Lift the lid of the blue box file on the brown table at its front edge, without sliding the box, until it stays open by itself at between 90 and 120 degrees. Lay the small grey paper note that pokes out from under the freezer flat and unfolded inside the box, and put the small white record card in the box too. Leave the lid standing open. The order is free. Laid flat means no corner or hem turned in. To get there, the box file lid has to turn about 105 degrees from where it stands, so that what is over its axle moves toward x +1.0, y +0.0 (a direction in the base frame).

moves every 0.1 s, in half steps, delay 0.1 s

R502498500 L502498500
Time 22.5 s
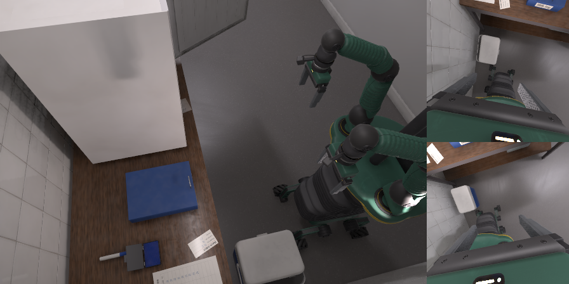C559 R600715435500600500481500598110e667686443 L605725348500600500481500598110e677688347

R502494500 L502494500
R502484500e498488500 L502484500e498488500
R502472500e500472500 L504472500e500472500
R504460500e500460500 L504460500e500460500
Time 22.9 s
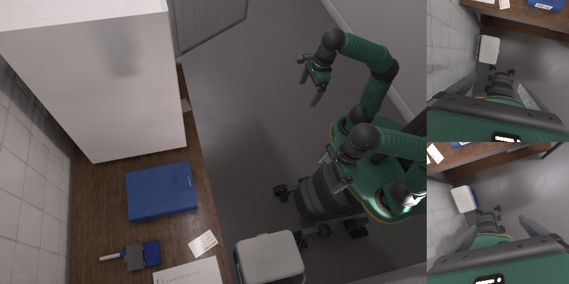C559 R599713435500600500481500598110e667683443 L605722348500600500481500598110e677685347

R504450500e496458500 L504450500e496458500
R504442500e492458500 L502444498e492458500
R502446498e492458500 L502446498e494460500
R502452498e496458500 L502452500e496460500
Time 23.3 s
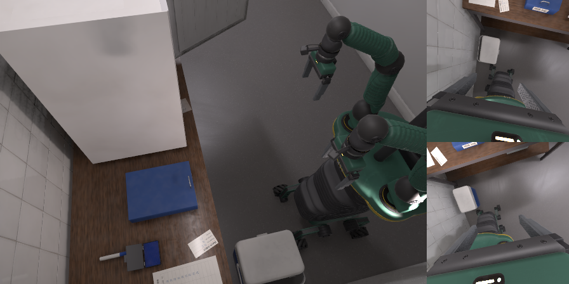C559 R600702435500600500481500598110e666674443 L605711348500600500481500598110e676676347

R502456500e498458500 L502456500e498458500
R502456500e500458500 L502456500e498458500
R504454500e500458500 L502454500e498458500
R504454500e500458500 L502454500e498458500
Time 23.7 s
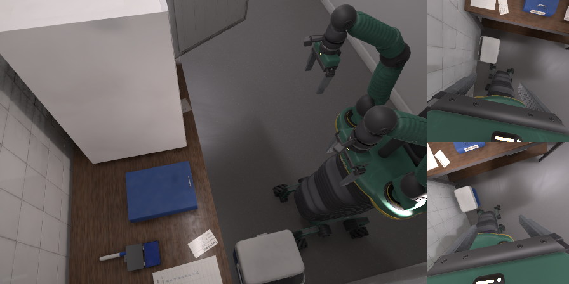C559 R600693435500600500481500598110e666665443 L605702348500600500481500598110e676667347

R502456500e500458500 L502456500e500458500
R502456500e498458498 L504456500e500458500
R502458500e500458500 L504458500e500458500
R504458498e500458500 L502458500e500458500
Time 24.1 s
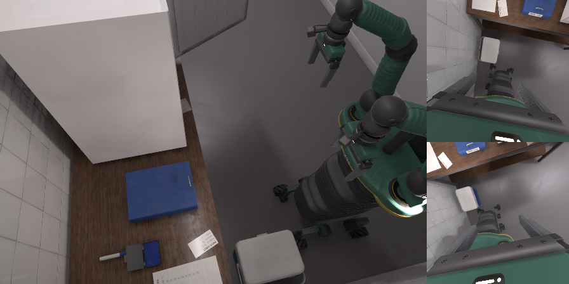C559 R599684435500600500481500598110e666656443 L605693348500600500481500598110e676658347

R504454500e500458500 L502456500e498458500
R502458500e500458500 L502458498e500458500
R502468500e506456500 L504468498e506456500
R504482500e506472500 L504482500e506472500
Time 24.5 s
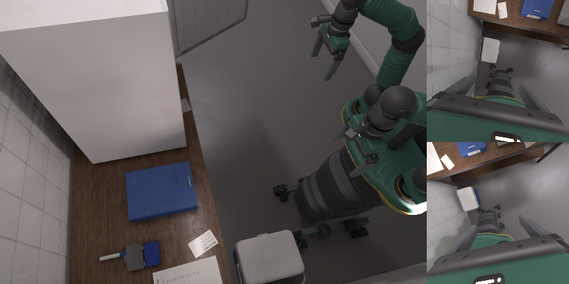C559 R599676435500600500481500598110e667647443 L605686348500600500481500598110e677649347

hold
L502496500
hold
hold
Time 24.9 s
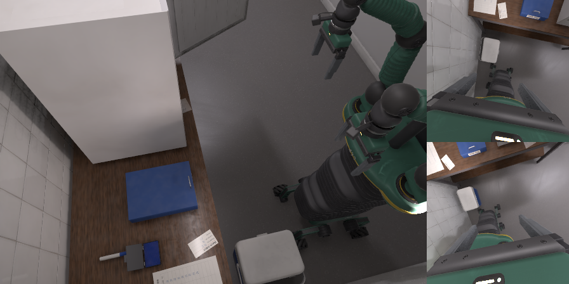C559 R600675435500600500481500598110e667646443 L605685348500600500481500598110e677648347

hold
B500497500
B500486500
B500472501
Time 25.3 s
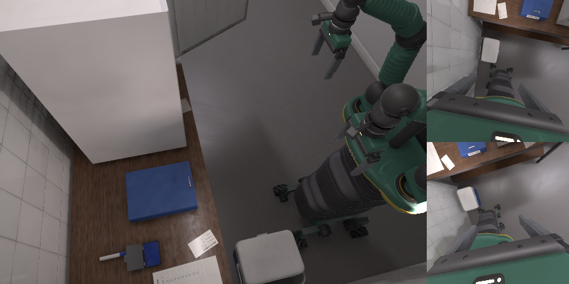C559 R600675435500600501481499598110e667646445 L605685348500600501481499598110e677648349

B500459502
B500449502
B500443502
B501441502
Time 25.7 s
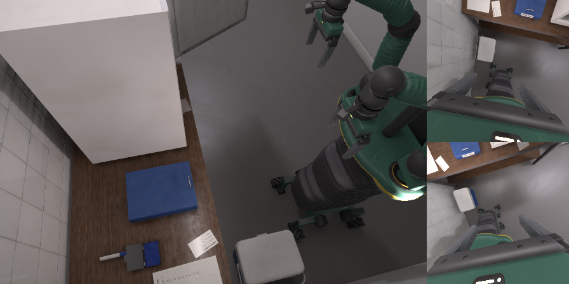C559 R595675457500600500481500598110e662646466 L601685370500600500481500598110e673648370

B501444502
B500451502
R504494484 B500461501
B500473501
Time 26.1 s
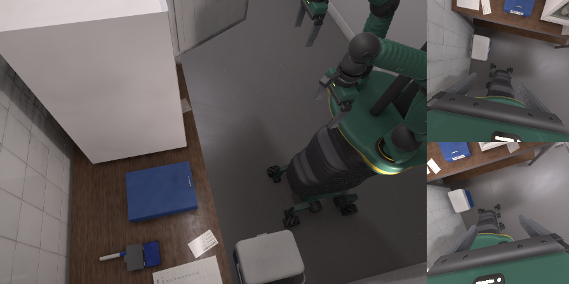C559 R590676481500600499480501598110e658646487 L596685394500600499480501598110e669648391

B500486500
B503496500
B511500500
B521499500
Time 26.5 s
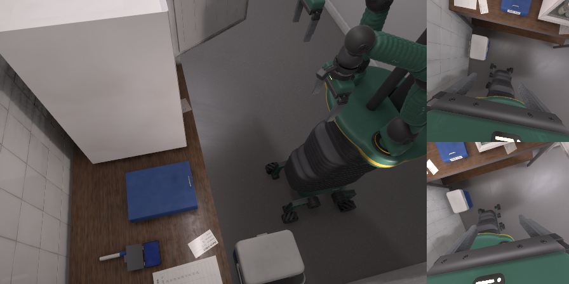C559 R589675481500600500480500598110e655646489 L596684394500600500480500598110e667648394

B532496500
B541495501
B548494501
B555494500
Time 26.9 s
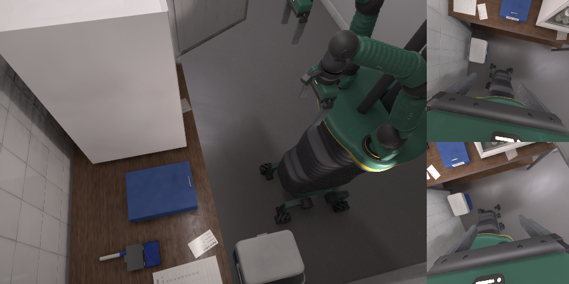C559 R571675479500600500480500598110e638646488 L578685392500600500480500598110e649648392

B560494500
B564494501
B566494501
B567494500
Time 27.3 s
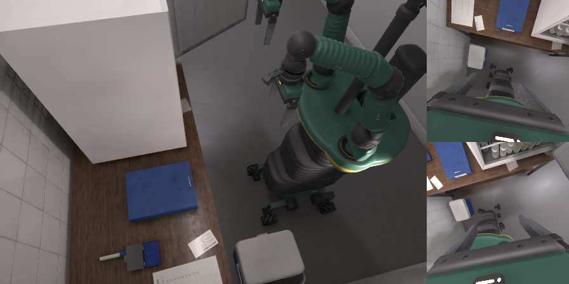C559 R543675476500600500480500598110e610646485 L550685390500600500480500598110e621648390

B566493500
B563493501
B559494501
B553495500
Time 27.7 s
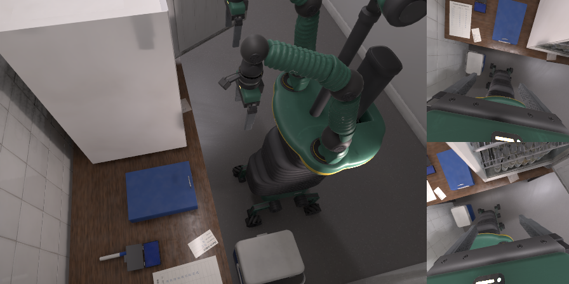C559 R514675473500600500479500598110e582646482 L521685387500600500480500598110e594648387

B546495500
B538496501
B529497501
B519498500
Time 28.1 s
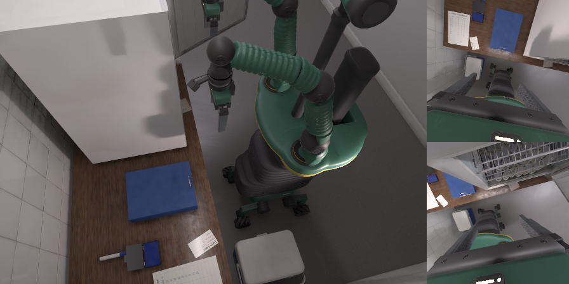C559 R496676471500600500479500598110e565646480 L504685385500600500480500598110e577648385

B509499500
hold
hold
hold
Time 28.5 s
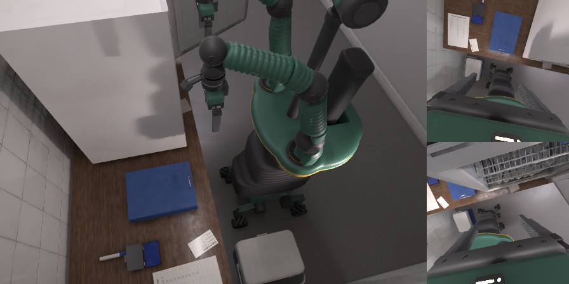C559 R495675471500600500479500598110e563646480 L503685385500600500480500598110e574648385

hold
hold
hold
hold
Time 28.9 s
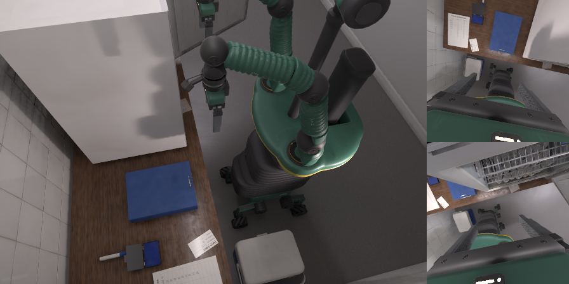C559 R495675471500600500479500598110e562646480 L502685384500600500480500598110e574648385

hold
R507512486500496502460 L498514490498502504460
R507530470502490502460 L491536478496506510460
R510550450502482502460 L483558461493510516460
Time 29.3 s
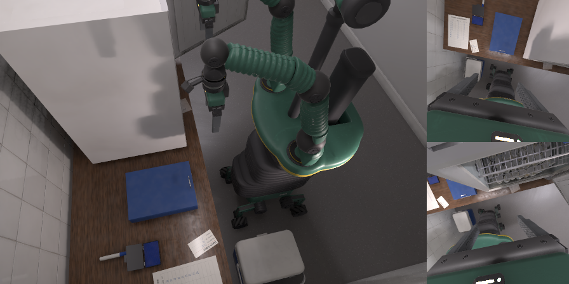C559 R495679468500600500476499597087e565645480 L501689383497600499481501598087e577647385

R512566436502476504460 L480574449491514520460
R515576430502474504460 L476584443489516524460
R513576428502474506469 L474588443489516526465
R513576428502472506500 L474588443489516526500
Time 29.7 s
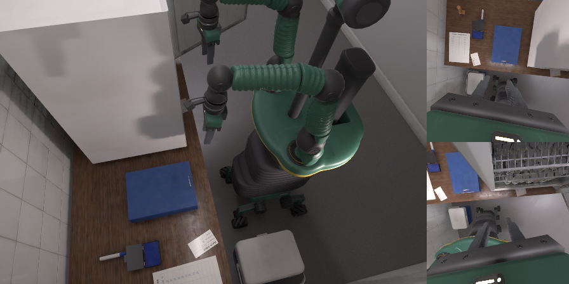C559 R498697452496600502457496590027e571645479 L495709370479598492493506600024e586645384

R513576428502472504500 L474588445487516524500
R513578428502474504500 L472586445487516524500
R513578428502474504500 L472586447489516526500
R513576428502474506500 L472586447489516526500
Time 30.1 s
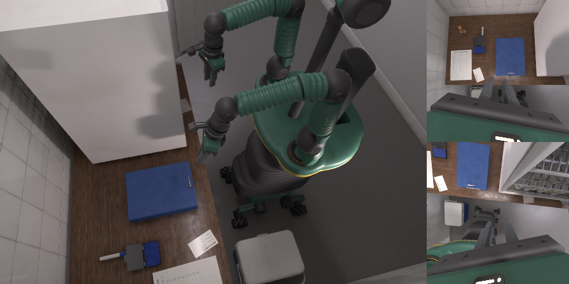C559 R500714437493600504440493580027e571645478 L489728358462592488503514599024e588645384

R513576428500472506500 L474586447489516526500
R511578430500472504500 L474586449489516524500
R506576434502472504500 L474582451487516524500
R502568442502476504500 L480568459487514520500
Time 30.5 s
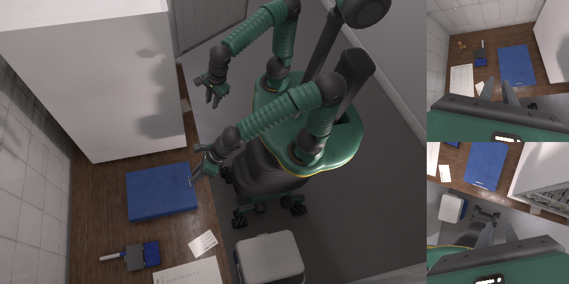C559 R502729424490599504427490567027e565646474 L483744349448584487511522597024e582646381

R502558452500478504500 L485554469487512518500
R499552460500480504500 L489548476487512516500
R497552462500480504500 L493546480486510511500
R495554460500478504500 L493542482484510511500
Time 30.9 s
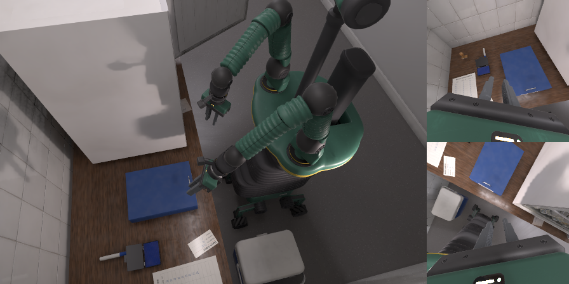C559 R501742414487599503418487555027e558648469 L481756343439577484516532593024e577649370

R491560460502476504500 L490540488481512513500
R488570458502472506500 L490540494477514513500
R482578453502468506500 L492544500473516513500e469540429
R478582455502466506500 L494544504471518513500
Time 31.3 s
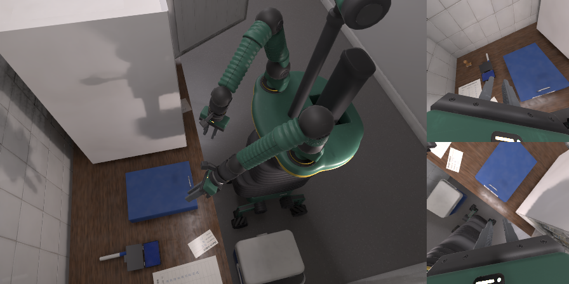C559 R498757405483599502409484537027e549653461 L479766341431569478522549585024e572656354

R472582457502466506500 L496542504469518513500
R469584461502464506500 L496542506467516513500
R467584463502464508500 L498542506468516511500
R467584463502464508500 L498542506470516511500
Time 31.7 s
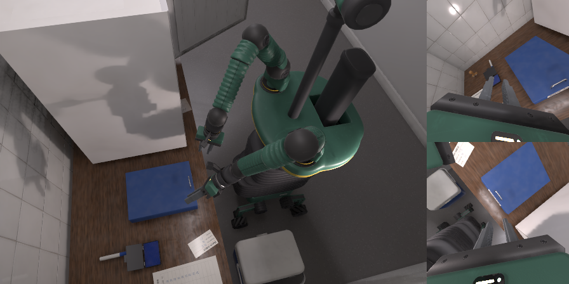C559 R492776395479598500403479512027e538663451 L478776341422557473527568568024e562667344

R467582461502464506500 L498540506470516511500
R467584461502462506500 L498540506469516513500
R465584465502466508500 L496542506467516513500e447584472
R465586473500474506500 L496542508468516511500e453586478
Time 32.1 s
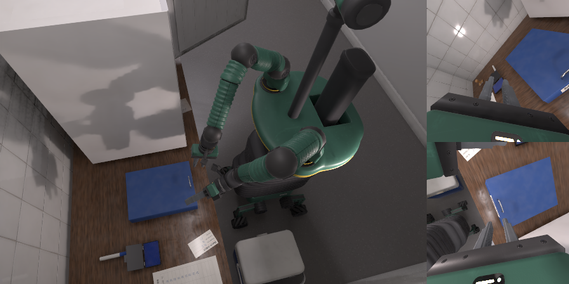C559 R485794387476597496404476486027e529676442 L477786342415544472528584548024e550683338

R469582481500484504500 L498540508470516511500
R474566491 L498540510470516511500
R482544499 L498540508469516513500
R492520502498500502500 L500540508469516513500
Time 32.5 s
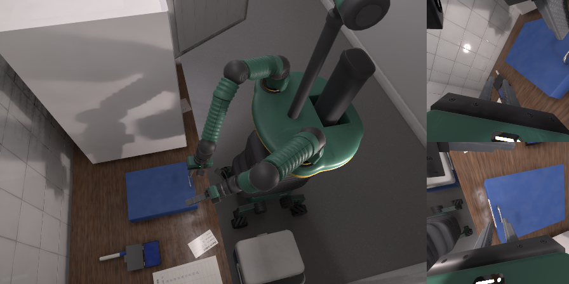C559 R480809384475597495406475479027e524688437 L476795344408531474525594524024e542700336

L500538508472514511500
L500528508478512507500
L502518506484508505500
hold
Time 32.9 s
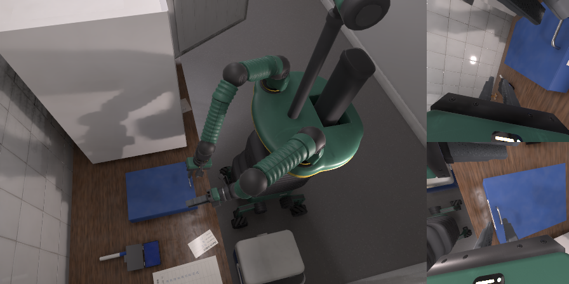C559 R479810384475597494406474479027e524688436 L475802345405521479520598506024e537713337

hold
hold
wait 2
R502494504 L502496504
L502494504
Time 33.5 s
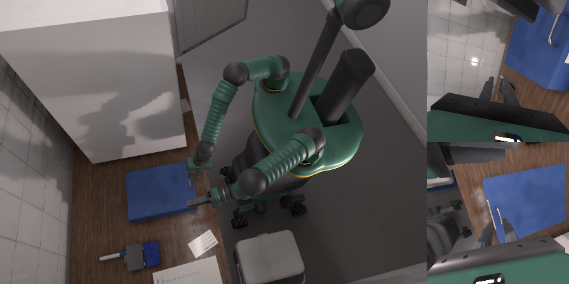C559 R479810384475597494406474479027e524688436 L475802345405521478520598505024e537713338

hold
hold
hold
R494512498
R486530493500498500500
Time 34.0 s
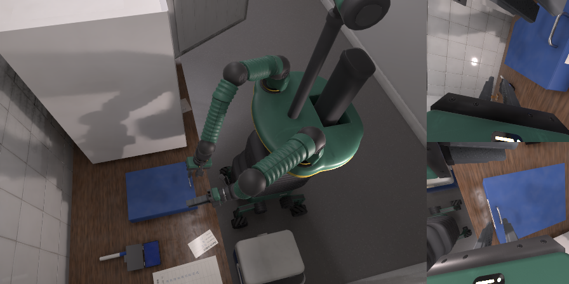C559 R479810384475597494406474479027e524689436 L475802345405521478520598505024e537713338

R480542493
R480546493
R484542495
R490534498
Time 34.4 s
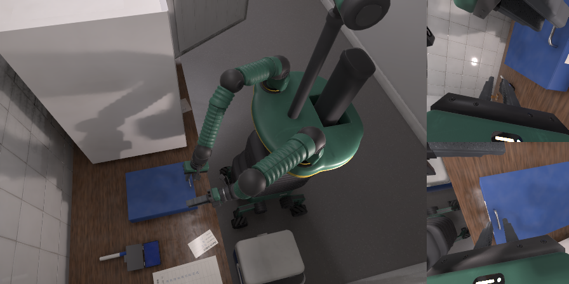C559 R475819382475597495406475478027e521699434 L475802345405521478520598505024e537713338

R496516500
R500502502
hold
R502496502500498500472
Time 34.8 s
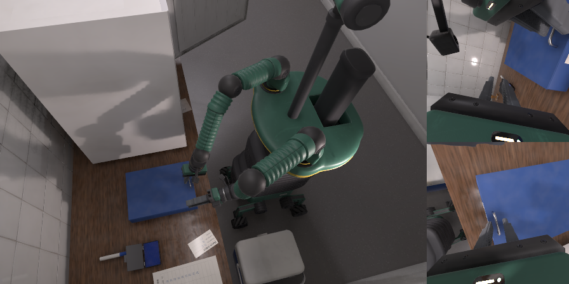C559 R474823382475597494406474478027e520701433 L475802345405521478520598505024e537713338

hold
R502498502
hold
hold
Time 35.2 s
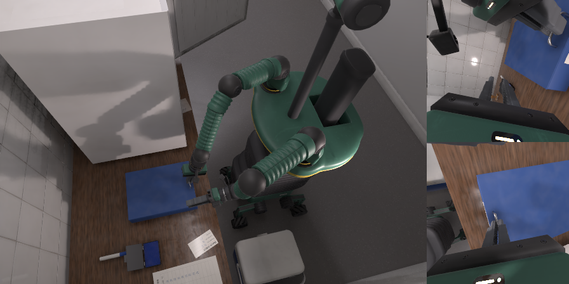C559 R474823382475597494406475478005e520702433 L475802345405521478520598505024e537713338

R502496502500500502500
hold
hold
R500480502500498498506
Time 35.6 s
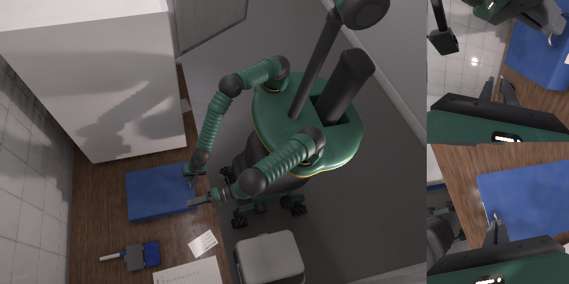C559 R474823382475597494406474478005e520701433 L475802345405521478520598505024e537713338

R498462500
R492436498500500498500
R486416497500500496506
R478406497500498496500
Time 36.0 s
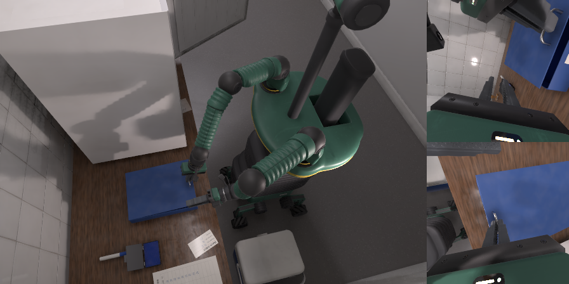C559 R473814381477597495405476478005e520695437 L475802345405520478520598505024e537713338

R472406495500498496500 L502496502
R466406493500500496500
R460408491500500496500 L500496504
R454414490500500496500 L493492518
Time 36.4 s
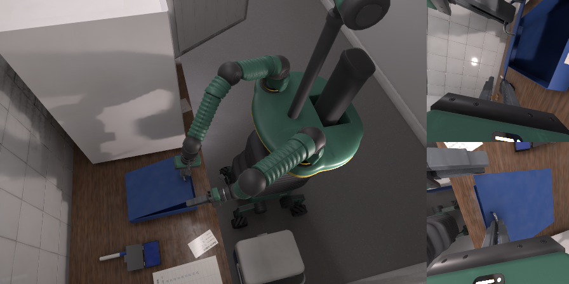C559 R467795380481598495405480478006e519691441 L475802345405521478520598505024e537713338

R454422492500500496500 L485488533e492500512
R462440495 L474482551e485496521
R472458497500500500500 L468474561498500500500e481488529
R484478499 L466464553e487476524
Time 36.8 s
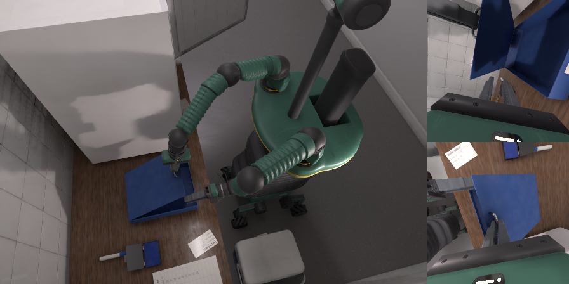C559 R458780378484599496404483477005e518695440 L470799354405521478520598505024e534712342

L469458535
R500496502 L473458521500498500500
L477462513
L488476506500500500500
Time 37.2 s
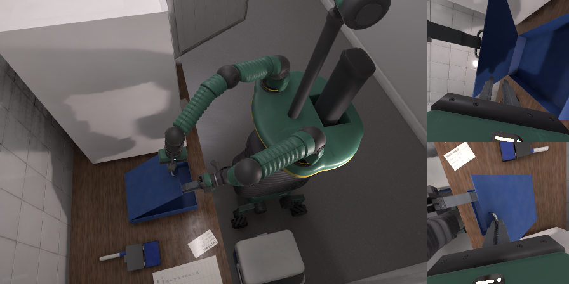C559 R457779377483599496404483477005e518695440 L465792359405521477520598505024e533705345

R502498502 L498490504
hold
hold
R502498502500500500519
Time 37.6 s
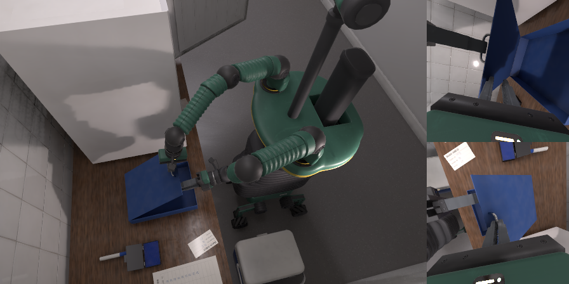C559 R457779377483599496404483477005e518695440 L464790360405521478520598505023e533704346

hold
hold
hold
R504486502
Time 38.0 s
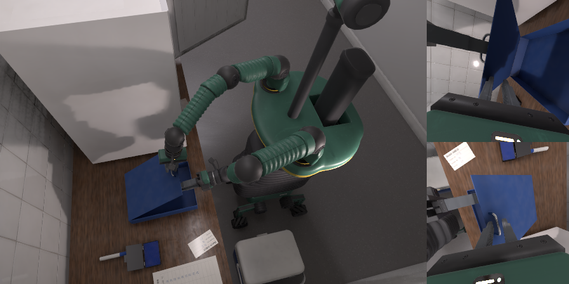C559 R457779377483599496404483477024e518696439 L464790360405521478520598505024e533704345

R506466504
R512458506500498500500
R518460513500496502500
R531472523498494504500
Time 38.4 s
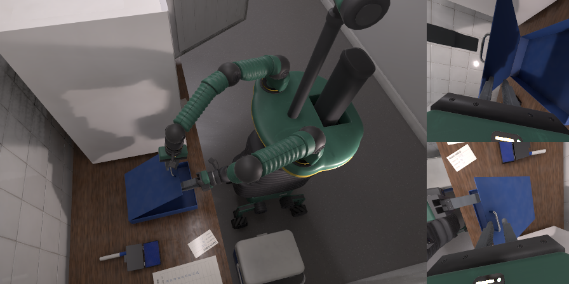C559 R459772378483598496405482476024e519690441 L464790360405521478520598505024e533704345

R547486536496488508500e514424553
R545496538498488508500e520436543
R527496523e522466509
R510498508500498500500e519488485
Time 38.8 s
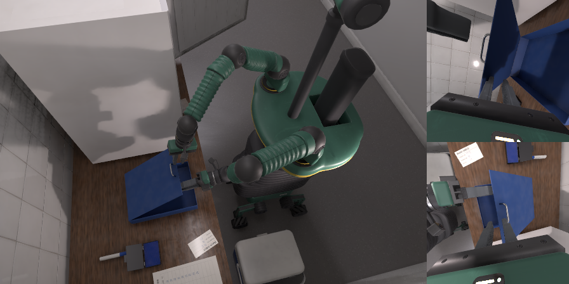C559 R466771384478597493407477470024e524677449 L464790360405521478520598504024e533704345

R502498500e517496479
R512502510500496500476e520484489 L496492500
R537508535498486506500e531456517 L484476497
R556520558496480512500 L468456495
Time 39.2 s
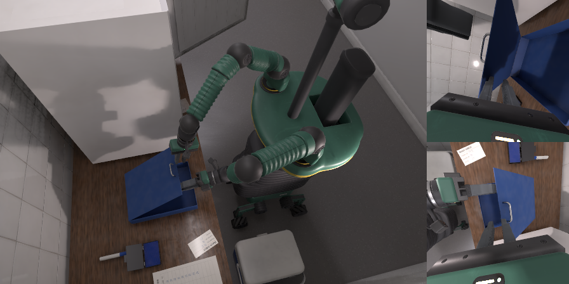C559 R469772386477597491409476466006e529671448 L462789359405521478520598505024e534702346

R558534566494478512500 L452436490
R546548562494478510500 L436422488
R536562559496476508500 L423422483e522442509
R530566557496478508500 L417430483e518458509
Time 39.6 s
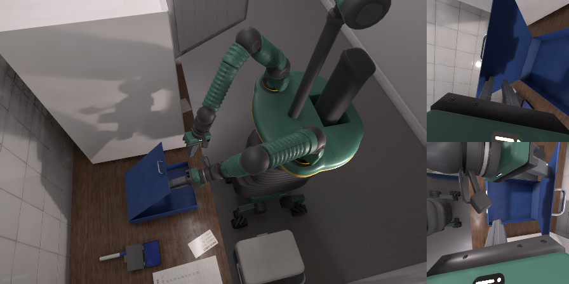C559 R479782399471594483418467453000e534663454 L449774356405521478520598504024e537689348

R528568557494478508500 L413436481e510472512
R528566557494478508500 L411442481e501484514
R526564559494480508500 L407448481e493498514
R522562559494484508500e494528458 L403456480e483512513
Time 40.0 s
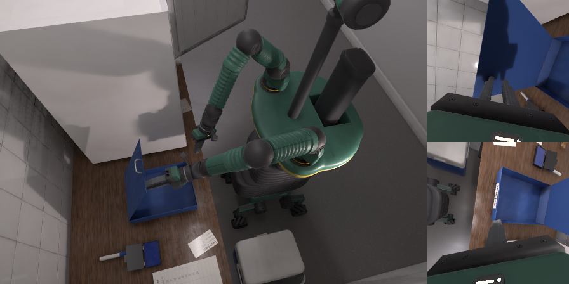C559 R484797412469592474429460442000e535665450 L429763351405521478520598505024e538686351

R516558559494486508500e479536467 L401466478e477526513
R510554560494488510500e465540485 L409476481e473536513
R508552558494490508500e454546494 L427486485
R504548560494494508500e450552498 L442492490
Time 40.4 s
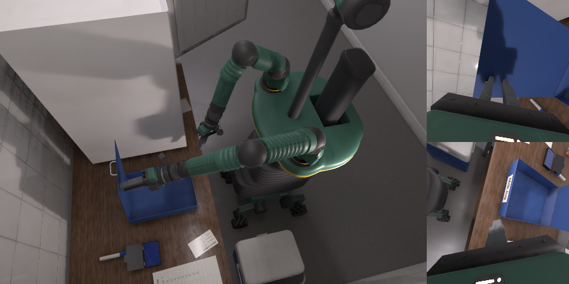C559 R487810424467589467437453438000e529673445 L410757347405521478520598505024e534691353

R504546562492494508500 L450494492
R502546564492496508500 L454498490
R498542564492498508500 L454500490
R496538566494498508500 L456504490
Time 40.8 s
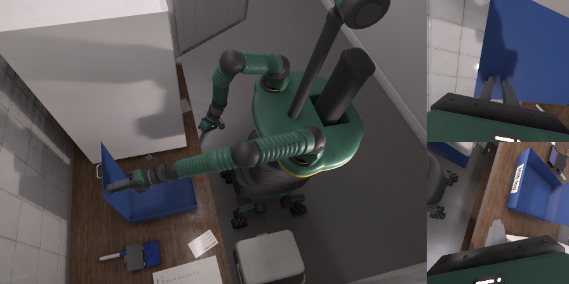C559 R486820437463585461441447439000e518686447 L399757344405521478520598505024e529699356

R493534568494500506500 L460504493
R491528572494502506500 L476504495
R489524574494504506500 L510506504
R487520576496506506500 L546510508500500500500
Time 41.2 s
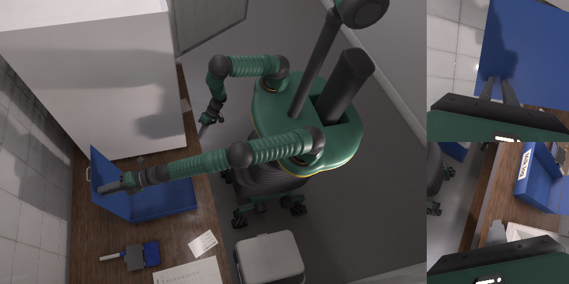C559 R484827452459581458443442442000e508698455 L394758343405521478520598505024e527704358

R485514575496508504500 L574518507500500498500e525462469
R483510579498510504500 L588530499502500494500e529462465
R481508579498510506500 L591544483502498490500e529472463
R479508579496510506500 L589554469503498486500
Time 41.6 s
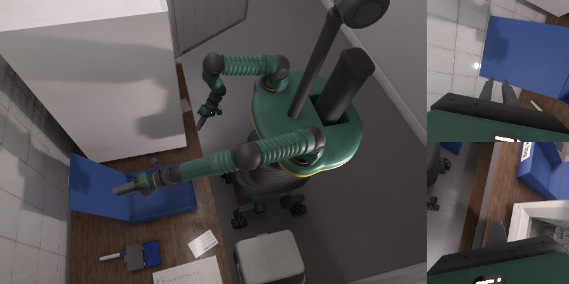C559 R480830468454579459442438447000e503705467 L410764343406525477524597506024e533695351

R475508577494508506500 L588558461505498484500
R473508577494508508500 L588558459505498484500
R471508575494508510500 L588560459505498484500
R467508573492506512500 L588560459505498484500
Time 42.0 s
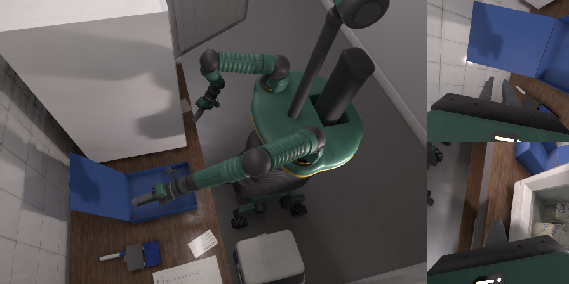C559 R474832485448574458442433454000e500712480 L428777334409536477534593509024e539691344

R465508571489506514500 L590560461505498484500e529500463
R461508571489506516500 L590558461505498484500e529502463
R459508571489504518500 L588556461505498484500e529504465
R457506568487504518500 L588556461505496484500e529506465
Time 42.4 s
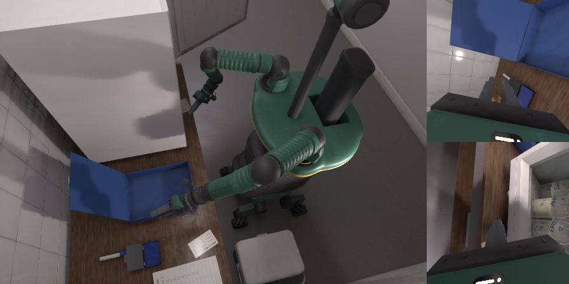C559 R466835500439565454448424461000e500722495 L447789326414546477544589513024e546691336

R457506568487504518500 L588558461505496484500
R460506565487504518500 L588558461505498484500
R468506553489502516500 L588558461505498484500
R477502537494502512500 L586554461505498484500
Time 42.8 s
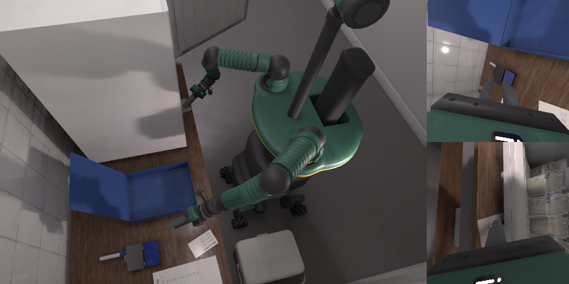C559 R458837513431552450457415470000e505733509 L465802318421556477554583517024e552693329

R489498518498502506500 L586554459505498484500e535512467
R498496504 L584558461505498484500e533522467
L575564465505498486500e525530471
L559570472502498488500e513546474
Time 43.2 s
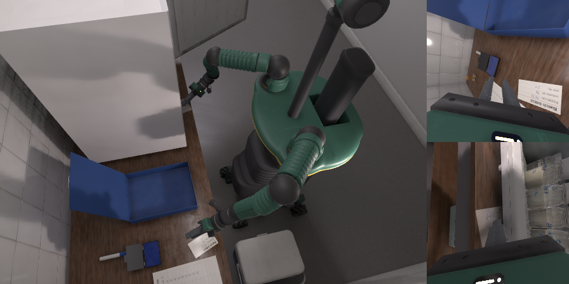C559 R456837515430550450459413471000e506735511 L484817309429566477563575520024e559697323

L539582483
L518584493
L506568498500500498500
L504542500
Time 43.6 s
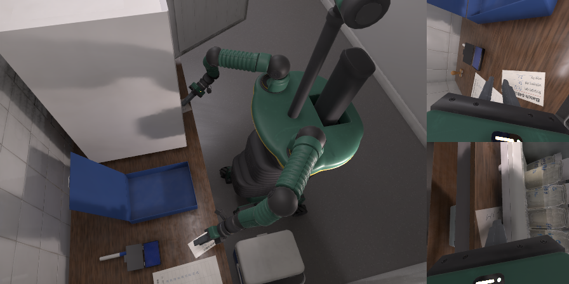C559 R456837515430550450459413471000e506735511 L487833308430568477565573521024e558711319

L502516502
hold
L502496500
hold
hold
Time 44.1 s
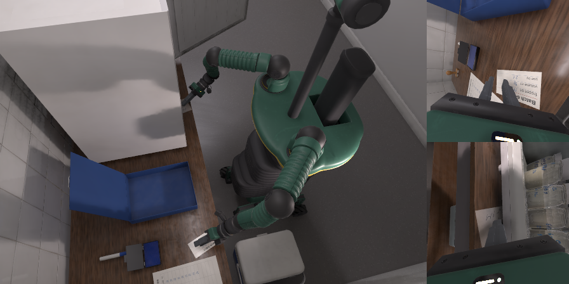C559 R456837515430550450459413471000e506735511 L487835308431568477565573521024e558713319

hold
L500496498
R500498500
hold
L502498500
hold
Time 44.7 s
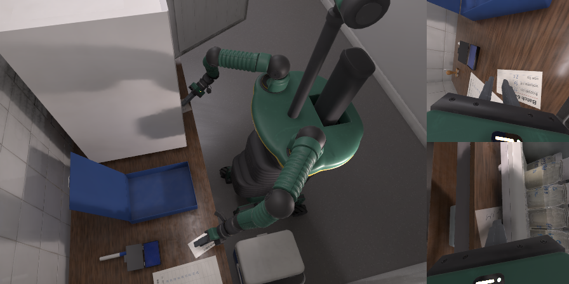C559 R456837515430550450459413471000e506735511 L487835307431568477565573521024e558713319

hold
L502500502
L504504502
L506508502
L506508502
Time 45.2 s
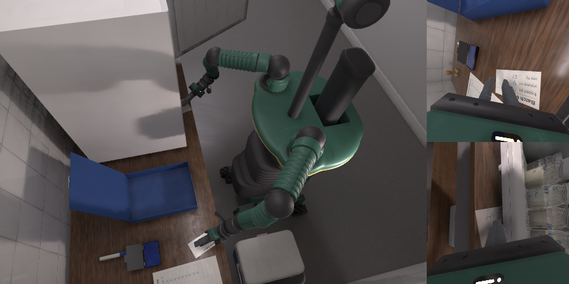C559 R456837515430550450459413471000e506735511 L487836308431568477565573521024e558715319

L506508502
L506508502502498500500
L504508502
L502508500e504516496
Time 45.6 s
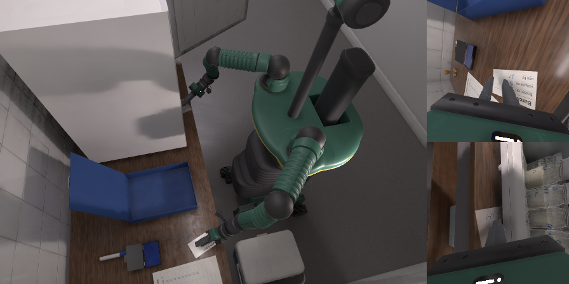C559 R456837515430550450459413471000e506735511 L488838308431568477565573522023e558717319

L502498500e500502500
L502496500e494498504
hold
hold
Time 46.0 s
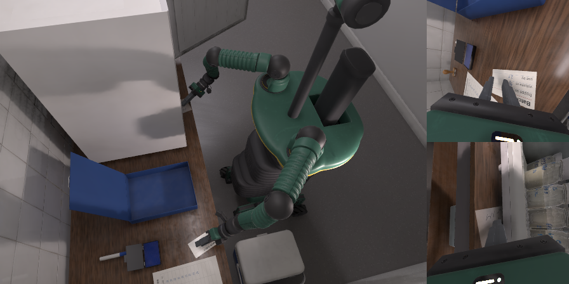C559 R456837515430550450459413471000e506735511 L488838308431568477565573522024e557717319

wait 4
L502502500
L506502506
L513502519
L525502537
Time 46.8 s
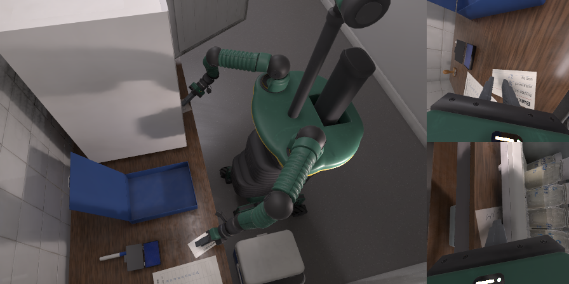C559 R456837515430550450459413471000e506735511 L489838309430568477565573522023e557717319

L536502557
L544502568
L545502570
L538502559
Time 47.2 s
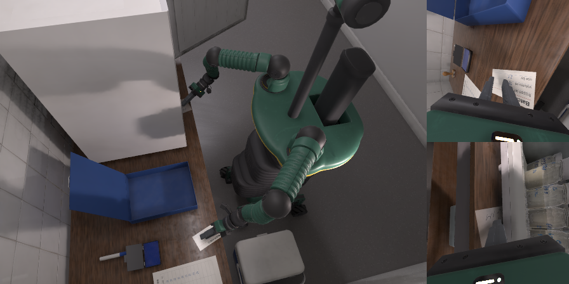C559 R456837515430550450459413471000e506735511 L497838322430568477564574521023e555717320

L528502545
L517502527
L510502512502502500500
hold
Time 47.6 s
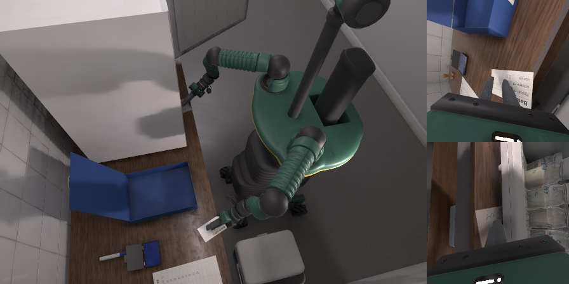C559 R456837515430550450459413471000e506735511 L501838328430568477564574521023e554718321

hold
hold
R500500502
R498504506
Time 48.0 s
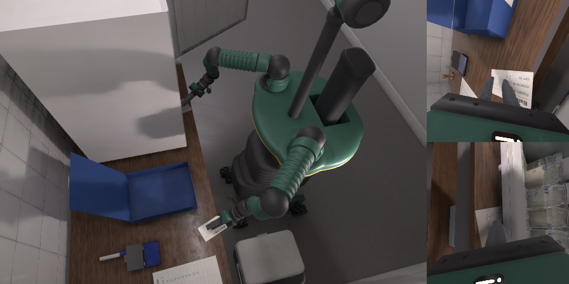C559 R456837515430550450459413471000e506735511 L501839328430568477564574521023e554718321

R496506508
R496506508
R498504506
R498504504
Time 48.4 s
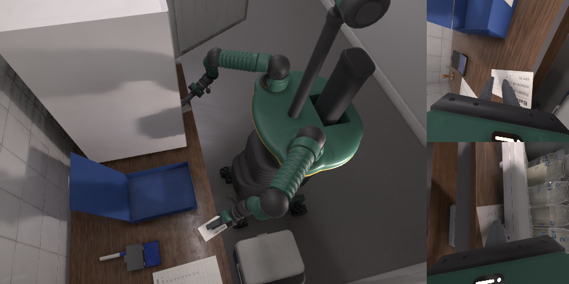C559 R455839517430550449459413471000e507738512 L501838328430568477564574521023e554718321

R500508502
R500510502
R502510500
R502496500 L500498500500500500500
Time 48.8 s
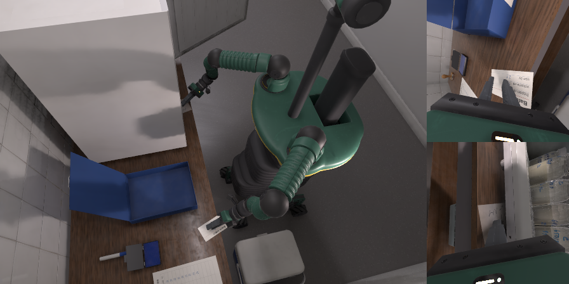C559 R454840517429549449460413471000e508740513 L501838328430568478564574521023e554718321

hold
hold
hold
hold
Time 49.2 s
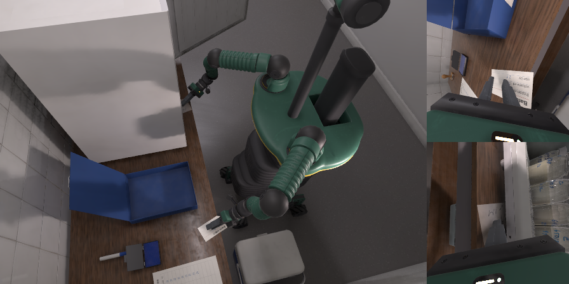C559 R454840517430550450459413471000e507739512 L501838328430568477564574521023e554718321

hold
R502498500
R502502500
R506504500
R518504503
R532504507
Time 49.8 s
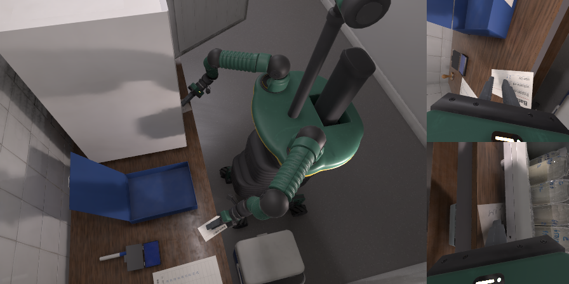C559 R455840517429549449460413471000e508739513 L501838328430568477564574521023e554718321

R544504512
R548502512
R544502510
R532502507
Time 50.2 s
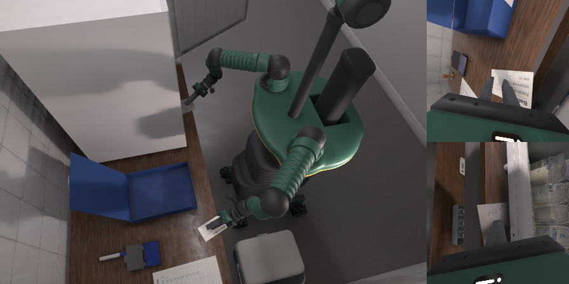C559 R463840519429549450460413471000e508739515 L501838328430568477564574521023e554718321

R518502503
hold
hold
R504490500 L502486500
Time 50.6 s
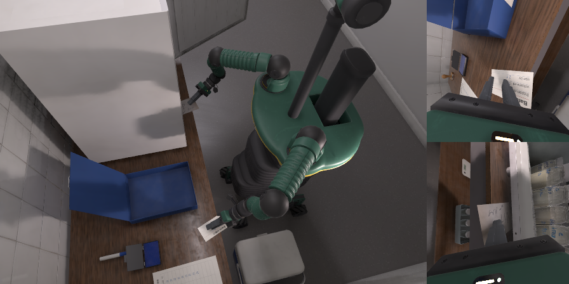C559 R466840520429549450460413471000e509739515 L501838328430568477564574521023e554718321

R504478500500500500524 L504474500500500502500
R504476502498502504500 L508476500498500506500
R512484504496502506500 L516486503496500510500
R522488509491506514500 L530494503493500518500
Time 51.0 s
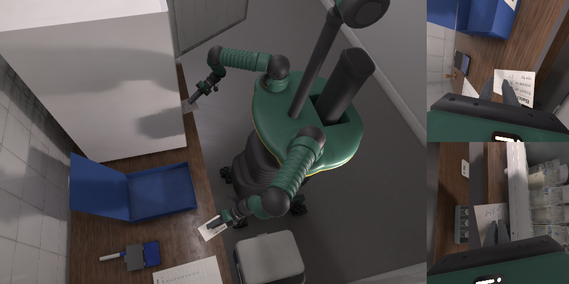C559 R466837520428548450461412472019e509737516 L502835328428566477562575521024e556716320

R531492515487510524500 L542496506491500528500
R539492517483512527500 L552498510489500536500e549594476
R543492520483512529500 L556498510489500538500
R543492520483514529500e560554550 L558498510489498538500
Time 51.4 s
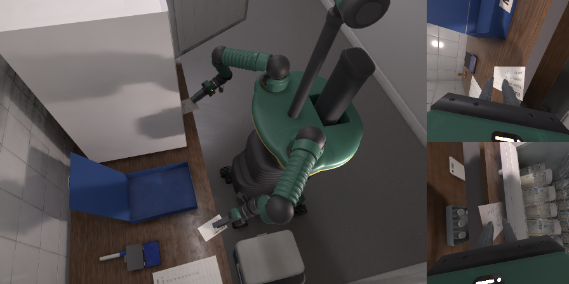C559 R473836523418531451474405483024e517747525 L511835330417549473546587515024e564733316

R539492517485512527500e564548550 L558496510487498538500
R528498513487508520500e555540536 L556496510487500536500
R518508509491504514500e547540522 L550498510489500532500e556584510
R510522504491502514500e554554512 L534504507493500526500e556566510
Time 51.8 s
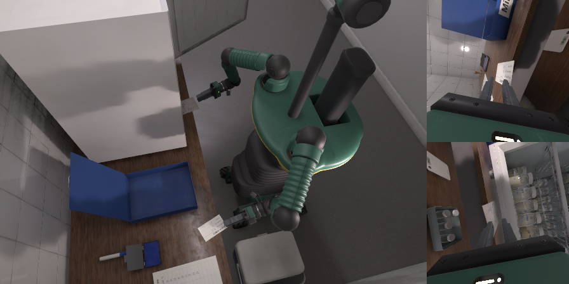C559 R480836527411512456489401495024e529756533 L522834332408524469523597507024e575752317

R506532502493500516500e558568500 L520510503493500520500e546554512
R500528498496500512500 L512522502493500518500e543558520
R490516494498502506500 L508532500493500520500e549568530
R476506487 L500528498495500516500e541554528
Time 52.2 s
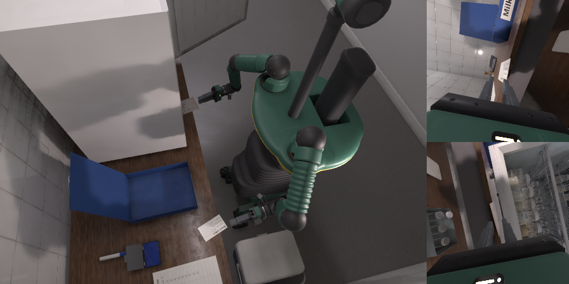C559 R480842527411501455499400499024e538767532 L526838333405508468507600502024e585765321

R465502483500500500500 L494516498498500510500e525532519
R463500481 L480508493e516514509
R467498483 L468504489500500502500e504504502
R482496489 L462498487
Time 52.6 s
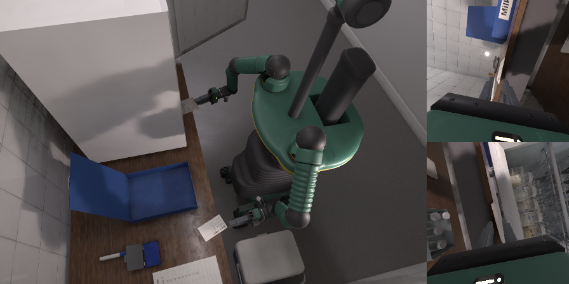C559 R473843523410501455499400500024e535768529 L523842332405500468500600500024e589769324

L466496487
L480498491
hold
hold
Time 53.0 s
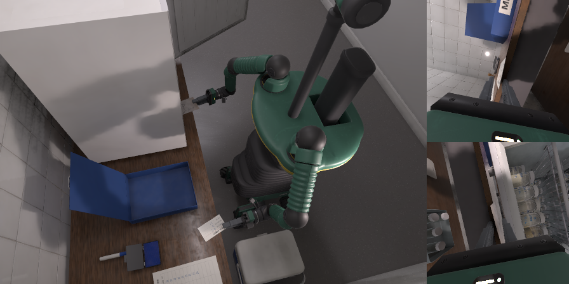C559 R471843522410501456499400500024e534767529 L517842329405500468500600500024e587769324

hold
R500498500
R500498500500500500476 L500498500500500500476
hold
hold
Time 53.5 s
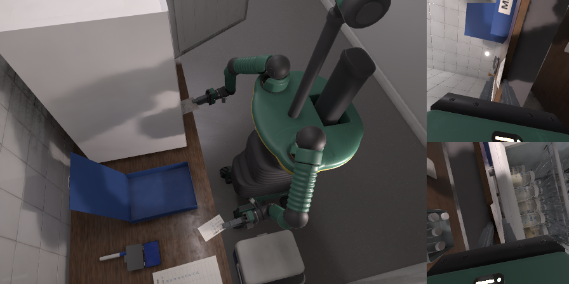C559 R471843522410501456499400500010e534768529 L517842329405500468500600500008e587769324

hold
R504496500 L502494500
R516490507 L502476500
R529484515502500498500 L500456500
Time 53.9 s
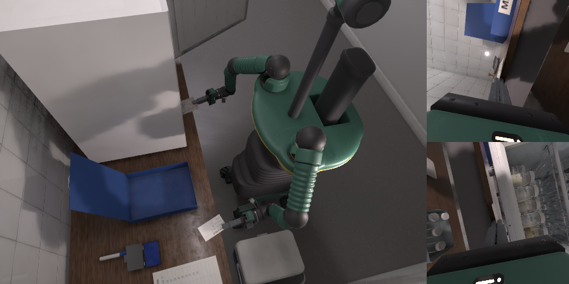C559 R472842522410501456499400500002e534767530 L517841329405500468500600500000e586767323

R543478520502500496500 L492434504500502498500
R551474522502500494500 L480420507500504494500
R549474516502500494500e501464530 L454424512502506488500e475416463
R544474504502498496500e507462532 L429434519505508482500e465410471
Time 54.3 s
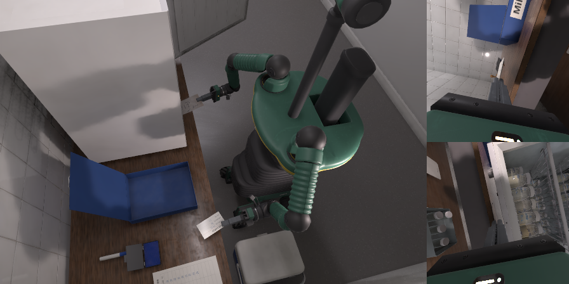C559 R481838527410505456495400498002e534759535 L514828330405504470504600501000e583753315

R535474483502496496500e503462526 L417440525505510478500e453404478
R527476469502494496500e497460522 L413444529505512476500e448400490
R520476453502494494500e495456520 L413448529505514476500
R518474443502494494500e491458514 L411452527505512476500
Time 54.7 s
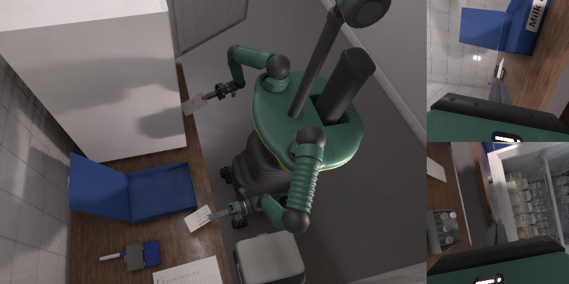C559 R487834523411509455492400496002e533751540 L495816336405521477521598504000e572732312

R516474437502492496500e482464501 L409458525505512476500
R514476434502492496500 L407466525505512474500
R512474436504492496500 L405472522505512474500
R514474438504494496500 L403478522503510476500e442428542
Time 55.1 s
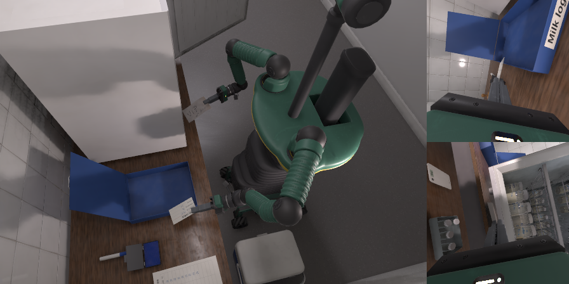C559 R491828508414514451488401493002e529743539 L473808342410541487541591504000e560713318

R514478448502494496500 L403486520503510476500e442446548
R512482458500496496500 L401492518503510474500e440456554
R507490476500496498500 L399496516501510474500e438466560
L397498518501510476500
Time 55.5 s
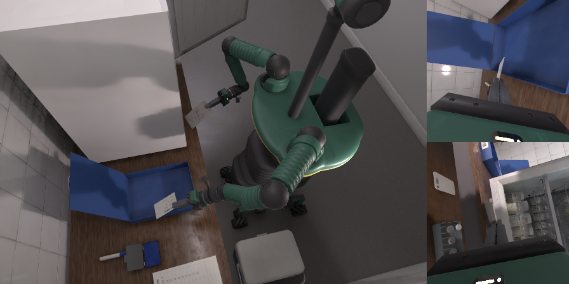C559 R493825499416517449485402491002e525740537 L454806345417555494555584502000e547704329

L399500516501508476500
L401500514501508476500
R502496500 L417508513501508480500
L438520508501506486500
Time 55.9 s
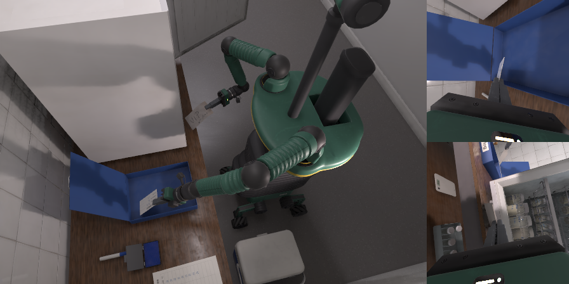C559 R493825499416517449485401491002e525740537 L430808350428569501569572499000e534704345

L460538498500502492500
L476550495500500496500
L486554491
L492546492
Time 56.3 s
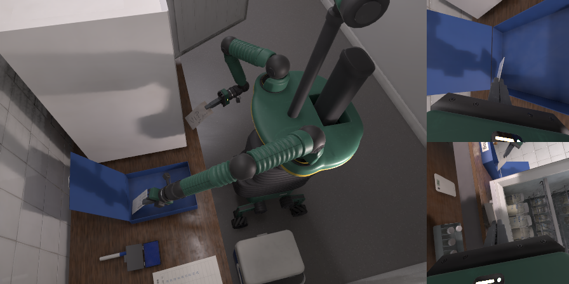C559 R493825499416517449485401491002e525740537 L423815350431572502572569498000e528715350

L498526492
hold
hold
L504498498
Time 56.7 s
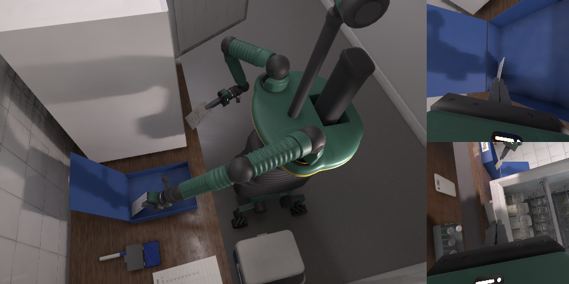C559 R493825499416517449485401491002e525740537 L422820349431572502572569498000e528719350

L502498500500500500518
hold
L502498498
hold
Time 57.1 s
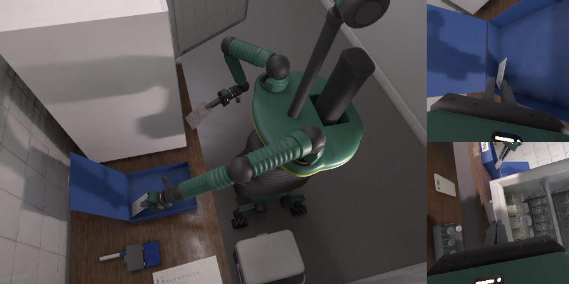C559 R493825499416517449485401491002e525740537 L422821349431572502572569498018e528719351

L504500498
L512512498
R502496496 L520526499
R503492478502498498500 L526538499
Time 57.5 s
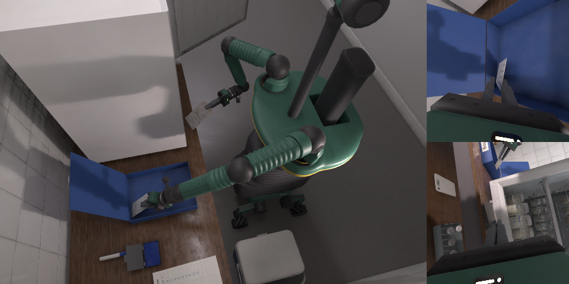C559 R493825499416517449485401491002e525740537 L423823349431572502572569498018e528721349

R506488456502496498500 L530542499
R509480428502492496500 L532538497
R510474404504488494500 L530524497
R510472392506486494500 L536510497
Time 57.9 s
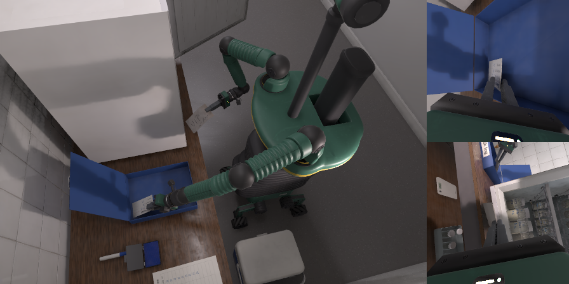C559 R494823488418520446483402489002e520736533 L429831349431572501572569498018e531725345

R512472390504484494500 L542494498
R514470390504484494500 L544474498
R512470392504486494500 L538458499e521454473
R510470394504488494500 L534434497
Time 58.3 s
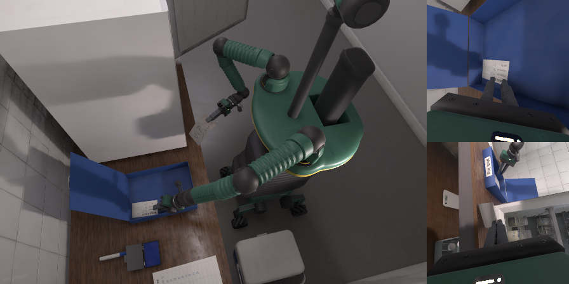C559 R496817465425526439480403483002e512731523 L437829349431572501572569498018e534718340

R506468396504490494500 L534414495500500500522
R500464400506492494500e472466453 L541410485500496500500
R492460404506494492500e476458453 L549418474500490500500
R483456407506496492500 L558434456500486500500
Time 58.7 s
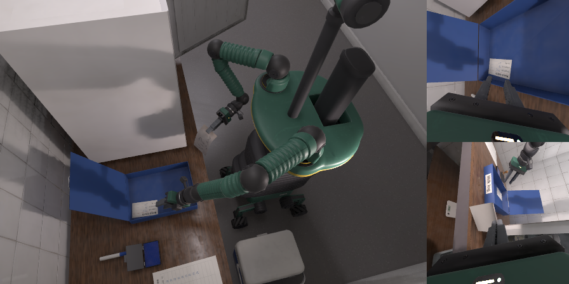C559 R496811443431532435477405478002e506725513 L445813347430572500572570500040e541699337

R477452409506498492500 L566446440500480500500
R473448411508500492500 L573456431500476500500
R467446415508502492500e492432442 L575462427500476500500
R465446417508504492500e498430444 L575464427502476500500
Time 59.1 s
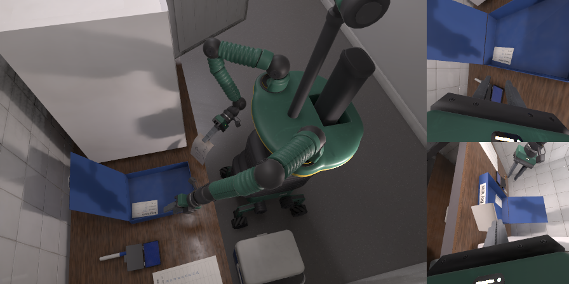C559 R490801424433539436472408473002e502711501 L459802334431572489571570510040e551687334

R463448419508506490500e504432440 L573464429502476500500
R457456422508508488500 L558470444500480500500
R449464424510510488500 L539478461498486498500
R439476428511514486500e512448434 L521488481500492498500
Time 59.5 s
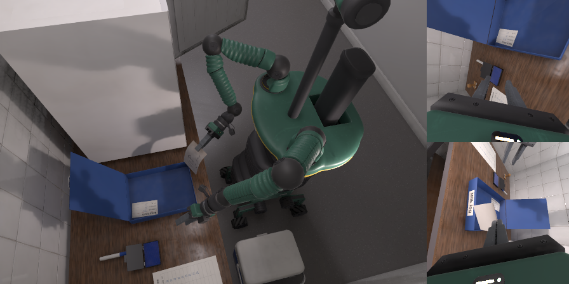C559 R481791406434547442465412469002e504697487 L473796321433572479568570521040e559680332

R432486431513516484500e512462434
R426498437513518482500e513472430
R422504441513520480500e513486426
R418512447511522482500e511502426
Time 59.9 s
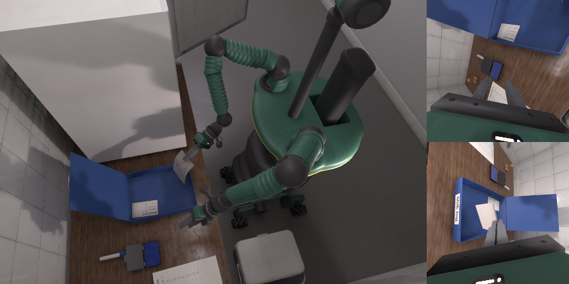C559 R464790389434561456449421467002e506691473 L474795319434572478568569523040e560679332

R416518453511522484500e509516422
R411526461508522488500e511526416
R409532467506520490500e517532409
R411538473504520492500e515550417
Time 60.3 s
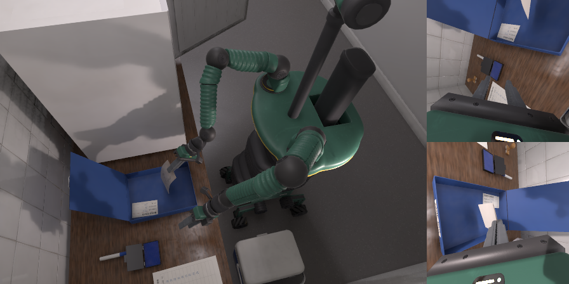C559 R448794379435569469438427471002e509696455 L474795319434572478568569523040e560679332

R417536479502520496500
R440536490502516498500
R468534501502510498500e507548468
R494536510502506500500e509530476
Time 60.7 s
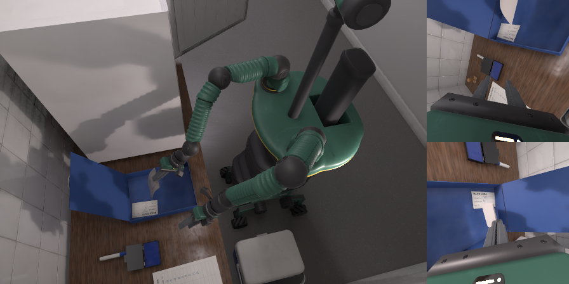C559 R433802374434572477432430478002e510708444 L474796319434572478568569523040e560679332

R511540514
R527546517502502500500
R537550517
R541550518
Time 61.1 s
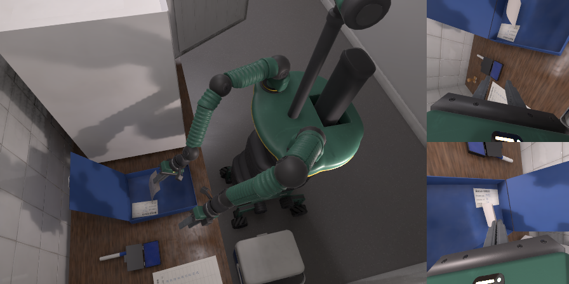C559 R436811375434572479431431479002e511711442 L474795319434572478568569523040e560679332

R543552518
R545552518
R543550516
R543550516
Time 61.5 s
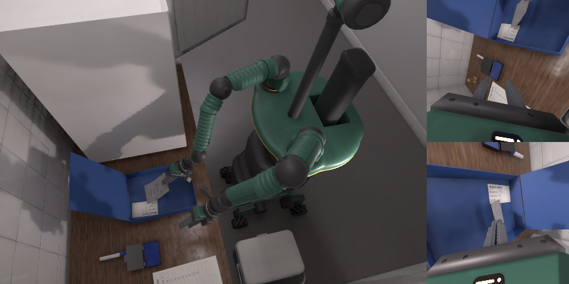C559 R445823378434572480431431478002e511716441 L474795319434572478568569523040e560679332

R541548516
R538544513
R530532511e498528500
R520518509
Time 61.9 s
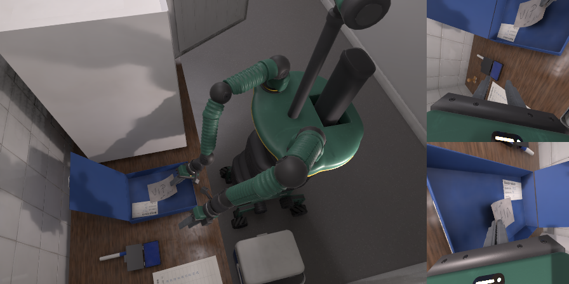C559 R453833381434572480431431478002e512721440 L474795319434572478568569523040e560679332

hold
R502498502
hold
hold
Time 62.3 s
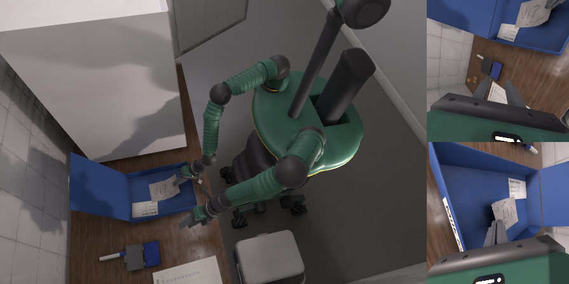C559 R455835381434572480431431478002e511722440 L474795319434572478568569523040e560679332

hold
L502496504
R502496504
hold
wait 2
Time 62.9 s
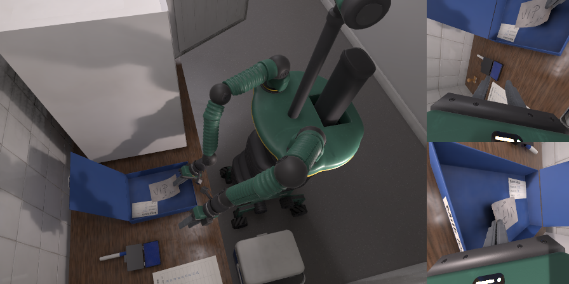C559 R455835382434572480431431478002e511722440 L474795320434572478568569523040e560679332

R500496502500500500516
hold
hold
hold
R508494504
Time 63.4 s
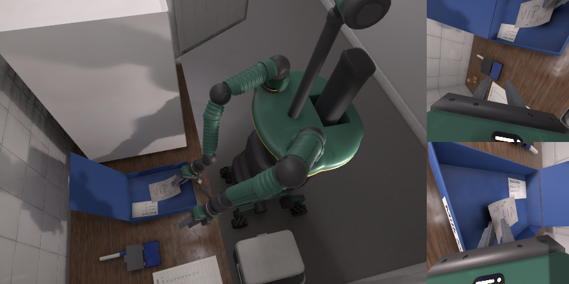C559 R455835382434572480431431478018e511722440 L474795320434572478568569523040e560679332

R518488507
R526482509
R530478511
R532468511
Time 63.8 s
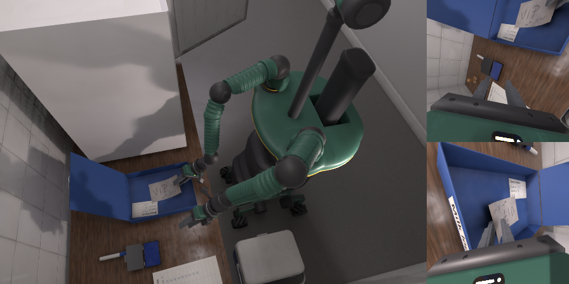C559 R458832383434572480431431478018e511718441 L474795319434572478568569523040e560679332

R534452513
R538436513
R543422516e505430516
R549416518500498498522
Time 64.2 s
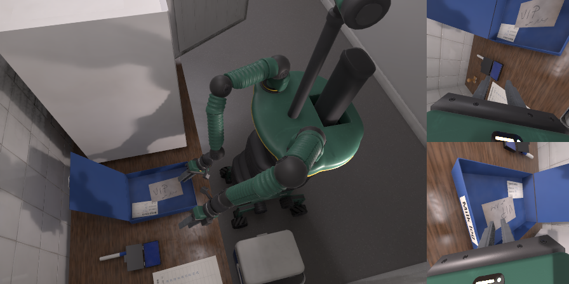C559 R466822385434572479431431478018e512705443 L474795319434572478568569523040e560679332

R553418524502494496500
R557426530504492494500
R565434534504488490500
R569440539504484488500e522422545
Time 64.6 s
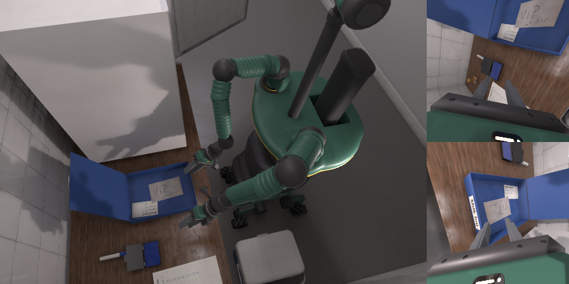C559 R477806390437575477430433474040e516687449 L474795320434572478568569523040e560679332

R571444541505482486500e526424549
R563454538507484486500e530434541
R547466530504488490500
R529480517502492494500
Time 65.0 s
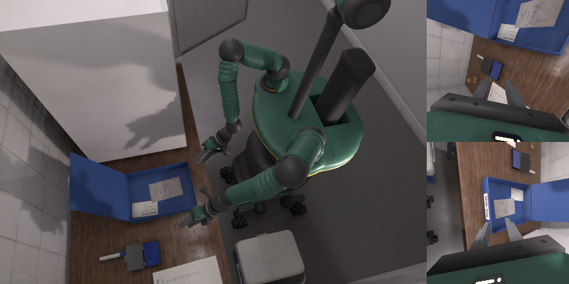C559 R491796398447581473428441463040e522673458 L474795320434572478568569523040e560679332

R514490509
R504496502
hold
hold
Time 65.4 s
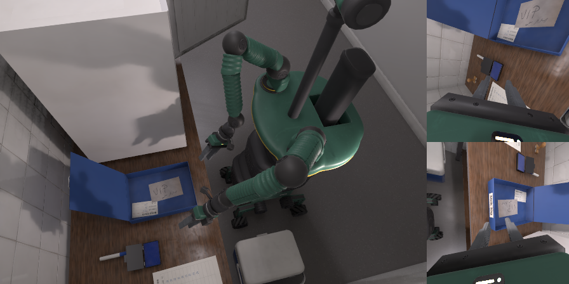C559 R493794399449582472428442461040e523672459 L474795320434572478568569523040e560679332

hold
hold
hold
hold
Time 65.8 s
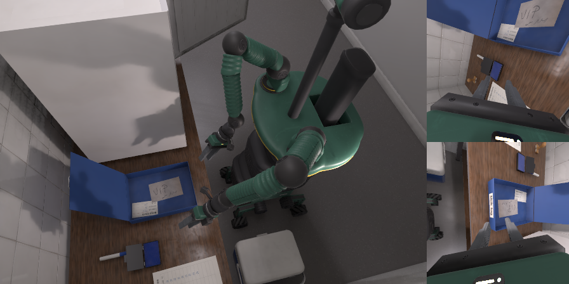C559 R493794399449582472428442461040e523672459 L474795320434572478568569523040e560679332

hold
hold
hold
hold
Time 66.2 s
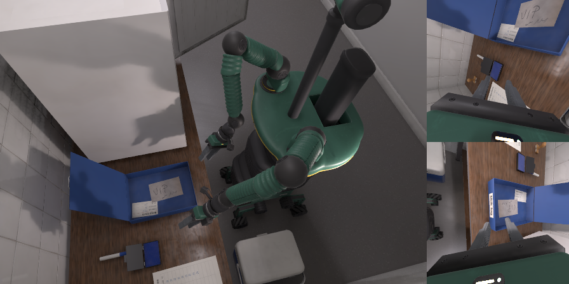C559 R493794399449582472428442461040e523672459 L474795320434572478568569523040e560679332

done
